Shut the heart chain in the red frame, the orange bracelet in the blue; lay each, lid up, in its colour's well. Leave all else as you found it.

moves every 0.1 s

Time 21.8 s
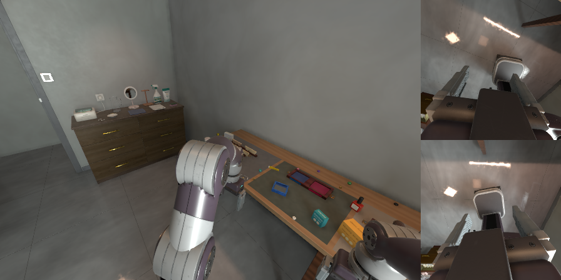C528 R583635289500600499574499433094e563544232 L523641367501600499575499434094e499549311 E542529

R500499499 L500499499
R500498499 L500497499
R500494499e500494500 L500493499e500494500
R500488499e500488500 L500488499e500488500
R499483499e500483500 L499483499e500483501
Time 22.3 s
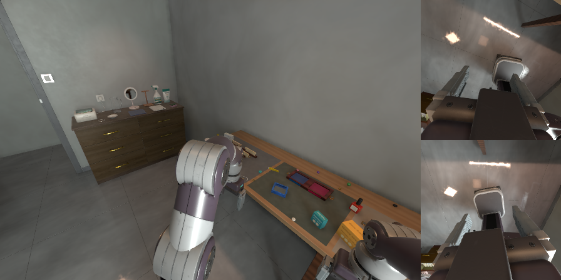C528 R584635289500600499574499433094e563544232 L523640367501600499575499434094e499549311 E542529

R499479499e500480499 L499479499e500480499
R500474498e499478498 L500474499e499478498
R500473498e499477498 L500473498e499477498
R500475499e500477499 L500475498e500477499
R500478499e500478501 L500477499e500478500
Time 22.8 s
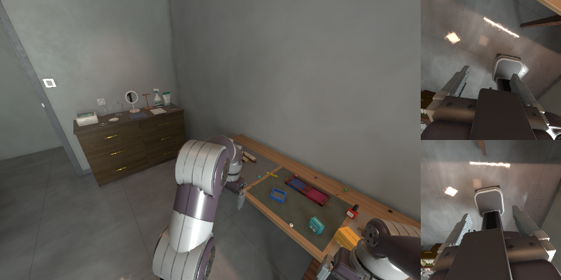C528 R583634289500600499574499433094e563545232 L523639367501600499575499434094e499550310 E542529

R500479499e500479500 L500478499e500479500
R500478499e500479500 L500479499e500479500
R499477499e500478500 L500478499e500479500
R499478499e500479500 L499477499e500478500
R500479499e500479500 L499477499e500478500
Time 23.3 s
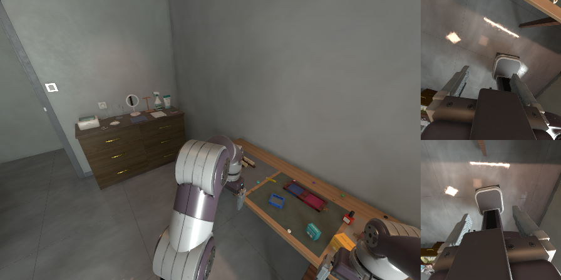C528 R583634289500600499574499433094e563544232 L523639367501600499575499434094e499549310 E542529

R500478499e500479500 L500478499e500479500
R500477499e500478500 L500477499e500478499
R500477499e500477500 L500476498e500477499
R500477498e500478500 L500477498e500478500
R500477498e500478499 L500478499e500479500
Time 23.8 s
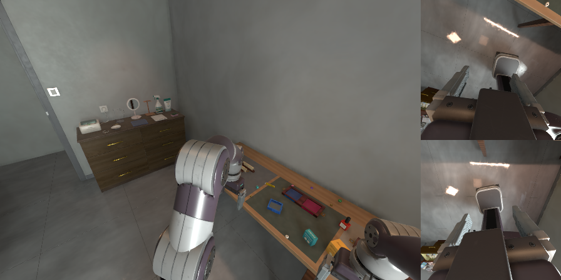C528 R584634289500600499574499433094e563545232 L523639366501600499575499434094e499550310 E542529

R499478499e500479500 L499478499e500479500
R499479499e500480500 L499478499e500479500
R500482499e500481501 L500481499e500480501
R500486499e501482502 L500486499e501482502
R500491499e501488501 L500491499e501488501
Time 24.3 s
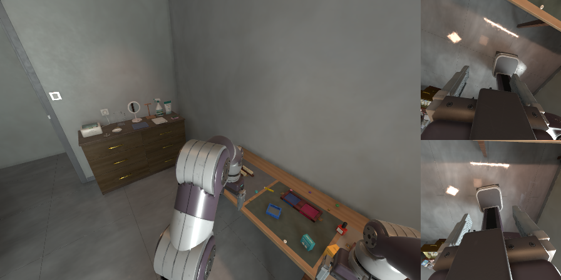C528 R583635289500600499574499433094e563545232 L523641367501600499575499434094e499550311 E542529

Re500495500
hold
hold
hold
E489505
E464516
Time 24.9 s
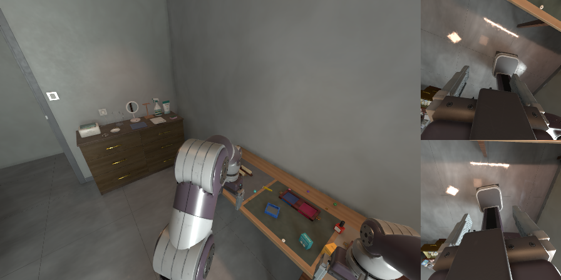C529 R582635291500600499576499435094e563544234 L520641367501600499576499436094e498549311 E540529

E430530
L500498498 E398543
E377552
E371555
E381552
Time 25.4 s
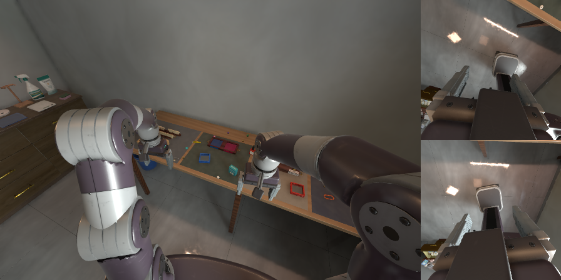C543 R535630325501600499599499486094e549538267 L441635356501600500599499487094e453543296 E508543

E405541
E440526
hold
hold
hold
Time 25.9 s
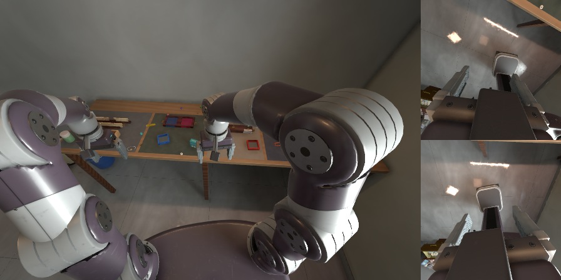C549 R508627332501600500599499512094e538536279 L410632336501600500599499513094e437541282 E492550

hold
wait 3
B506501502
B517503505
B529506510
B540508513
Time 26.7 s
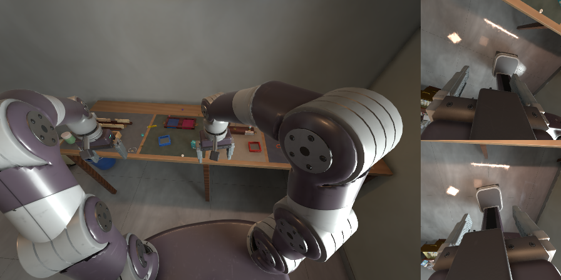C549 R507627332500600500599500513094e536536283 L409631337501600501599499514094e435541286 E492550

B549510516
B556512518
B559513520
B560513520
B558512519
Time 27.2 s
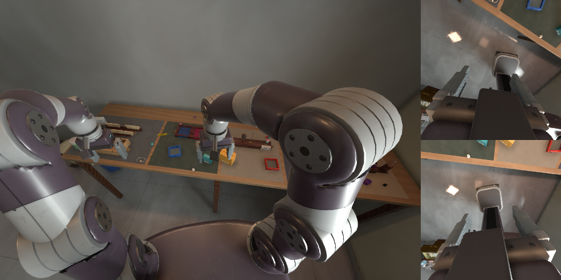C549 R508627332501600500599499513094e537536279 L409632336501600500599499514094e437541282 E492550

B553511518
B546509515
R502498496 B536507512
R502498496 B524505508
B512503504
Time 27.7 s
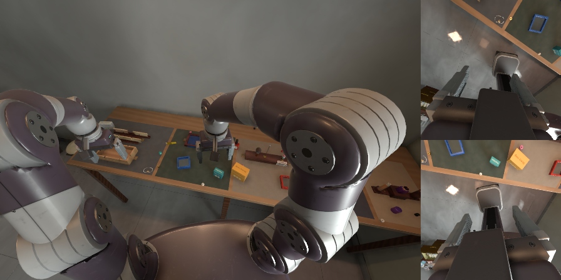C550 R508627330501600499599499513094e538535276 L410633335501600499599499514094e437541279 E492550

hold
hold
hold
hold
hold
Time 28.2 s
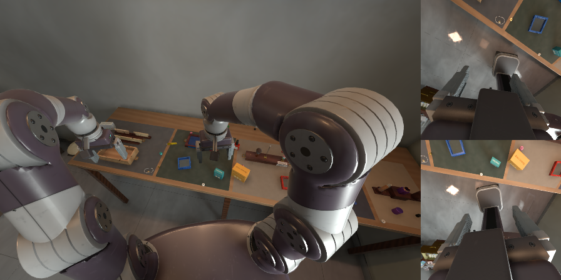C549 R508627332501600500599499513094e537536280 L409632336501600500599499514094e436541283 E492550

hold
hold
hold
R507503499500499500500 L500500504503501502500
R514508502500497500500 L498503512507503504500
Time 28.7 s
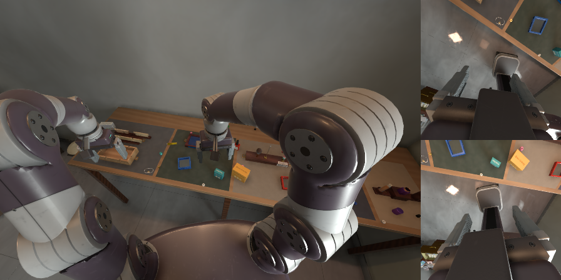C549 R509628332501600499599499513094e538536279 L409632337500600502599500513094e437541282 E492550

R525516505500494500500 L497505519511505506500
R535522506501492500500 L497506524514507508500
R542526506501490500500 L499507525515508509500
R545527507501488500500 L501508525515508509500
R546528507501486500500 L502509525515508509500
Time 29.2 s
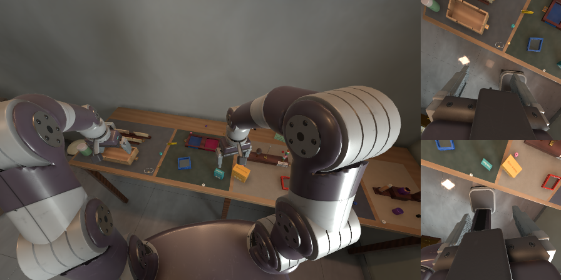C549 R525638334500600500596500527094e541537284 L408636348489597523599510504094e438541283 E492550

R546529507501485499500 L503509525516509509500
R546529507501485499500 L505510524516509508500
R546529507501484499500 L508510524515509508500
R546528507501483498500 L510511522515509509500
R546528508501483498500 L512512521515509509500
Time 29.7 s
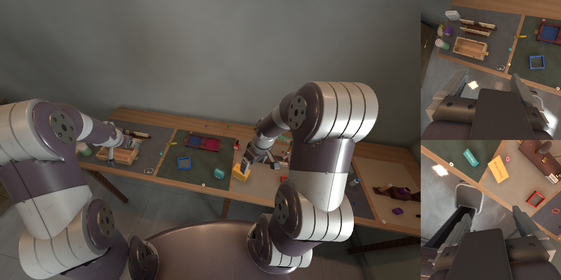C549 R551656339499600500583501556094e548542297 L410643363480582553596528492094e438545287 E492550

R546529507500483499500 L515513520515509508500
R546529507500483499500 L518513519515509508500
R546528507501482498500 L521514517515510507500
R545528507501482498500 L524514515515511506500
R545528507501483499500 L530514514515512503500
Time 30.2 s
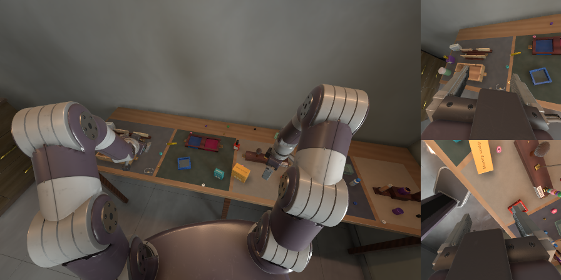C549 R575672342499600500560501580094e562553310 L420651373481562576588544486094e439553297 E492550

R546529507501484499500 L535515512515512500500
R546529507501484499500 L539514508514513497500
R545528507500484499500 L541513505513514495500
R545528507500485498500 L542513501512514493500
R545529507501486498500e516518507 L542513498511514491500e503530514
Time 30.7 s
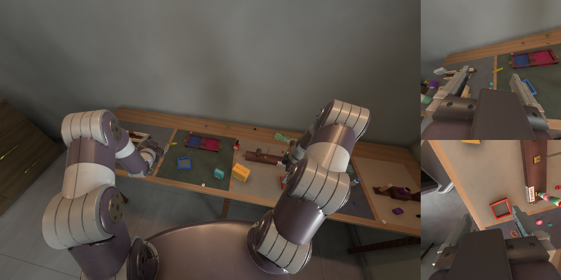C549 R600688346499600499534501594094e580569318 L440658377503542591587544477094e440567309 E492550

R544529507501487499500e530534508 L542512495510514490500
R543529507500488500500 L542511492508515489500
R537527506500490499500 L541510489507515488500
R529524504501492498500 L539510486506515488500
R518517503 L537510483505515488500
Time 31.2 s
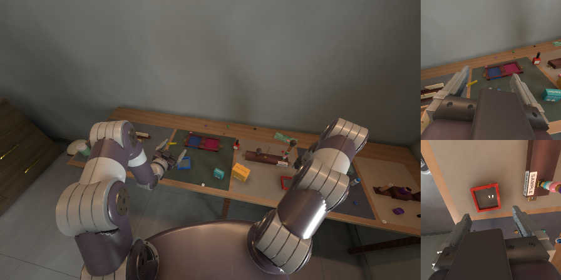C549 R619701349499600499516501599094e593587320 L460663374530526592586533462094e442581315 E492550

R508511501 L534510480503515487500
R502505500 L531509478502515487500
R500501499 L529509476502515487500
L527509473501515487500
L525509472499515487500
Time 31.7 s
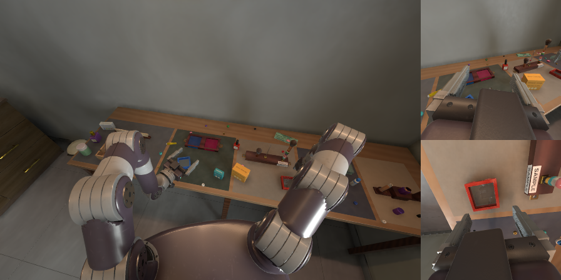C549 R622706350500600500514500599094e595591321 L479669362560510579578514439094e443594319 E492550

L523508471499514488500
L520507473499513490500
L514505478499510492500
L508503485499506495500
L503501493500503498500
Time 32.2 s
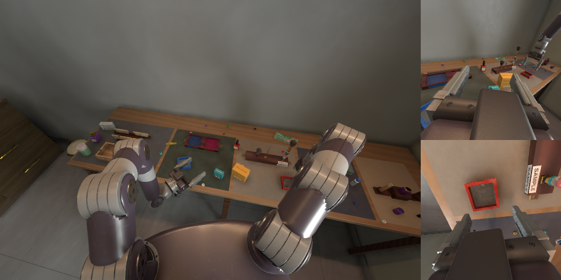C549 R622706350500600500514500599094e595591321 L488672351575501567567501425094e443604320 E492550

hold
L499499499
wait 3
R499498499
L498498498
R499498499
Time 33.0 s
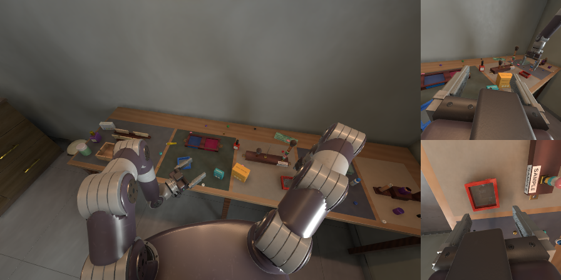C549 R622706350500600500514500599094e595590321 L488672349576500565565500424094e442604320 E492550

L499499499
hold
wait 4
R499502497
R500508494
R500515491
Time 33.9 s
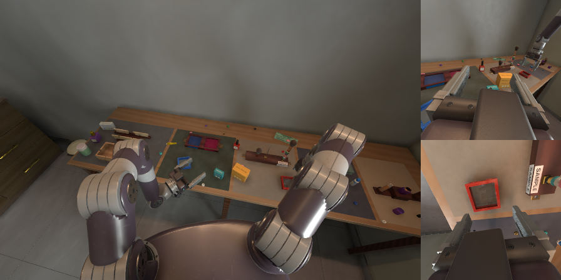C549 R622707349500600500514500599094e595591321 L489672350576500565565500424094e442604320 E492550

R500520491
R500520493500501500500
R500517496
R499512498
R499507499
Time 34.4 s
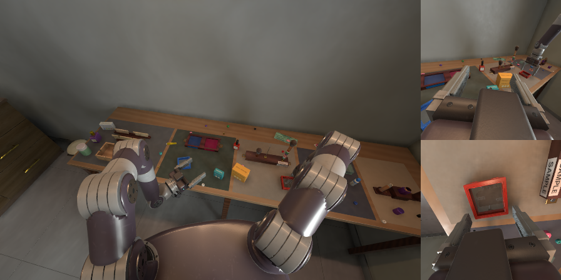C549 R622717346500600500515500599094e597599321 L488672350576500565565500424094e442604320 E492550

R500503499
R500500499
hold
R499498499500500500474
hold
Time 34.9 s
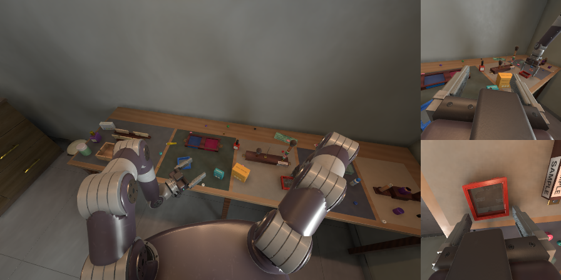C549 R623718346500600500515500599091e598600321 L489672350576500565565500424094e442604320 E492550

hold
hold
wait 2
R499493499
R496485499
R486475500500502500500
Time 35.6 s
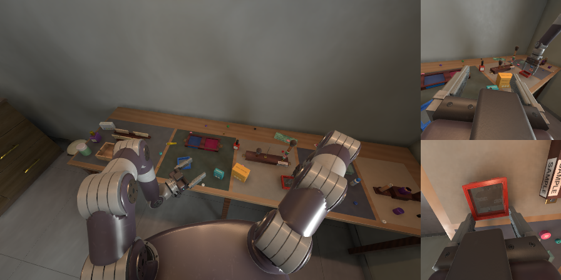C549 R622716346500600500515500599077e597597321 L488672350576500565565500424094e442604320 E492550

R474469500500506500500
R462469500500512500500
R453472500500519501500
R448477500500523501500
R446481501500525502500
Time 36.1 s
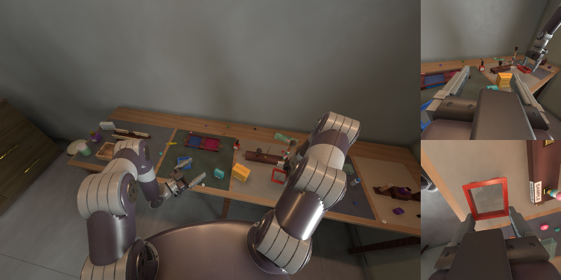C549 R602701347501600501540499591077e584580322 L489672350576500565565500424094e442604320 E492550

R445482501500527502500
R445483500499528501500
R445483500499530501500
R445483501500531501500
R445483501500532502500
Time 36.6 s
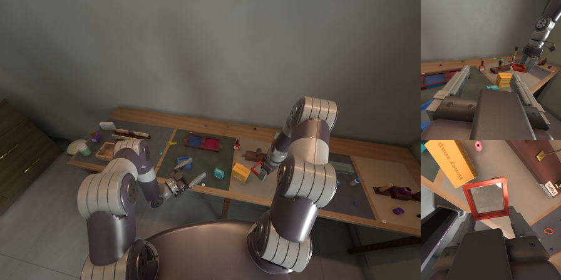C549 R573692348501600500582499558077e564569324 L489672350576500565565500424094e443604320 E492550

R445483500500533502500
R445483500500533501500
R445483500500532501500
R445483501500533502500
R445483501500532502500
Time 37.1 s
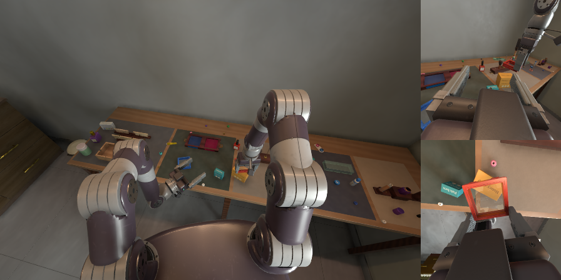C549 R545683350501600500600499500077e544561321 L489672350576500565565500424094e443604320 E492550

R445483501500531501500
R445483500500530501500
R445483500500529502500
R445483500500528502500
R446483500499526501500
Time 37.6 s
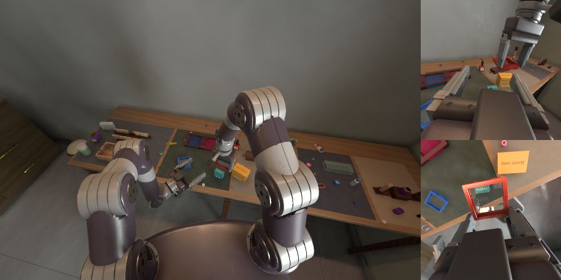C549 R516674351501600501585500447077e527557315 L489672350576500565565500424094e443604320 E492550

R448483501499523501500
R454485501500518501500
R462488500500513501500
R473491500500508501500
R484494499
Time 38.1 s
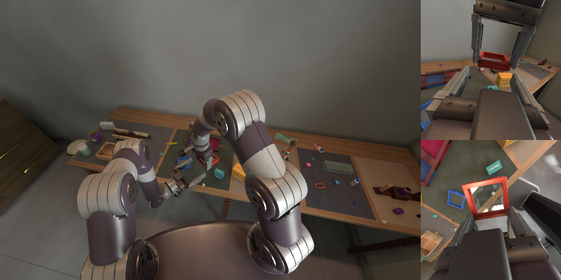C549 R494668352501600500566499425077e517558312 L489672350576500565565500424094e443604320 E492550

R493497499
hold
R500499499
hold
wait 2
R501500500
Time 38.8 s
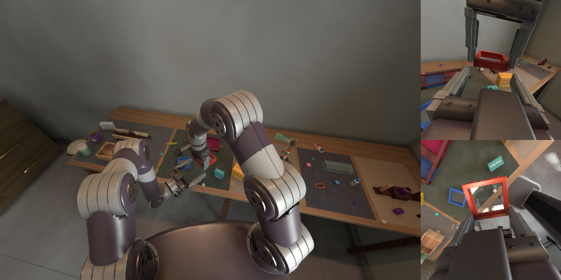C549 R492667352500600500565500424077e516558311 L489672350576500565565500424094e443604320 E492550

R502500500
hold
hold
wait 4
R496500493
R491502487500501500500
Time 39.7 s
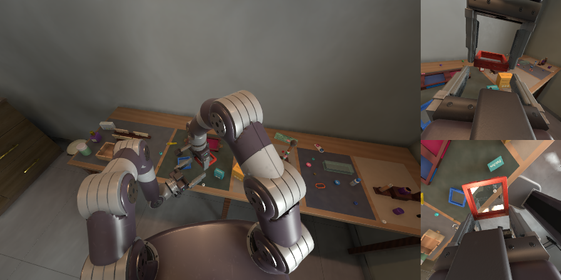C549 R492667352500600500565500424077e516558311 L489672350576500565565500424094e443604320 E492550

R483501480
R477500476
R477500477
R480499481
R487499488
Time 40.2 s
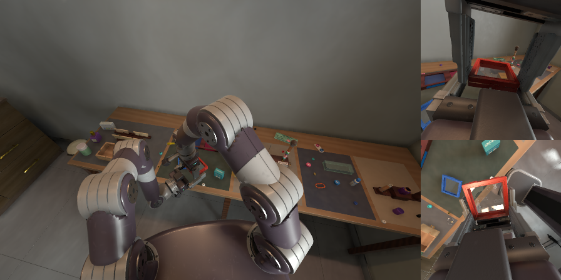C549 R480668341501600500565500424077e510557306 L489672350576500565565500424094e443604320 E492550

R494499494
R498499497
R500499498
hold
L501499499500500500460
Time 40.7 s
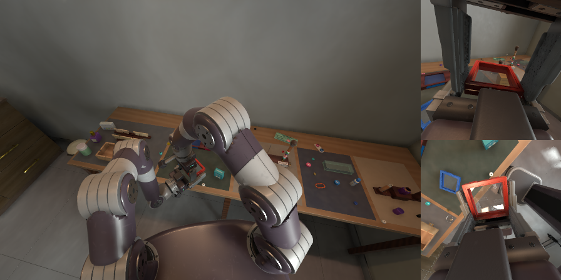C549 R478668339500600500565500424077e509557305 L489672350576500565565500424094e443604320 E492550

L501499499500500500460
L501499499500500500460
R501500498500501500500 L500499499500500500490
L500499499500500500490
L500499500500500500490
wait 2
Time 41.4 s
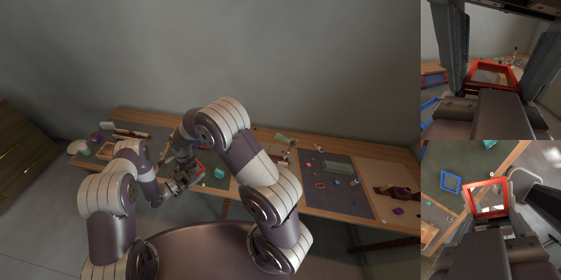C549 R478668340500600501565500424077e508557305 L489672349576501565565500424081e443604320 E492550

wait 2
R502496498
R503493498
R503489499
R504485500
R505483501
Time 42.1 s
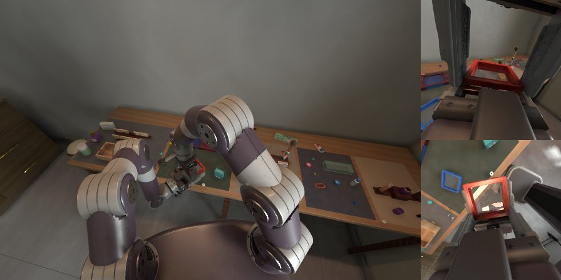C549 R478666340499600500565501424077e510556304 L489672349576500565565501424081e443604320 E492550

R506484501
R507484502
R508484504501500498509
R512482506
R515481509
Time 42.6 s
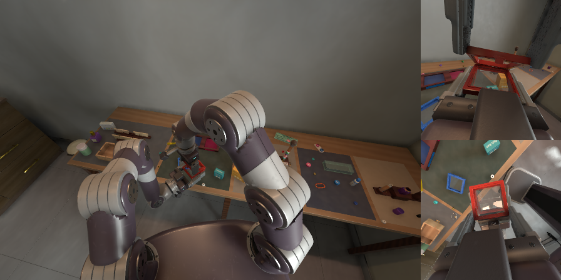C549 R481658342499600500564501424078e514552302 L489672350576500565565500424081e443604320 E492550

R519483513
R525484518
R529490523
R532499525500500498500
R532509525
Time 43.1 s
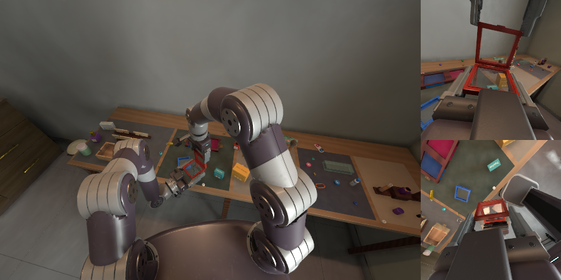C549 R494651353499600500564501423078e522550305 L489672350576501565565500424081e443604320 E492550

R530517522
R525524518
R519529514
R513528509
R508524504
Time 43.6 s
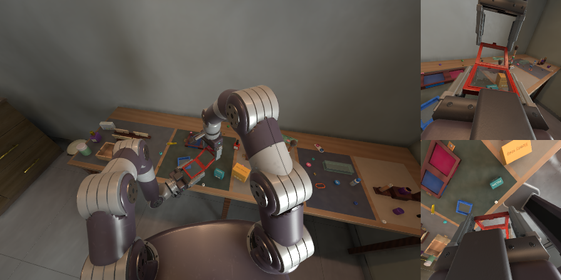C549 R505662362500600500564500423078e524557315 L489672349576501565565500424081e443604320 E492550

R504518501
R502512499500499499514
R501506498
hold
hold
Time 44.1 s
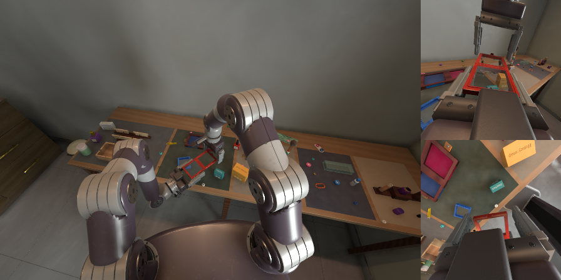C549 R507669363500600500564500424092e524560318 L489672350576500565565500424081e443604320 E492550

hold
hold
B501502500
B504507500
B509514500
B514522500
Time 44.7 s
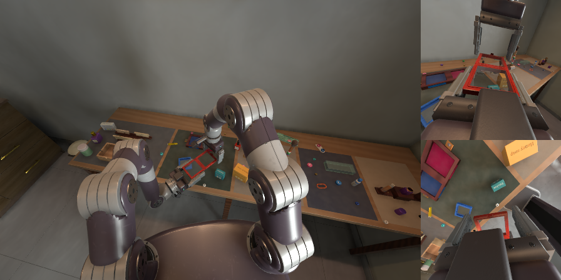C549 R506669363500600500565500424092e521561319 L488672350576501565565500424081e441604321 E492550

B519529500
B523536500
B527542500
B530547500
B532551500
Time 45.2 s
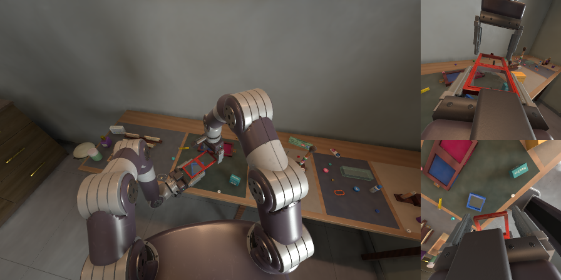C549 R507669363500600500565500424092e523561319 L489672350576501565565500424081e442604320 E492550

B534555499
B536556499
B537558500
B537559500
B537559500
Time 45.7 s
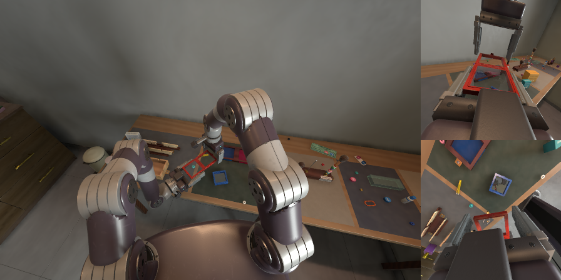C549 R507669363501600500565500424092e520561320 L489672350576500565565500424081e439604322 E492550

B536556500
B534554500
B532551500
B529546500
B526541500
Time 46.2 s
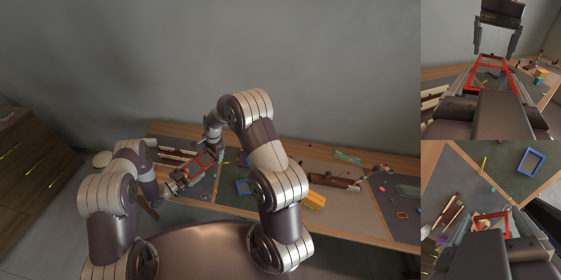C549 R507669363501600500565500424092e522560319 L489672349576500565565500424081e441604321 E492550

B522535499
B518528499
B514521500
B509514500
R502499499 B504506500
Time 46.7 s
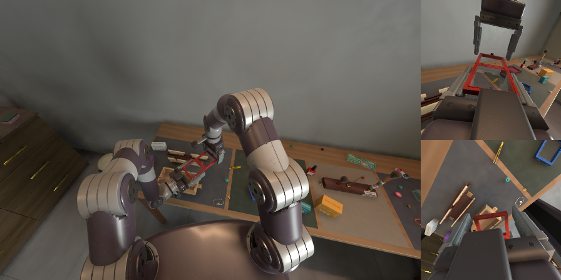C550 R508669363501600500565500424092e525560317 L490672349576500565565500424081e444604320 E492550

hold
hold
hold
hold
hold
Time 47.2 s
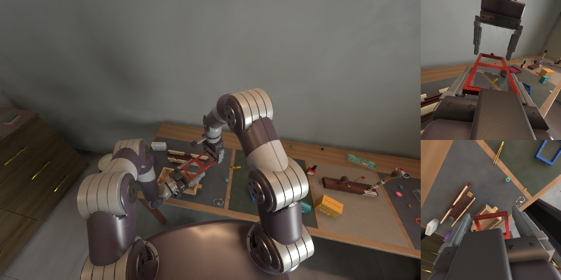C549 R507669363501600500565500424092e523561318 L489672350576500565565500424081e443604320 E492550

hold
hold
hold
R507498502
R512495503500498500500
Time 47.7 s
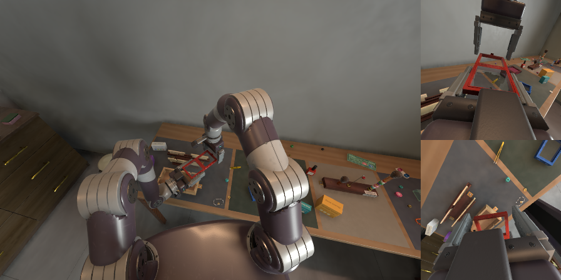C549 R508669364501600500565500424092e524560318 L489672350576500565565500424081e443604320 E492550

R515491490500491500500
R515488472500482500500
R511487460500471500500
R506488455500463500500
R502491454499460499500
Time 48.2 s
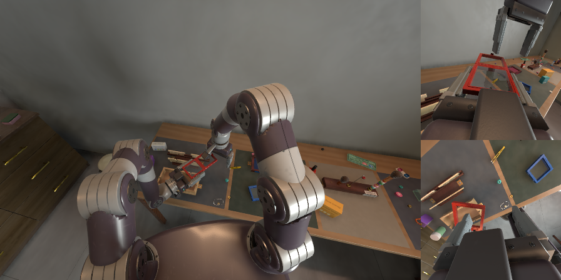C549 R514664352500600501586500449092e529551308 L489672349576500565565500424081e443604320 E492550

R501495457499460499460
R501503461499459500460
R501511464499459500473
R501520469499460500500
R501527476500460500500
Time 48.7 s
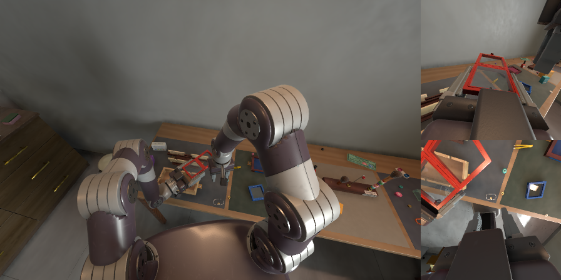C549 R514667330500600500595500530047e528548300 L489672350576500565565500424081e443604321 E492550

R500533484500460500500
R500536489500460500500
R500538494500460500500
R500539497500460500500
R501541498501461500500
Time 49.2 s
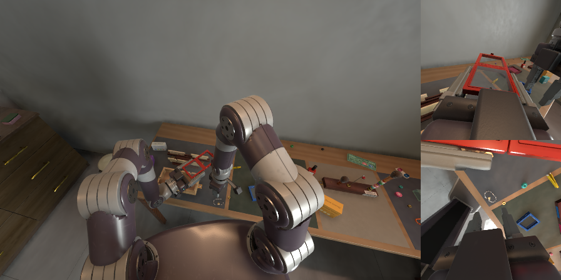C549 R514687325500600499548501588047e520562311 L489672350576501565565500424081e443604320 E492550

R501541499501465500500
R501537499500471500500e489535521
R500530499501479500500e491529517
R500522500501488500500e493522512
R500514499
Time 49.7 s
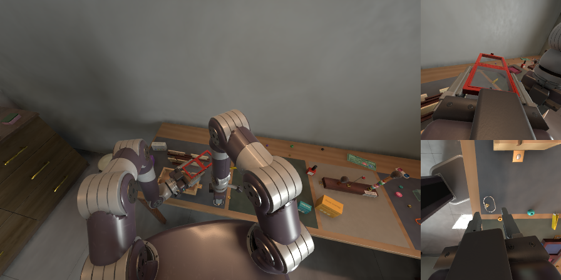C549 R514705324500600500504500600047e515579321 L489672350576500565565500424081e443604320 E492550

R500506499
hold
hold
hold
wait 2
R501505497500499500477
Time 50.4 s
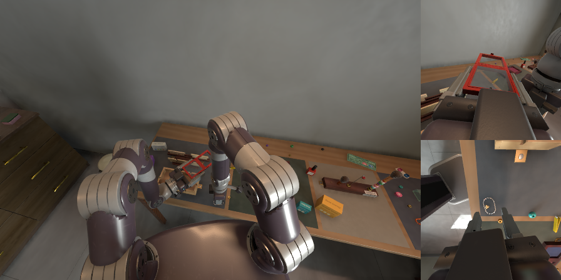C549 R514708324500600500502500600047e514580322 L489672350576500565565500424081e443604320 E492550

R502511494
R502518492
R502522493501499501500
R502519494
R501512497
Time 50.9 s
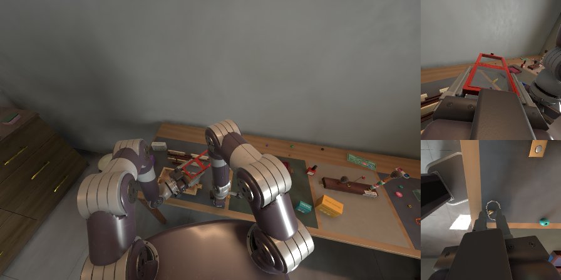C549 R515717321500600500501500600024e512590325 L489672350576500565565500424081e443604320 E492550

R500506498
R500501499
hold
hold
R500503499
R499507499
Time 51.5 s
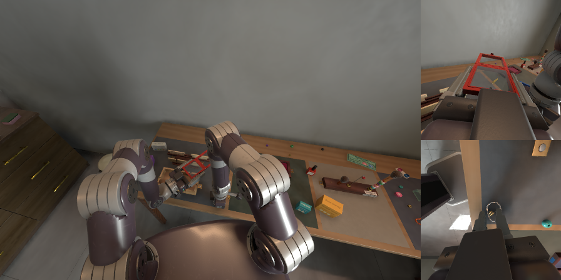C549 R515719321500600500501500600024e512592325 L489672350576500565565500424081e443604320 E492550

R499508499
R499506499
hold
R500504499
hold
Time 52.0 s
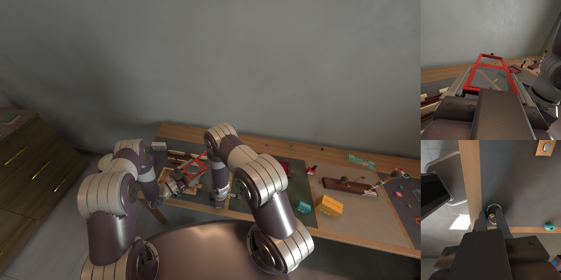C549 R514721321500600500501500600024e511594326 L489672350576500565565500424081e443604321 E492550

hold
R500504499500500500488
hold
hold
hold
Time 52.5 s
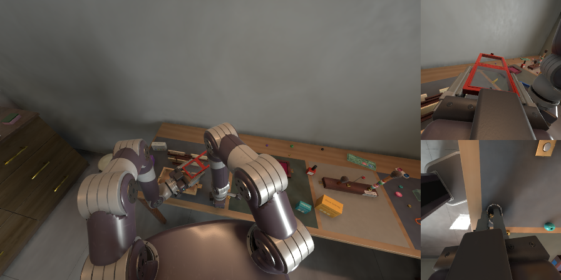C549 R514721321500600500501500600014e511594326 L489672350576500565565500424081e443604321 E492550

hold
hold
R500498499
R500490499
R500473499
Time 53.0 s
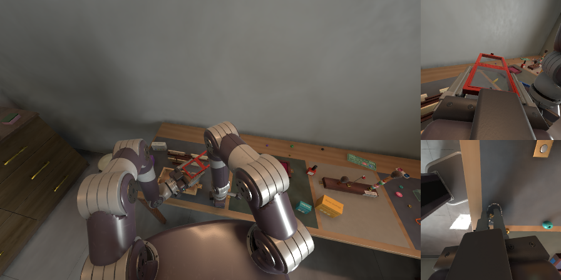C549 R514718321500600499501501600015e512592324 L489672350576500565565500424081e443604320 E492550

R501458499
R501450498500497500500
R501446498500494500500
R500445499500492500500
R500444500500490500500
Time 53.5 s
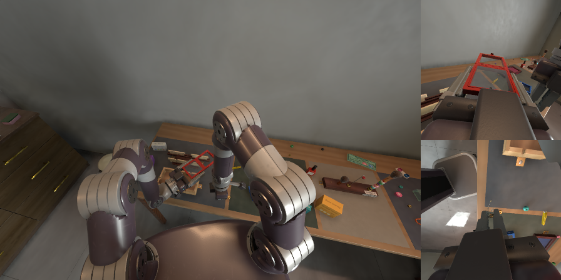C549 R514690321500600501491499600014e518566314 L489672350576500565565500424081e443604320 E492550

R500444499499489499500
R499444499499488500500
R496445502499486500500
R492446506499486500500
R485449512500486499500
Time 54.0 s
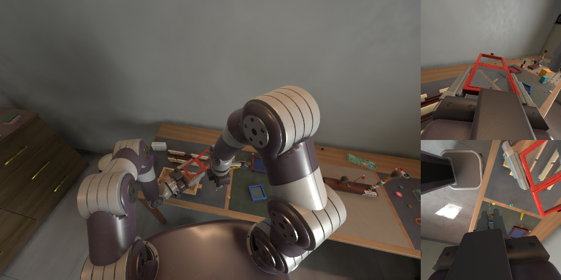C549 R512664323499600500470500595014e528544294 L489672350576500565565500424081e443604321 E492550

R478454518500486499500
R471463524499486500500
R465471529499487500500
R461479533500487500500
R460486533500488500500
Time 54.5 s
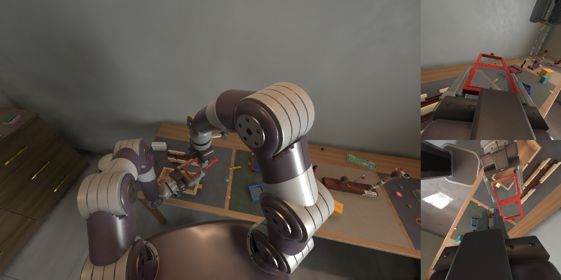C549 R496646337501600500447500585014e526543293 L489672350576500565565500424081e443604320 E492550

R461493531500490501500
R465499528501491501500
R474507521501493501500
R483512514501496501500
R491513508501498501500
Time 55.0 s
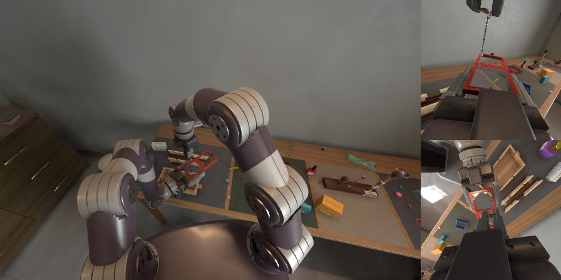C549 R480648351500600500435501576014e515551304 L489672349576500565565500424081e443604320 E492550

R497512503
R500507499
hold
R501499499
hold
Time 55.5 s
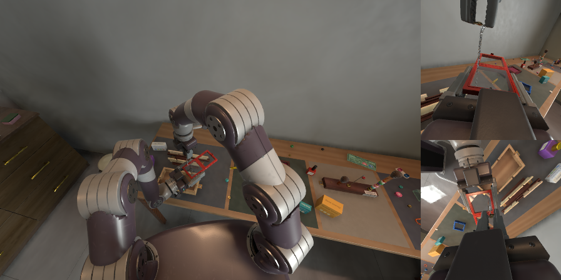C549 R480651351500600500435500576014e514553305 L489672350576500565565500424081e443604320 E492550

R501500499
R501505499
R501510499
R503514496
R506515494
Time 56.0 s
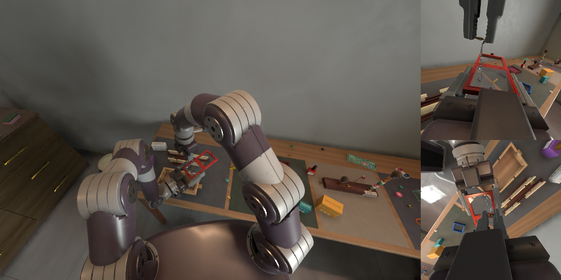C549 R480655351500600500435500576014e513555306 L489672350576500565565500424081e443604320 E492550

R508513492
R509513490
R509513489
R508513490
R508513490
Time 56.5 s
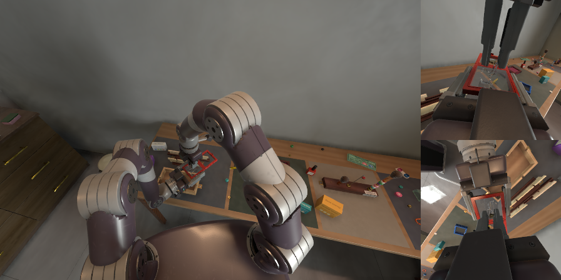C549 R485663346500600500435500576014e513555306 L489672350576500565565500424081e443604320 E492550

R508512491
R508511491
R506509493500500500509
R504505495
hold
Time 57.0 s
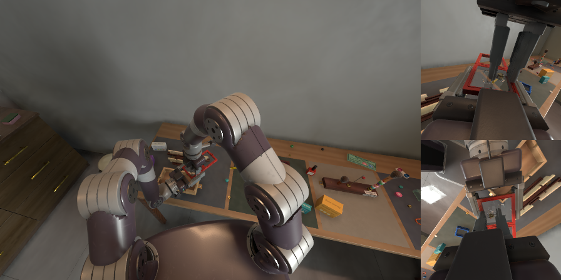C549 R487668342500600500435500576023e513556307 L489672350576500565565500424081e443604320 E492550

hold
hold
hold
R501494500
R502488501500500500540
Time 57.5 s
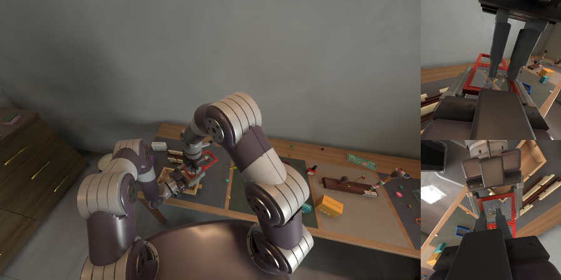C549 R488667342500600500435500576029e514556306 L489672350576500565565500424081e443604320 E492550

R507482507500500500540
R515480516500500500540
R523487527500500500530
R530497535
R531505536
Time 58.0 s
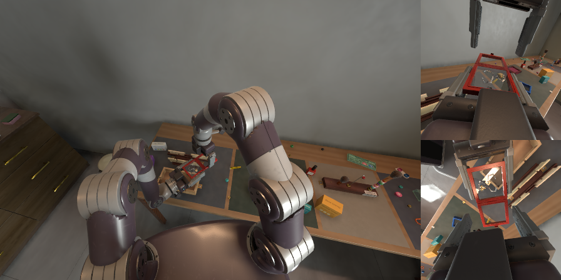C549 R497661354500600500435500576093e520554310 L489672350576500565565500424081e443604320 E492550

R528509533
R520515522
R511520511
R504518504
R501512500
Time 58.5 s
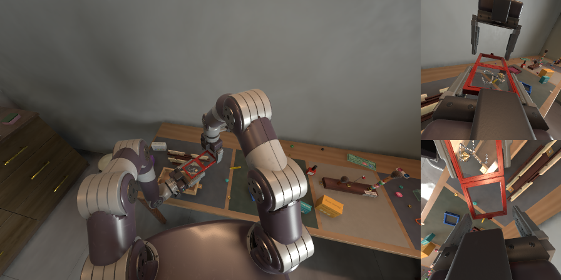C549 R506669364500600499435500576093e523561319 L489672349576500565565500424081e443604320 E492550

R500505499
hold
hold
R500499499500500500483
hold
hold
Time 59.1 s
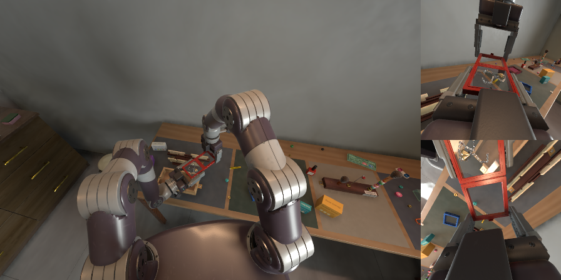C549 R506671364500600499435501576077e523562319 L489672350575501566566500425081e443604320 E492550

R500499500
hold
R500495499
R499490498
R497483497
R495476495
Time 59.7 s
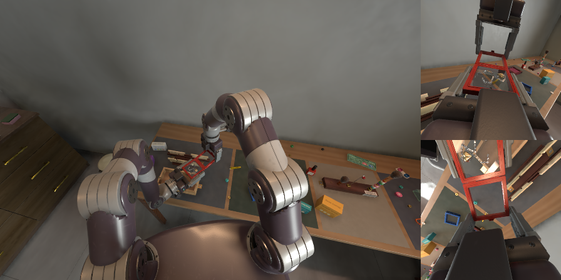C549 R506667363500600500435500576078e523560317 L489672349575500566566500425081e443604320 E492550

R491471491
R486469487
R480472481
R475477477
R471485475
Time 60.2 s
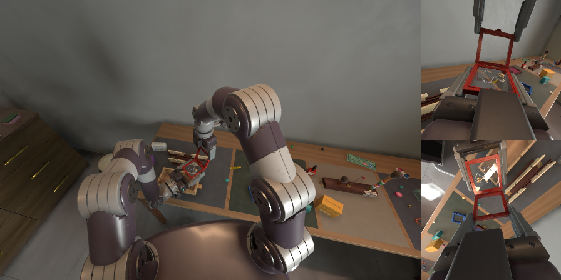C549 R498654357501600500435500576078e522552308 L489672350575500566566500425081e443604320 E492550

R470494473
R471503474
R474511476500499501490
R479515481500499501490
R484517485499500501490
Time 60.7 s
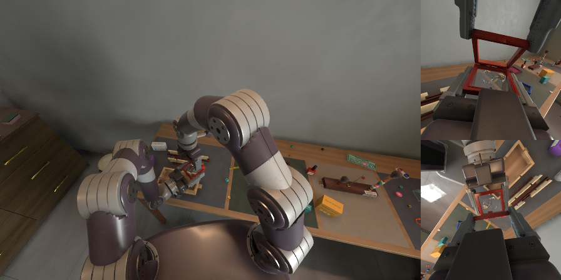C549 R483656344502600501435500576078e515552302 L488673349575501566566499425081e443604320 E492550

R487518488
R490519491
R493520492
R495520494
R496519495
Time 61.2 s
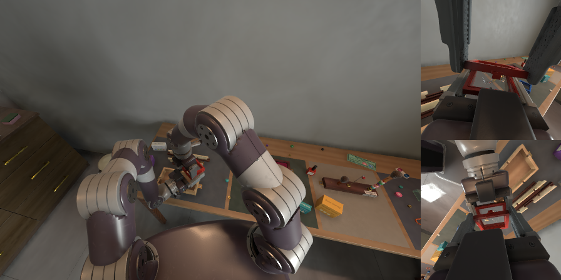C549 R479664341503600502435500576078e509556304 L488673349576502565565499424081e443604320 E492550

R498518496
R499518498
R500517498
R500513498
hold
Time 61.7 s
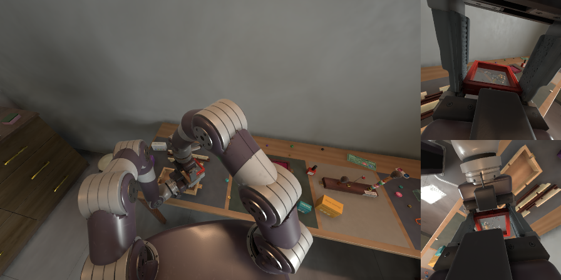C549 R478670340502600501435500576077e508559305 L489674349576501565565499424081e443605320 E492550

hold
R501502499
R501496499
R500495499
R500496499 L501497499501500500513
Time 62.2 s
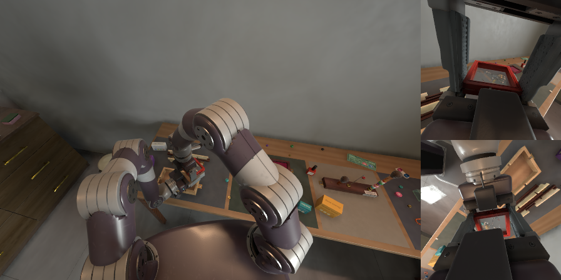C549 R478668340501600501435500576077e508558305 L489672350576501565565500424084e443604320 E492550

R500497499
hold
hold
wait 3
L501499500
L502499500
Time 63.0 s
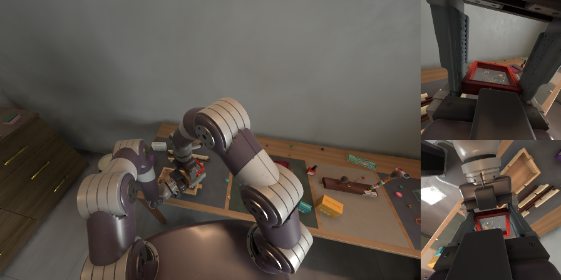C549 R478668340500600500435500576077e509558305 L489672350576501565565500424094e443604320 E492550

L502499499
hold
hold
R501492499
R503483500
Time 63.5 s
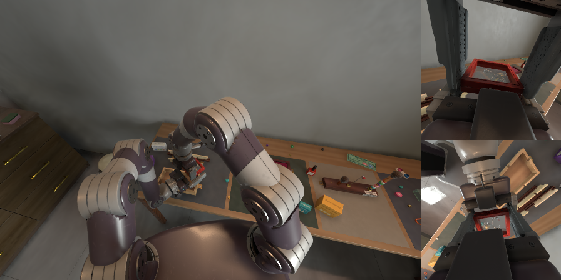C549 R478666340500600500435500576077e509557305 L489672350576501565565500424094e443604320 E492550

R515476503500502500500 L501499499
R528474507500505500500
R541486511500507500500
R549501515500508500500
R551512516500509499500
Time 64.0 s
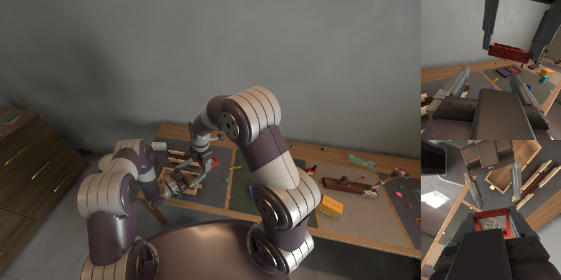C549 R497660346499600499444500583077e520551304 L489672350576501565565500424094e443604320 E492550

R551517515500510499500
R551519515501511499500
R550519514501512499500
R550519515501512499500
R551520515500512499500
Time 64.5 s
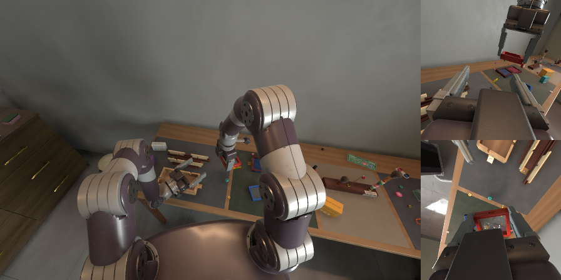C549 R524670354499600500463500593077e532555313 L489672350576501565565500424094e443604320 E492550

R550520515500512499500
R550520514501513499500
R550520515501513499500
R551520514500513499500
R550519514500513499500
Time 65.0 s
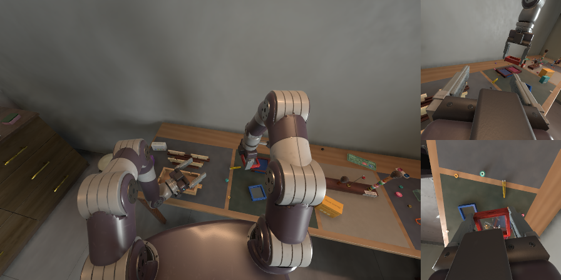C549 R550681361499600499486501599077e547564323 L489672350576501565565500424094e443604320 E492550

R550520515501512499500
R550520515501512498500
R550519514501512498500
R550519514501511498500
R550520515500510498500
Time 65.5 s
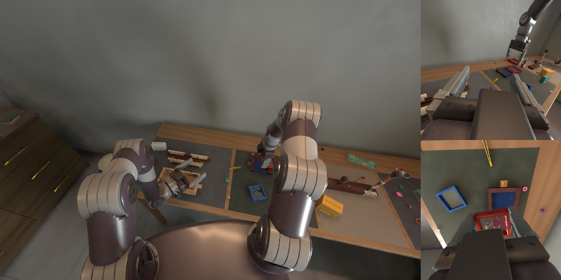C549 R577692369500600499507501600077e563576330 L489672349576501565565500424094e443604320 E492550

R550520514500510498500
R549520514501509497500
R543519512501507497500
R535517510501506498500
R523513507
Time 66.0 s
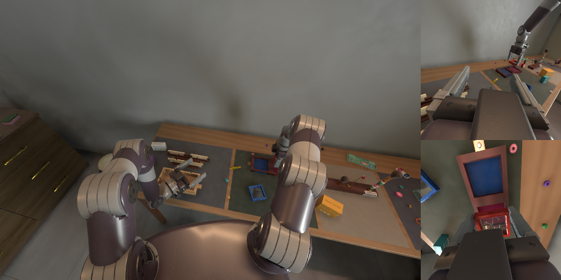C549 R600703375502600499521500598077e576593333 L489672349576501565565500424094e443604320 E492550

R512509503
R504504501
hold
R500499499
hold
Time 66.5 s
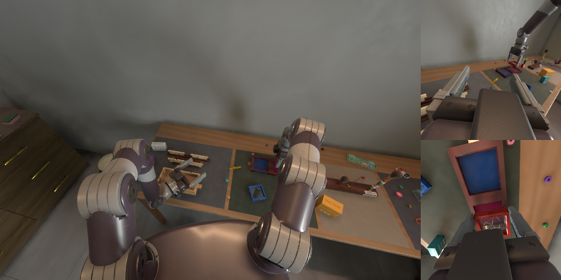C549 R602705376503600500521500598077e578596334 L489672349576501565565500424094e443604320 E492550

hold
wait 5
R498498499
hold
R498498499
hold
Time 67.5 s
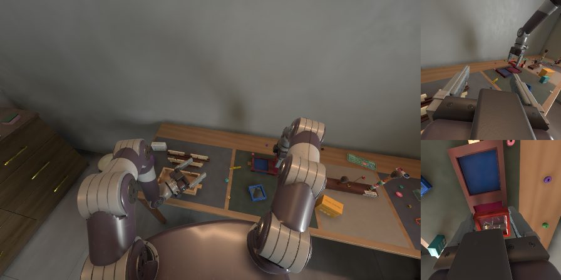C549 R601705376503600500521500598077e578596334 L489672349576501565565500424094e443604320 E492550

hold
R500505497
R501512495
R501519494
R500521494
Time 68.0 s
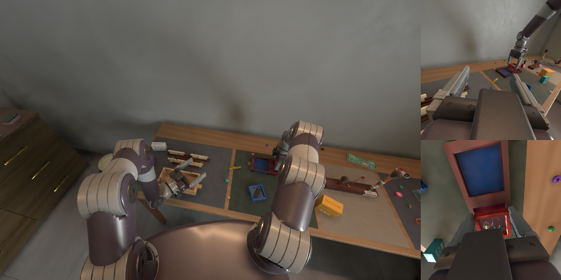C549 R602710375503600499521500598077e579600334 L489672349576501565565500424094e443604320 E492550

R500517496
R500511498
R499508499
R499506499
R499502499
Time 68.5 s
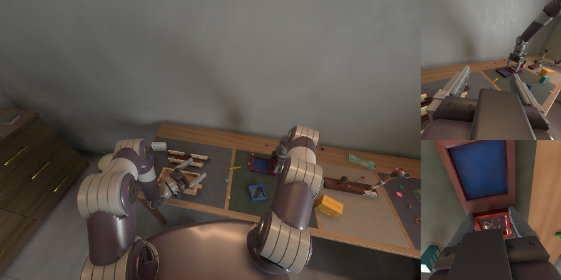C549 R602717374503600499521500598077e579606334 L489672349576501565565500424094e443604320 E492550

hold
hold
R499500499500500501515
hold
hold
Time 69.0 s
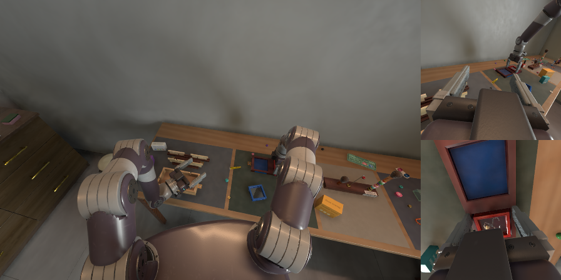C549 R602717374503600499521500598092e579606335 L489672349576501565565500424094e443604320 E492550

hold
hold
hold
R499493498
R497487496
R490482486500498500500
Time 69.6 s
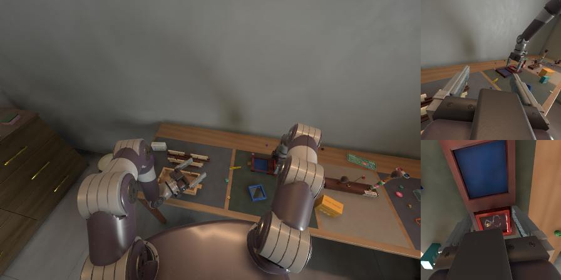C549 R601714373502600499521500598092e579603334 L489672349576501565565500424094e443604320 E492550

R483480475500496500500
R478482466500492500500
R474486461500489501500
R473490459499488502500
R473492459499487502500
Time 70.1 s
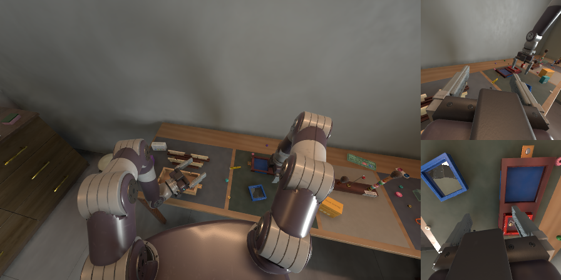C549 R588707354501600500503500600092e575586329 L489672350576501565565500424094e443604320 E492550

R472494459500487501500
R473496460500488501500
R477499465499491501500
R482501472499494501500
R488504482
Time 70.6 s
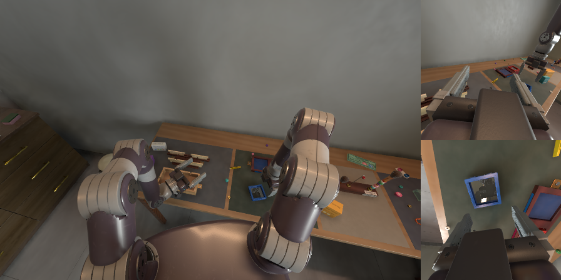C549 R577706338500600500487500599092e571579325 L489672350576501565565500424094e443604320 E492550

R494506490499499500500
hold
R499500499
hold
hold
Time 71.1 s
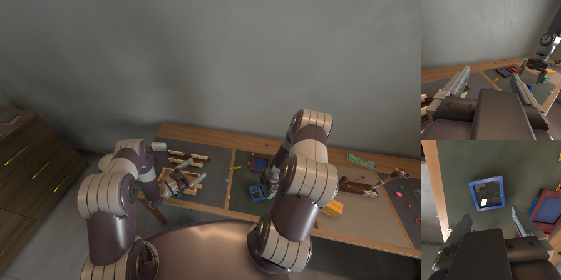C549 R575707336500600499486501599092e570580325 L489672350576501565565500424094e443604320 E492550

hold
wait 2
R500506499
R499513499
R499518499
R499521498
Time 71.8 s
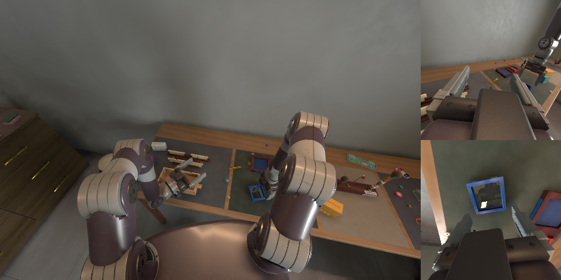C549 R575712336500600499486501599092e571585327 L489672350576501565565500424094e443604320 E492550

R499517498
R500511499
Re504505511
R499500499
R499499499501500500476
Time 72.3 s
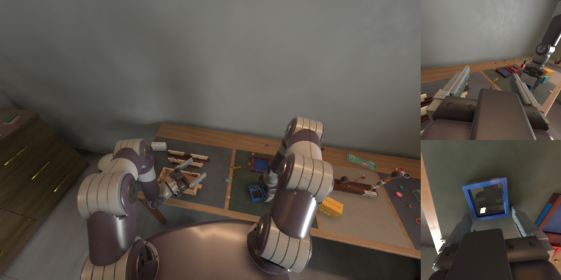C549 R575718335500600499486501599092e572591329 L489672350576501565565500424094e443604320 E492550

hold
hold
hold
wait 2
R499493500e497495495 Le500500501
R497485500
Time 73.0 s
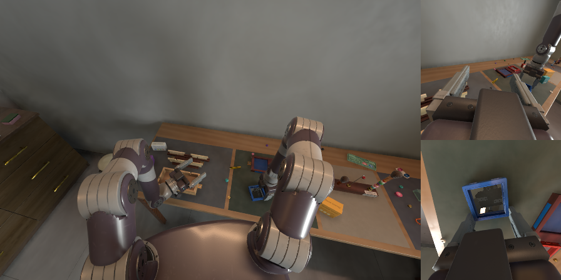C549 R575717335500600500486500599077e571590328 L489672350576501565565500424094e443603320 E492550

R489475500500503500500
R480468502500509500500
R468466505500520501500
R459468507499531501500
R455472507499538501500
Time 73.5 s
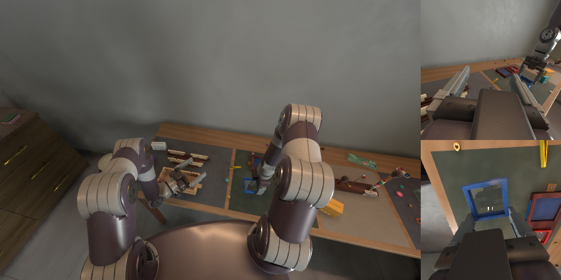C549 R562701338500600500514500599077e559574326 L489671350576501565565500424094e443603321 E492550

R456475508499540500500
R458478507500540501500
R460480507500540501500
R461481506500541501500
R461482506500541501500
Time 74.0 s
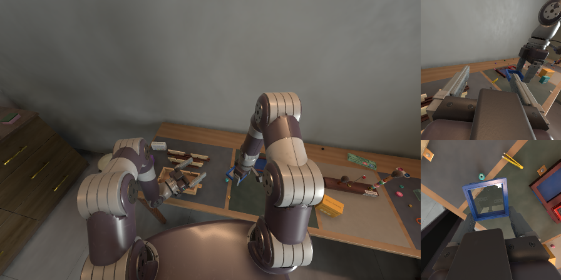C549 R541689342501600500578499562077e541564323 L489671350576501565565500424094e443603320 E492550

R461483506500541501500
R462482506500541501500
R462482506499540501500
R461481507500540502500
R459480507500541501500
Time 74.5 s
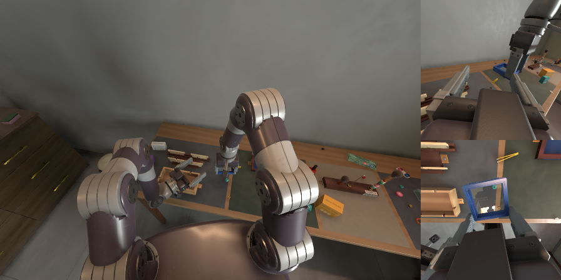C549 R521680346501600500600499491077e529559317 L489671350576501565565500424094e443603320 E492550

R458479507500541501500
R457480506500538501500
R457480507500535501500
R462482506500528501500
R470485505500520501500
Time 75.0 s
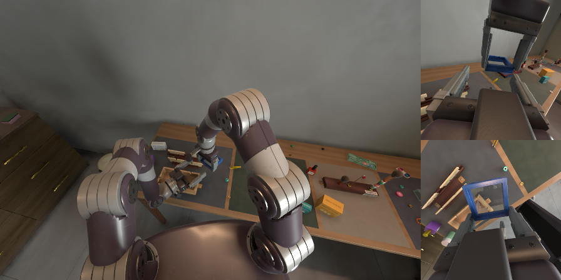C549 R501670351501600500575499434077e519557312 L489671350576501565565500424094e443603320 E492550

R479489503500511501500
R486493501500504501500
R493496500
hold
hold
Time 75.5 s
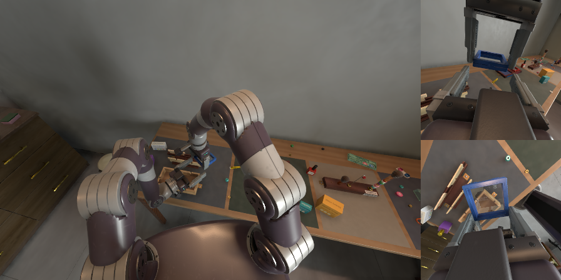C549 R492666352500600500565500424077e516557311 L489671350576501565565500424094e443603320 E492550

hold
hold
hold
R502500500
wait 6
R497500493500501500500
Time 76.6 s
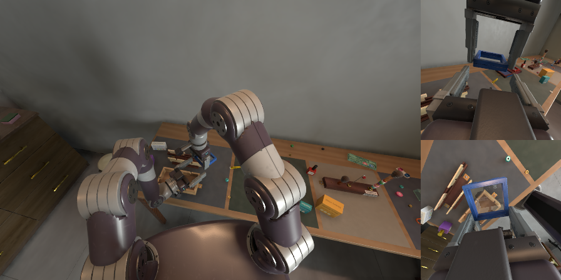C549 R492667352500600500565500424077e517557312 L489671350576501565565500424094e443603320 E492550

R492501486
R484501480500501500500
R477500476500501500500
R476499478
R480499481
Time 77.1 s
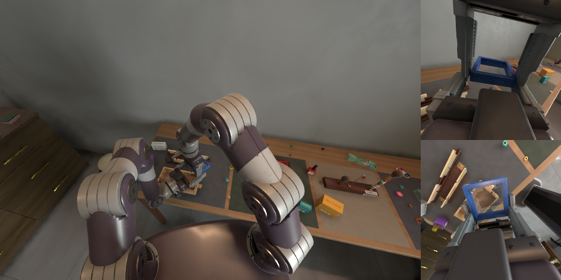C549 R483667343501600500564500423077e511557307 L489671350576501565565500424094e443603321 E492550

R488499488
R495499494
R498499497
hold
hold
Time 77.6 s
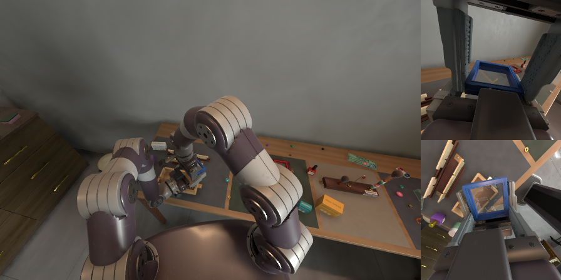C549 R479667340500600500564500423077e509557305 L489671350576501565565500424094e443603320 E492550

L501499499500500500460
L501499499500500500460
L500499499501500500460
L500499500501500500490
L500499500500500500490
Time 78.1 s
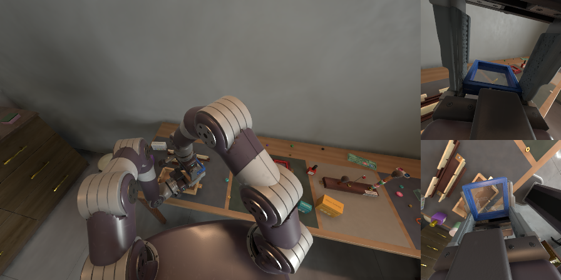C549 R479667340500600501564501423077e509557305 L489671350576501565565500424081e444603321 E492550

L500499500500500500490
hold
R502500497
hold
hold
L500499500
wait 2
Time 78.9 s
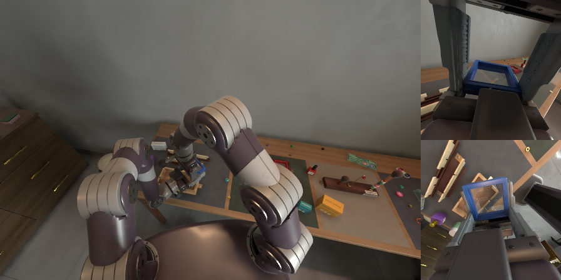C549 R479667340500600501564501423077e509557305 L489672349576501565565500424081e444603321 E492550

R502496498
R503493498
R504489498
R504486499
R505485500
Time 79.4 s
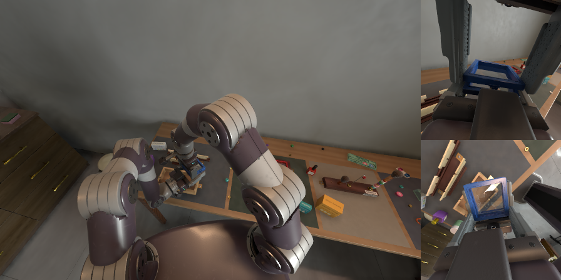C549 R479664340498600500564501423077e511555304 L490671350576499565565500424081e444603321 E492550

R506484501
R508484502
R509484504501501497509
R512482506
R515482508
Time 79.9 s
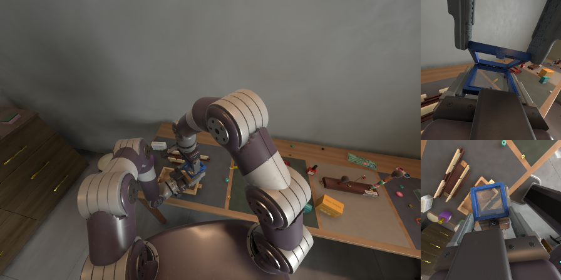C549 R482657343499600501564501423078e515551302 L489671350576500565565500424081e444603320 E492550

R519483512 L500499499500500500500
R525485517
R529491521 L500499500
R532499524
R531509525
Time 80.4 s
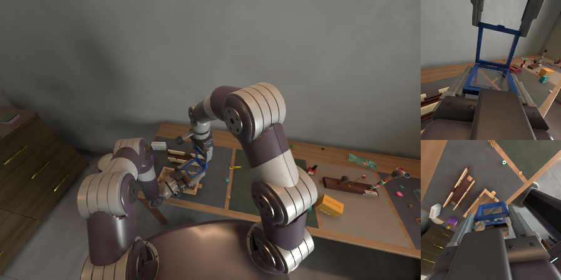C549 R497651354499600500564501423078e522550305 L489672350576501565565500424081e443603321 E492550

R529517522
R524524518
R519528513
R513527508500499499500
R508524504
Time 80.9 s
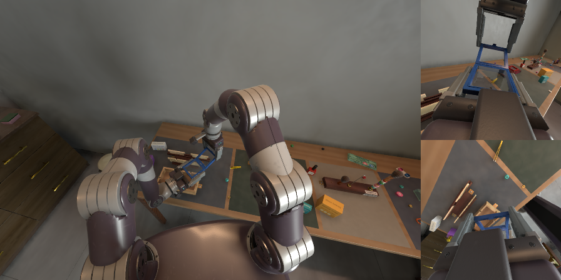C549 R506662362499600500563501423078e525556315 L489672349576501565565500424081e443603320 E492550

R504518501
R502512499500499499514
R501506498
hold
R500500499
hold
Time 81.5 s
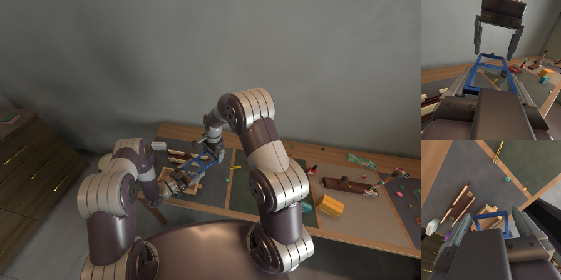C549 R507668363500600500564500423092e524560318 L489671350576500565565500424081e443603320 E492550

hold
hold
B498495498
B494485493
B490475489
B486465485
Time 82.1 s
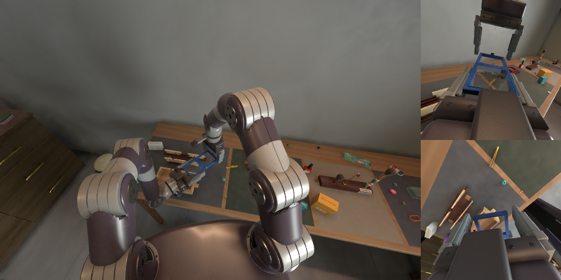C549 R509668362501600500564499423092e527559317 L490671349576500565565500424081e446603320 E492550

B482457481
B479450477
B477445475
B475442474
B474440473
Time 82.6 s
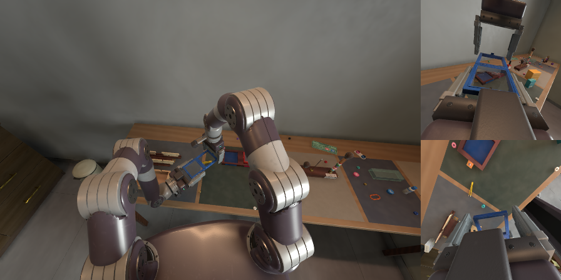C549 R507668363500600500564500423092e524559317 L489671349576500565565500424081e444603320 E492550

B474440472
B475441473
B477445475
B479451478
B482458481
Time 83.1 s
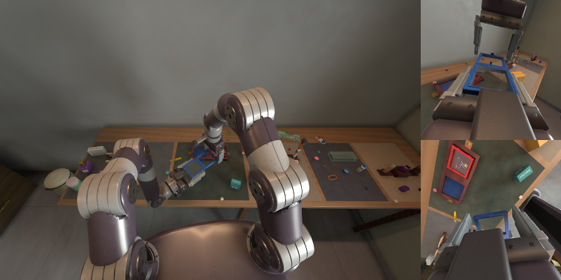C549 R507668363500600500564500423092e523560318 L489671350576501565565500424081e442603320 E492550

B485465484
B490475488
B494485493
B498493497
B498490496
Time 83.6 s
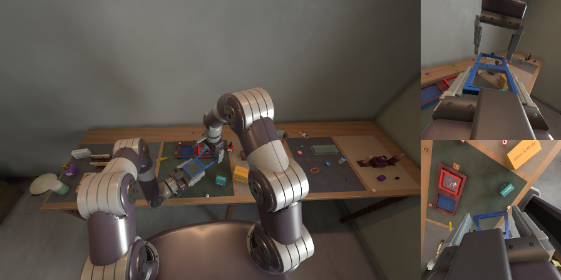C549 R506668363500600500564500423092e523560318 L488671350576501565565500424081e442603321 E492550

B496478491
B493463485
B491452481
B490444478
B489441476
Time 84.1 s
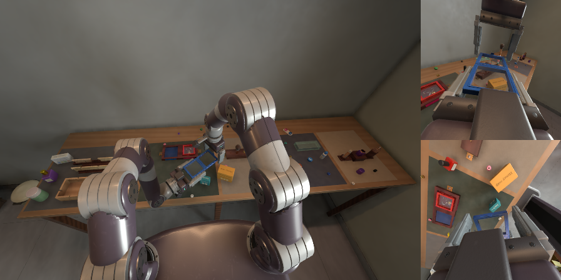C549 R508668363500600500564500423092e525559318 L490671349576501565565500424081e444603320 E492550

B489443476
B490448478
B492457482
B494468487
B497482492
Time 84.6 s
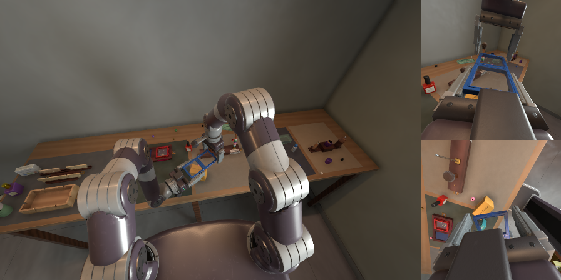C549 R506668363500600500564500423092e524560317 L488671350576501565565500424081e443603321 E492550

hold
hold
hold
hold
hold
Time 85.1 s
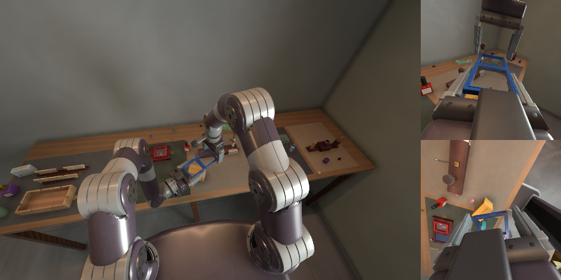C549 R508668363501600500564500423092e525560318 L490671350576500565565500424081e444603320 E492550

hold
hold
hold
R504498503
R512498507
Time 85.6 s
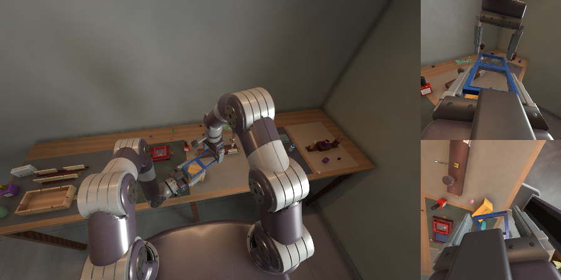C549 R508668363500600500564500423092e525560318 L489671350576500565565500424081e444603320 E492550

R525502512500501500500
R536507515500502500500
R543511515500503500500
R545515514500504500500
R546517513501505500500
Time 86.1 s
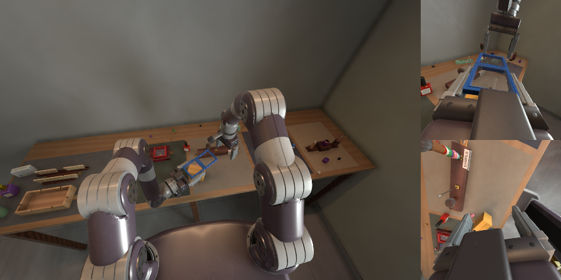C549 R527673371500600499561500421092e534564324 L489671350576500565565500424081e443603320 E492550

R547518511501505499460
R547519510500505499460
R547520509500505499462
R547520509501505499500
R547520509501505499500
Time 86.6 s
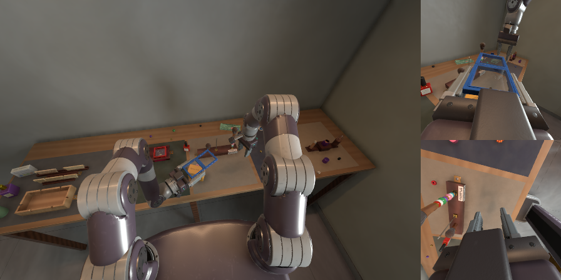C549 R552683376500600499553500415042e549573331 L489671349576500565565500424081e443603320 E492550

R546520509500506499500
R546519509500506499500
R546519509501505500500
R546520509501505500500
R546521510501505499500
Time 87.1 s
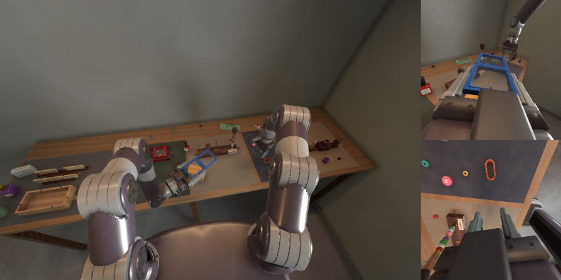C549 R577695381499600499544500410042e564586336 L489671349576501565565500424081e443603320 E492550

R544521509501504499500
R538519508501503499500
R529517506501502499500
R518514503
R508510501501501499500
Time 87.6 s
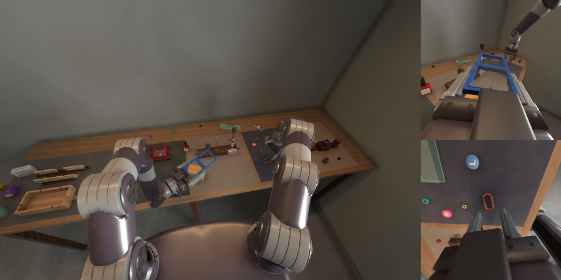C549 R594705385499600500540500408042e574601337 L489671349576501565565500424081e443603320 E492550

R502504500
R500500499500500499500
hold
hold
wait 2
R498498499
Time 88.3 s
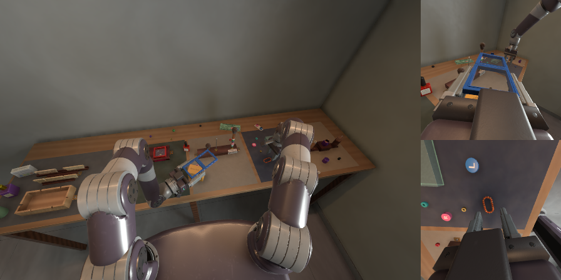C549 R595707385500600500539500408042e574603337 L489671349576500565565500424081e443603320 E492550

hold
hold
hold
R499505500
R498513501
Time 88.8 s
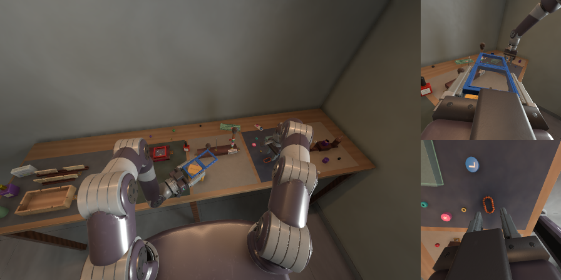C549 R595707386500600500539500408042e574604338 L489671349576500565565500424081e443603320 E492550

R497522502
R498526503
R498522502
R499514500
R499508499
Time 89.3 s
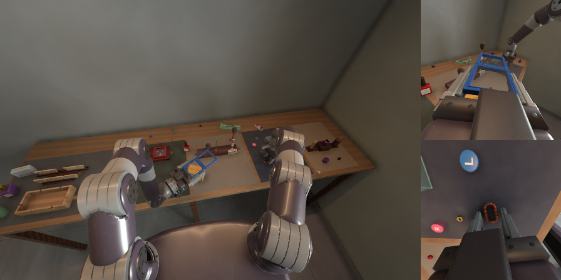C549 R594719387500600499539499408042e574616338 L489671349576501565565500424081e443603320 E492550

R499506499
hold
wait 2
R499500499
R499502499
R499499499
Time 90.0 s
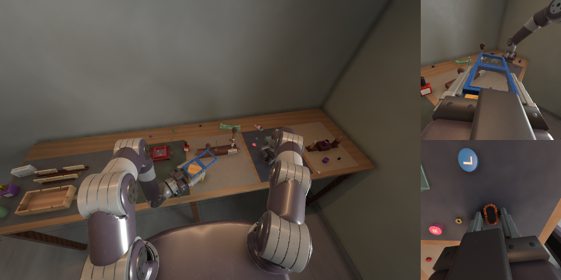C549 R594721387500600500539499408042e574618339 L489671350576500565565500424081e443603321 E492550

hold
hold
hold
hold
hold
R500499499500500500460
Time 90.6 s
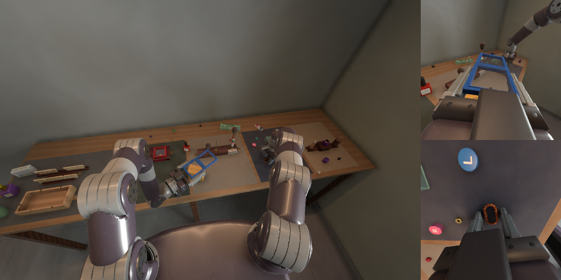C549 R594721387500600499539499408039e574618339 L489671349576500565565500424081e443603320 E492550

R500499499500500500460
R500499499501500500476
hold
R499499498500500500500
hold
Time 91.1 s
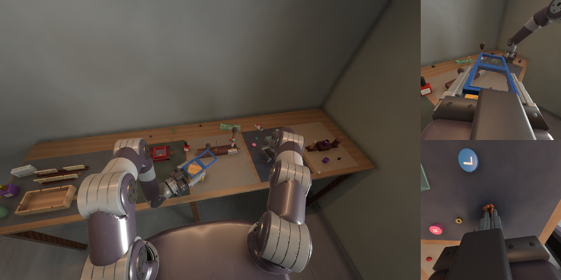C549 R594721387500600500539500408005e574617338 L489671349576500565565500424081e443603320 E492550

hold
hold
R500492499
R500484500
R500470500
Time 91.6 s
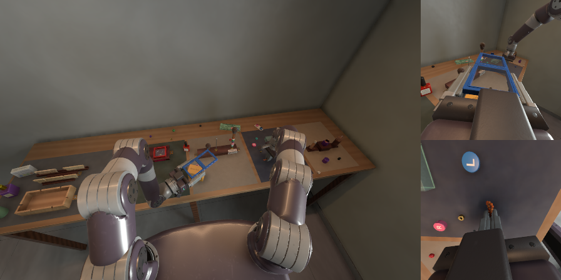C549 R594718387500600500539500408005e574614338 L489671349576500565565500424081e443603320 E492550

R499458499
R499448499500501500500
R497445497500502500500
R492444495499503500500
R486445494499504500500
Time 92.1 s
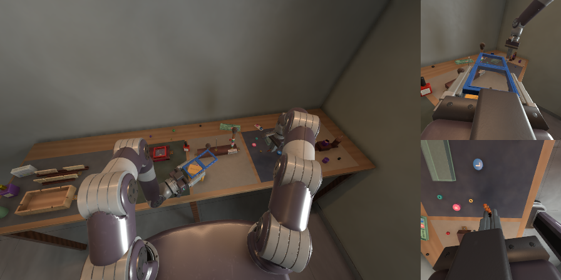C549 R592689386501600500536500407005e572591335 L489671349576500565565500424081e443603320 E492550

R478449491499504501500
R471453488500505501500
R464459484500505500500
R459464482499505500500
R455470481499505501500
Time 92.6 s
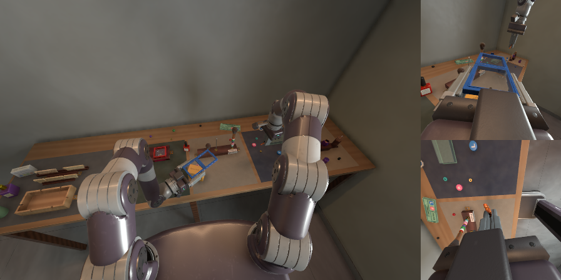C549 R577669380501600501528501404005e561568327 L489671349576500565565500424081e443603320 E492550

R453475481499505501500
R452477480499506501500
R452478480499506501500
R451478480500506501500
R451478479500506501500
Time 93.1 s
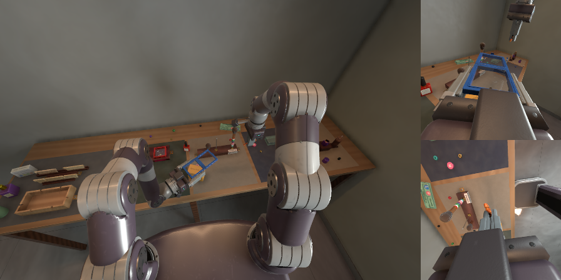C549 R552657371501600501518500402005e548555316 L489671350576500565565500424081e443603320 E492550

R451478479499506501500
R451478479499506501500
R452478480499506501500
R452478480500505501500
R452478479500505501500
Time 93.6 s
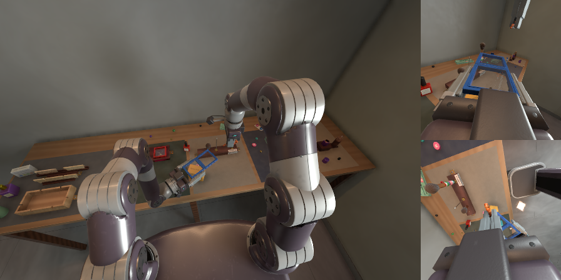C549 R526645361501600501508500400005e537547305 L489671350576500565565500424081e443603320 E492550

R452479479499505501500
R451479480499505501500
R451480480500505501500
R450485479500505501500
R451494479499505501500
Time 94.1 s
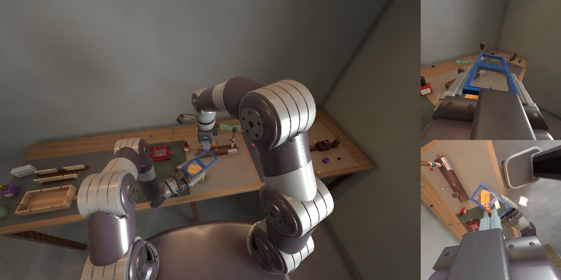C549 R497635350501600501497501400005e528543297 L489671350576500565565500424081e443603321 E492550

R458510482499504501500
R468523487500503501500
R481528493500502501500
R492525497500502501500
R499520498
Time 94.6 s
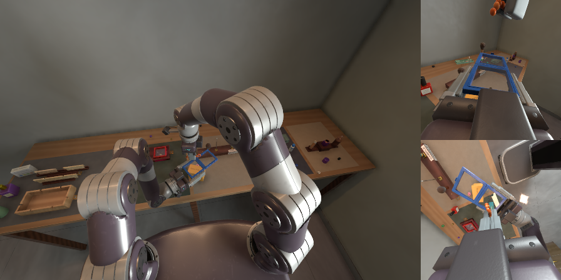C549 R486646345501600499493499400005e519548299 L489671350576500565565500424081e443603320 E492550

R501514499
R501507499
R500502499
hold
hold
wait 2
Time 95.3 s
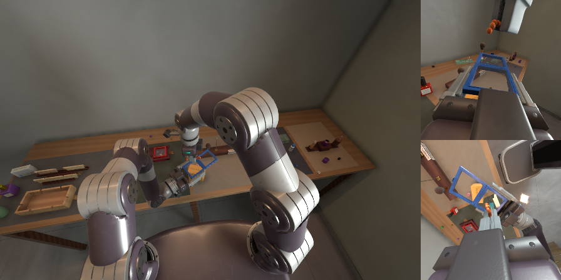C549 R485650345500600500492500400005e518550301 L489671350576500565565500424081e443603321 E492550

R502499499
hold
hold
hold
R499505499
R498511500
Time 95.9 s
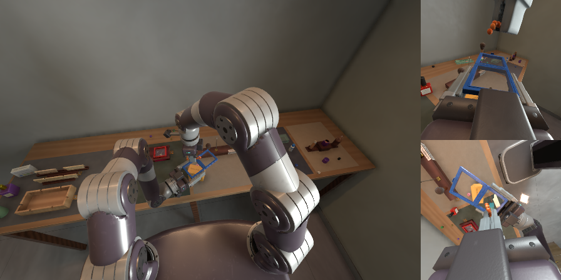C549 R486650345500600500492500400005e518550301 L489671350576500565565500424081e443603321 E492550

R497514500
R497516500
R498517500
R499517500
R500517499
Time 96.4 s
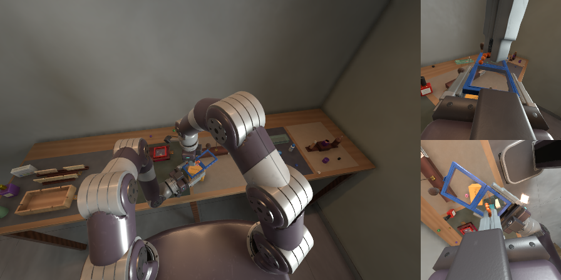C549 R484660346500600500492500400005e514555305 L489671350576500565565500424081e443603321 E492550

R500517499
R501515499
R501511499501500500511
R501505499
R500501499
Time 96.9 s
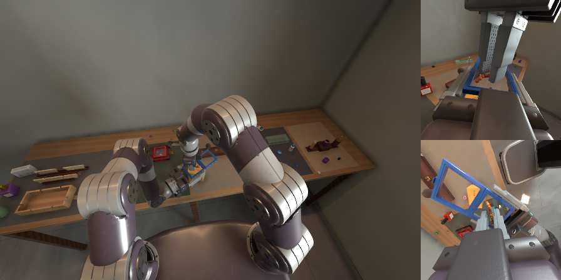C549 R484667346500600500492500400016e512558307 L489671350576500565565500424081e443603320 E492550

hold
hold
R501499499
hold
hold
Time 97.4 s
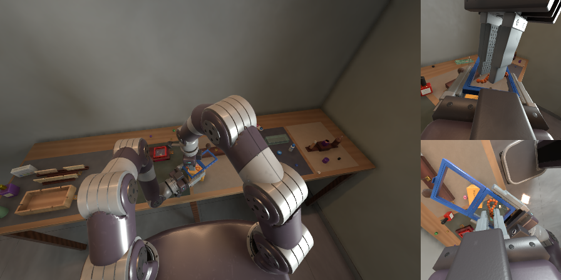C549 R484667346500600500492500400016e512558307 L489671350576500565565500424081e443603321 E492550

R501494499
R502488500500499500540
R507483503500496500540
R512481508500492500540
R516486512500487500538
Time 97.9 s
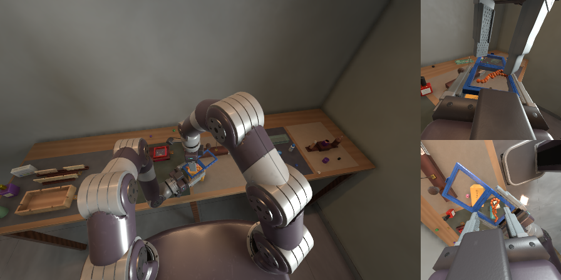C549 R486662347500600500497500400057e516555306 L489671350576500565565500424081e443603321 E492550

R517494513500484500500
R517499513500483500500
R517500512500483500500
R516500511500482499500
R516500511501482499500
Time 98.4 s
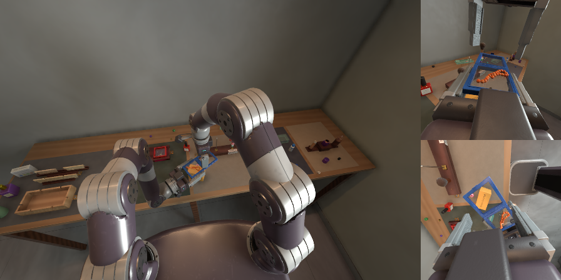C549 R495660354500600500527500404093e520555309 L489671350576500565565500424081e443603320 E492550

R516500511501483500500
R516501512500483500500
R517504512500483500500
R517508512500484500500
R513514509501488500500
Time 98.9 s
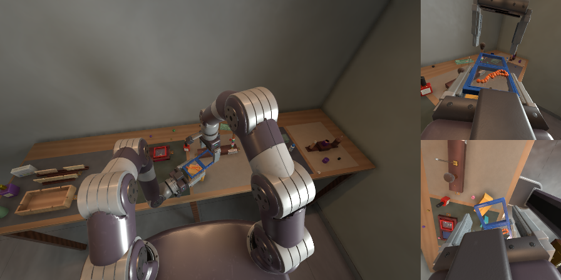C549 R504662361500600499559500419093e524557314 L489671350576500565565500424081e443603320 E492550

R508518506501492499500
R504516502
R501511500500499500500
R500505499
hold
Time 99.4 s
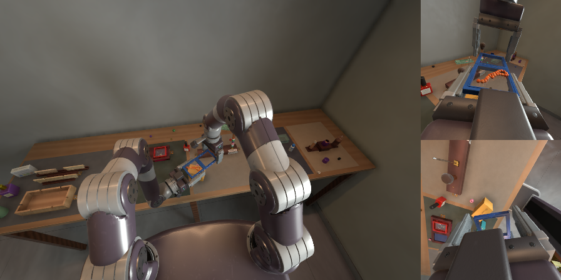C549 R506670363500600500565500424093e524561318 L489671349576500565565500424081e443603320 E492550

hold
R500499499
R500499499500500500484
hold
hold
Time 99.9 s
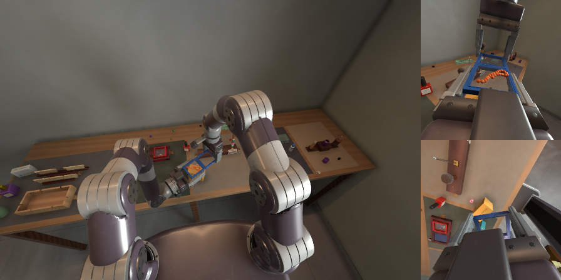C549 R506670363500600500565500424078e524561318 L489671350576500565565500424081e443603320 E492550

R500499499500500500497
hold
hold
R501499499501500500496
R501496499501500500509
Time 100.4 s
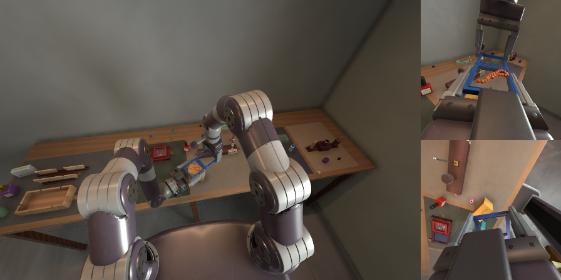C549 R506669363500600500565500424077e524561318 L489671350576500565565500424081e443603320 E492550

R501492499500500500500
R499484497
R497476495
R492471491
R487470486
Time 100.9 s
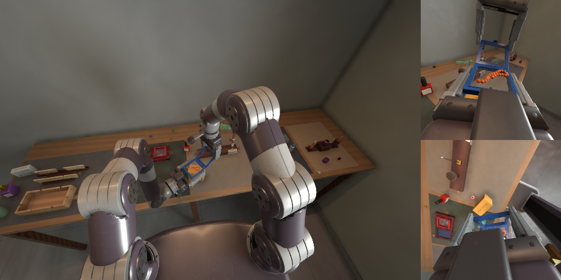C549 R504659361501600500564500423078e524556313 L489671349575500566566500425081e443603320 E492550

R481473481
R476478477
R473486474
R471494473
R472504474
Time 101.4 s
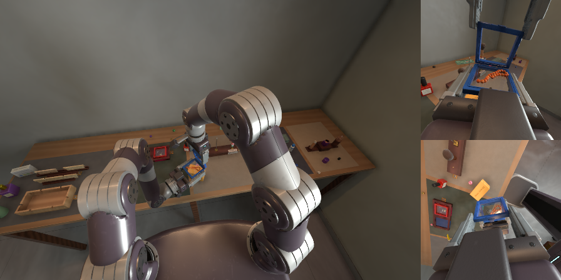C549 R491651350501600501564500423078e520550303 L489671350576500566566500424081e443603321 E492550

R475511476499499501490
R480516480
R485518484
R488520487
R491520490
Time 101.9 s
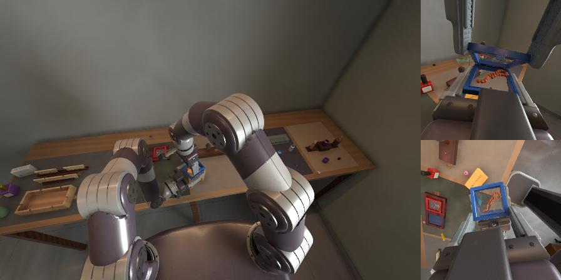C549 R481658342503600503565500424078e513553301 L489672349575502566566500425081e443603320 E492550

R494520492
R496521493
R498521495
R499519496
R501518497
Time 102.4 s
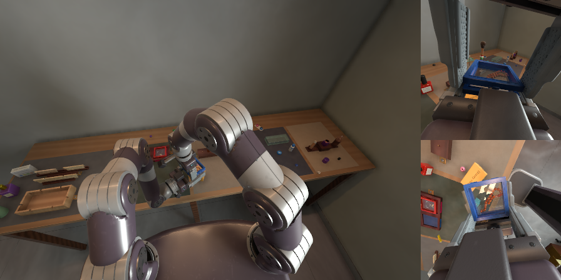C549 R479666340502600502565501424077e509557303 L489672350575502566566500425081e444603321 E492550

R501517497
R502514498
hold
hold
hold
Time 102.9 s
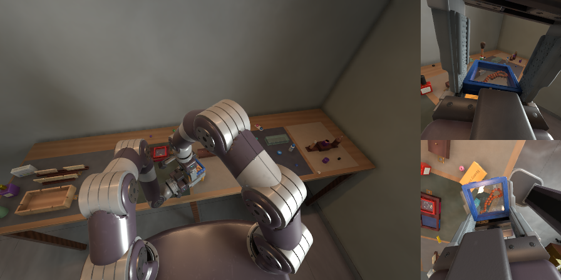C549 R479669340501600502565501424077e509559304 L489673350576500565565500424081e444604321 E492550

R502503497
R502497497
R502496498
R502497498 L501499499500501500513
hold
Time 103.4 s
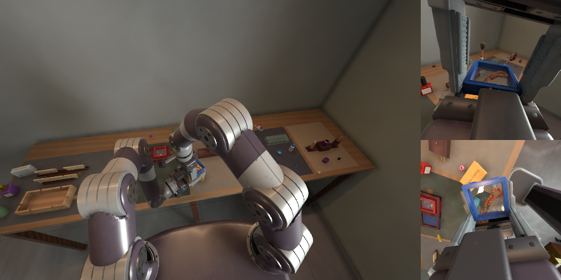C549 R479667339500600501565500424077e510558304 L489671350575501566566500425093e444603321 E492550

hold
R501499500 L500500499
hold
hold
hold
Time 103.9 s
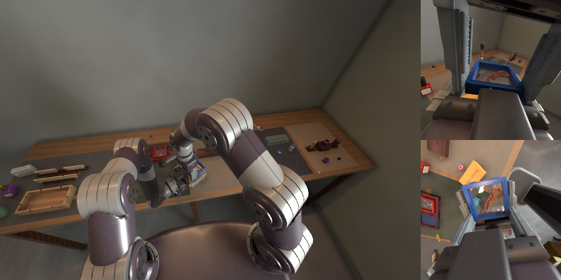C549 R479667339500600500565500424077e510558304 L489671350576500565565500424094e443603321 E492550

B500502500
B502508500
B504518501
B507528501
B509537501
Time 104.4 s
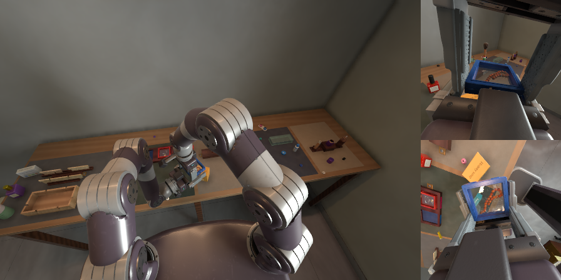C549 R478667340500600500565500424077e508558304 L488671350576501565565500424094e441603321 E492550

B510544501
B512551502
B513556502
B514561502
B515564502
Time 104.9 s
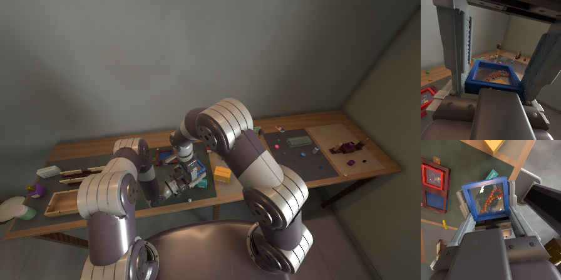C549 R479667340500600500565500424077e509558304 L489671350576501565565500424094e443603321 E492550

B516567502
B516567502
B516566502
B515564502
B514561502
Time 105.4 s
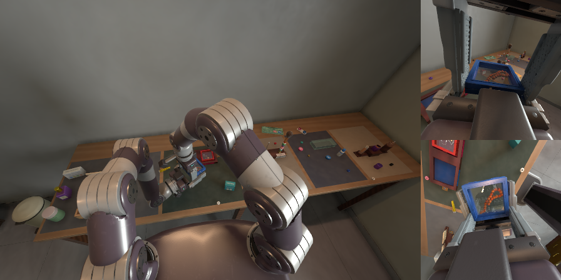C549 R479667339500600500565500424077e514558304 L489671350576501565565500424094e447603320 E492550

B513555501
B511549501
B510542501
L503499499 B508534501
B506526501
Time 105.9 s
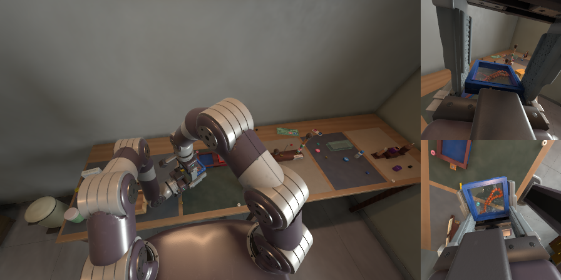C549 R480667339500600500565500424077e513557304 L490671350576500565565500424094e446603320 E492550

B504516501
B502507500
hold
hold
hold
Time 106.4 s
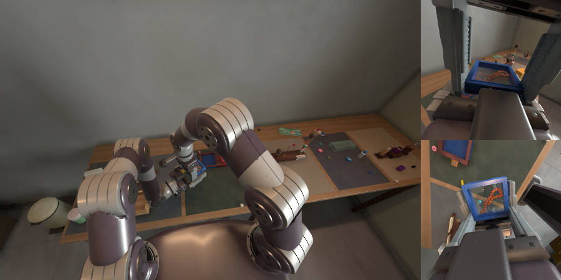C549 R479667339500600500565500424077e509557304 L489671350576501565565500424094e443603321 E492550

hold
R501493502
R505487506500499500500
R513485518500495500500
R520488532500490500500 L502499499
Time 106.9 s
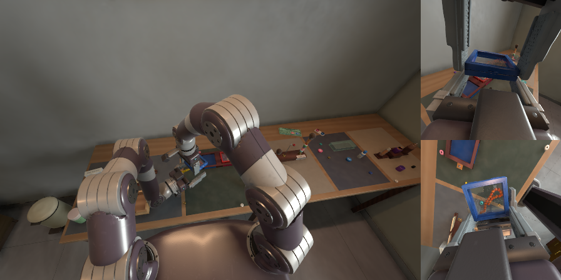C549 R483662346500600500569500428077e513556305 L489671350576500565565500424094e443603321 E492550

R524492540500486500500
R525496542501483500500
R524500540501482499500
R522503537501482499500
R520509534501481500500
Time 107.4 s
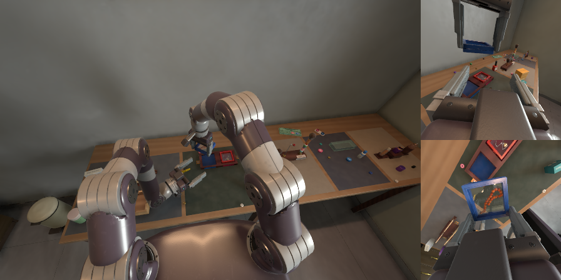C549 R495662367500600499588500453077e519561316 L489671350576501565565500424094e443603320 E492550

R518516531501481500500
R516524526501482499500
R513530521502482500500
R509536516502481500500
R507540510501481500500
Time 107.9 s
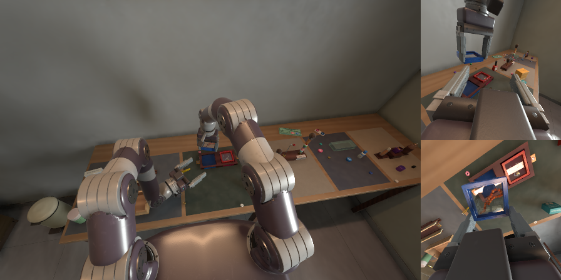C549 R502676378500600500599500483077e521574327 L489671349576501565565500424094e443603320 E492550

R504545505501482500500
R501547502502482500500
R500543500502485500500
R500537499501489500500
R500527498501494500500
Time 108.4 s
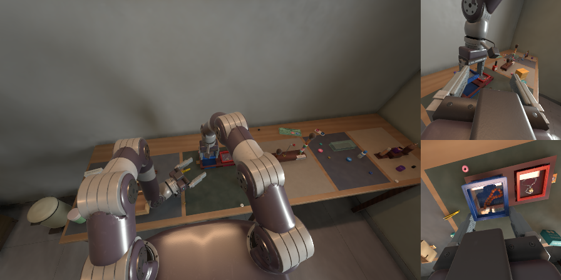C549 R503700380500600500599500513077e519591334 L489671349576501565565500424094e443603320 E492550

R500516498
R500507499
hold
hold
hold
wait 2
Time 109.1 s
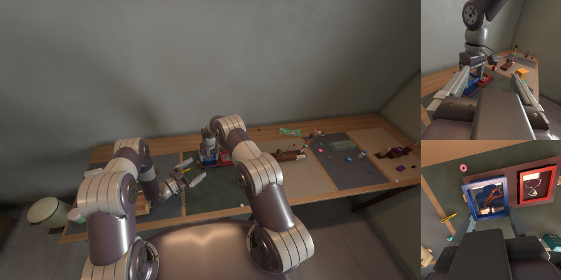C549 R503704380500600501599500514077e518594335 L489671349576501565565500424094e443603320 E492550

hold
R501505498
R502513497500499500500
R503519497
R502521498
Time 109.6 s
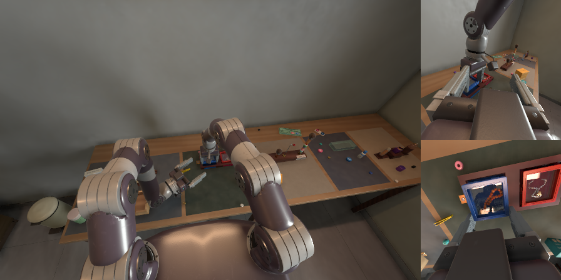C549 R503710379500600501599500515077e518598336 L489671349576501565565500424094e443603320 E492550

R501518499
R501512498
R501508499
R500506499
hold
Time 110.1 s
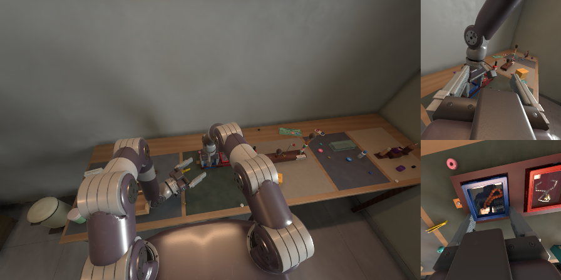C549 R504716379500600501599500514077e518604337 L489671349576501565565500424094e443603320 E492550

hold
R501499499500499501500
hold
R500499499500500500500
R500499499
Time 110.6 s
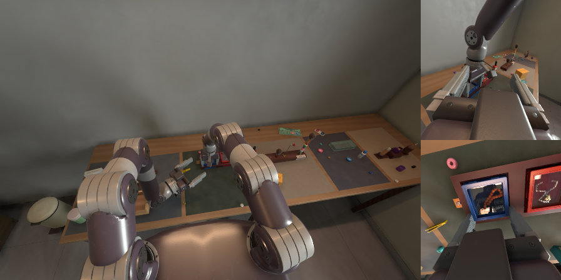C549 R504716379500600501599500515077e518604337 L489671349576501565565500424094e443603320 E492550

hold
R500499499500500500515
hold
hold
hold
R501498500
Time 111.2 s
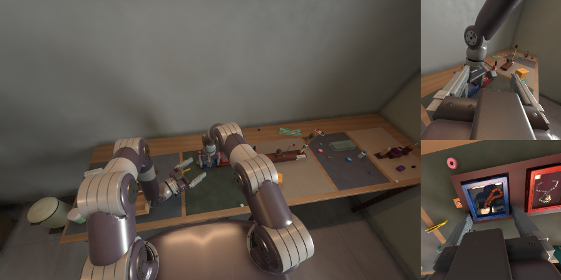C549 R503716379500600501599500515092e518604337 L489671349576501565565500424094e443603320 E492550

R501494500
R500488499
R500478498
R500467499
R501459499
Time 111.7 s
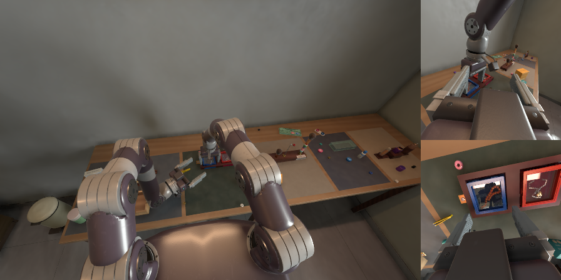C549 R503707379500600501599500515092e519596335 L489671349576501565565500424094e443603320 E492550

R501456499
R501461498
R500468498
R500478499
R500487499
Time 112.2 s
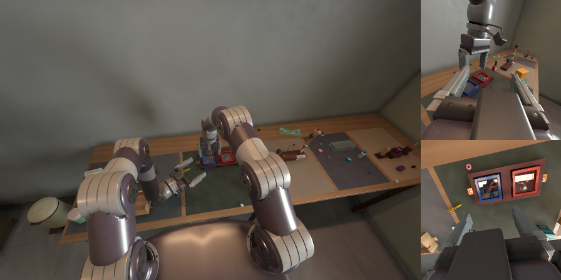C549 R503689379500600501599500515092e520582331 L489671350576501565565500424094e443603320 E492550

R500494500
hold
R501499499
hold
hold
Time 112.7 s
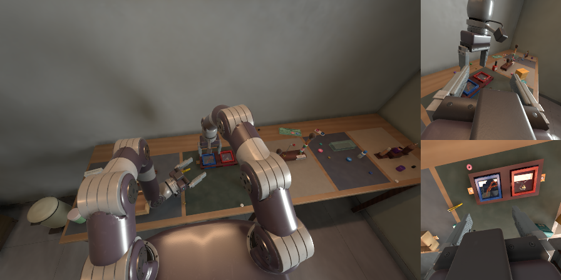C549 R504688379500600501599500515092e520581331 L489671349576501565565500424094e443603320 E492550

hold
hold
hold
hold
hold
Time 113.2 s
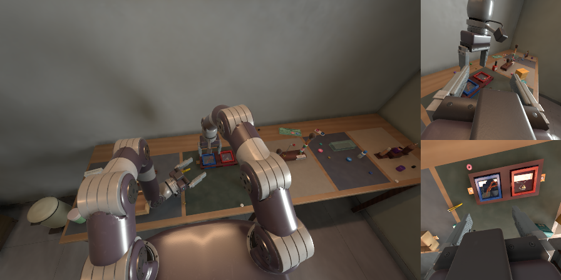C549 R504688379500600501599500515092e520581331 L489671349576501565565500424094e443603320 E492550

done
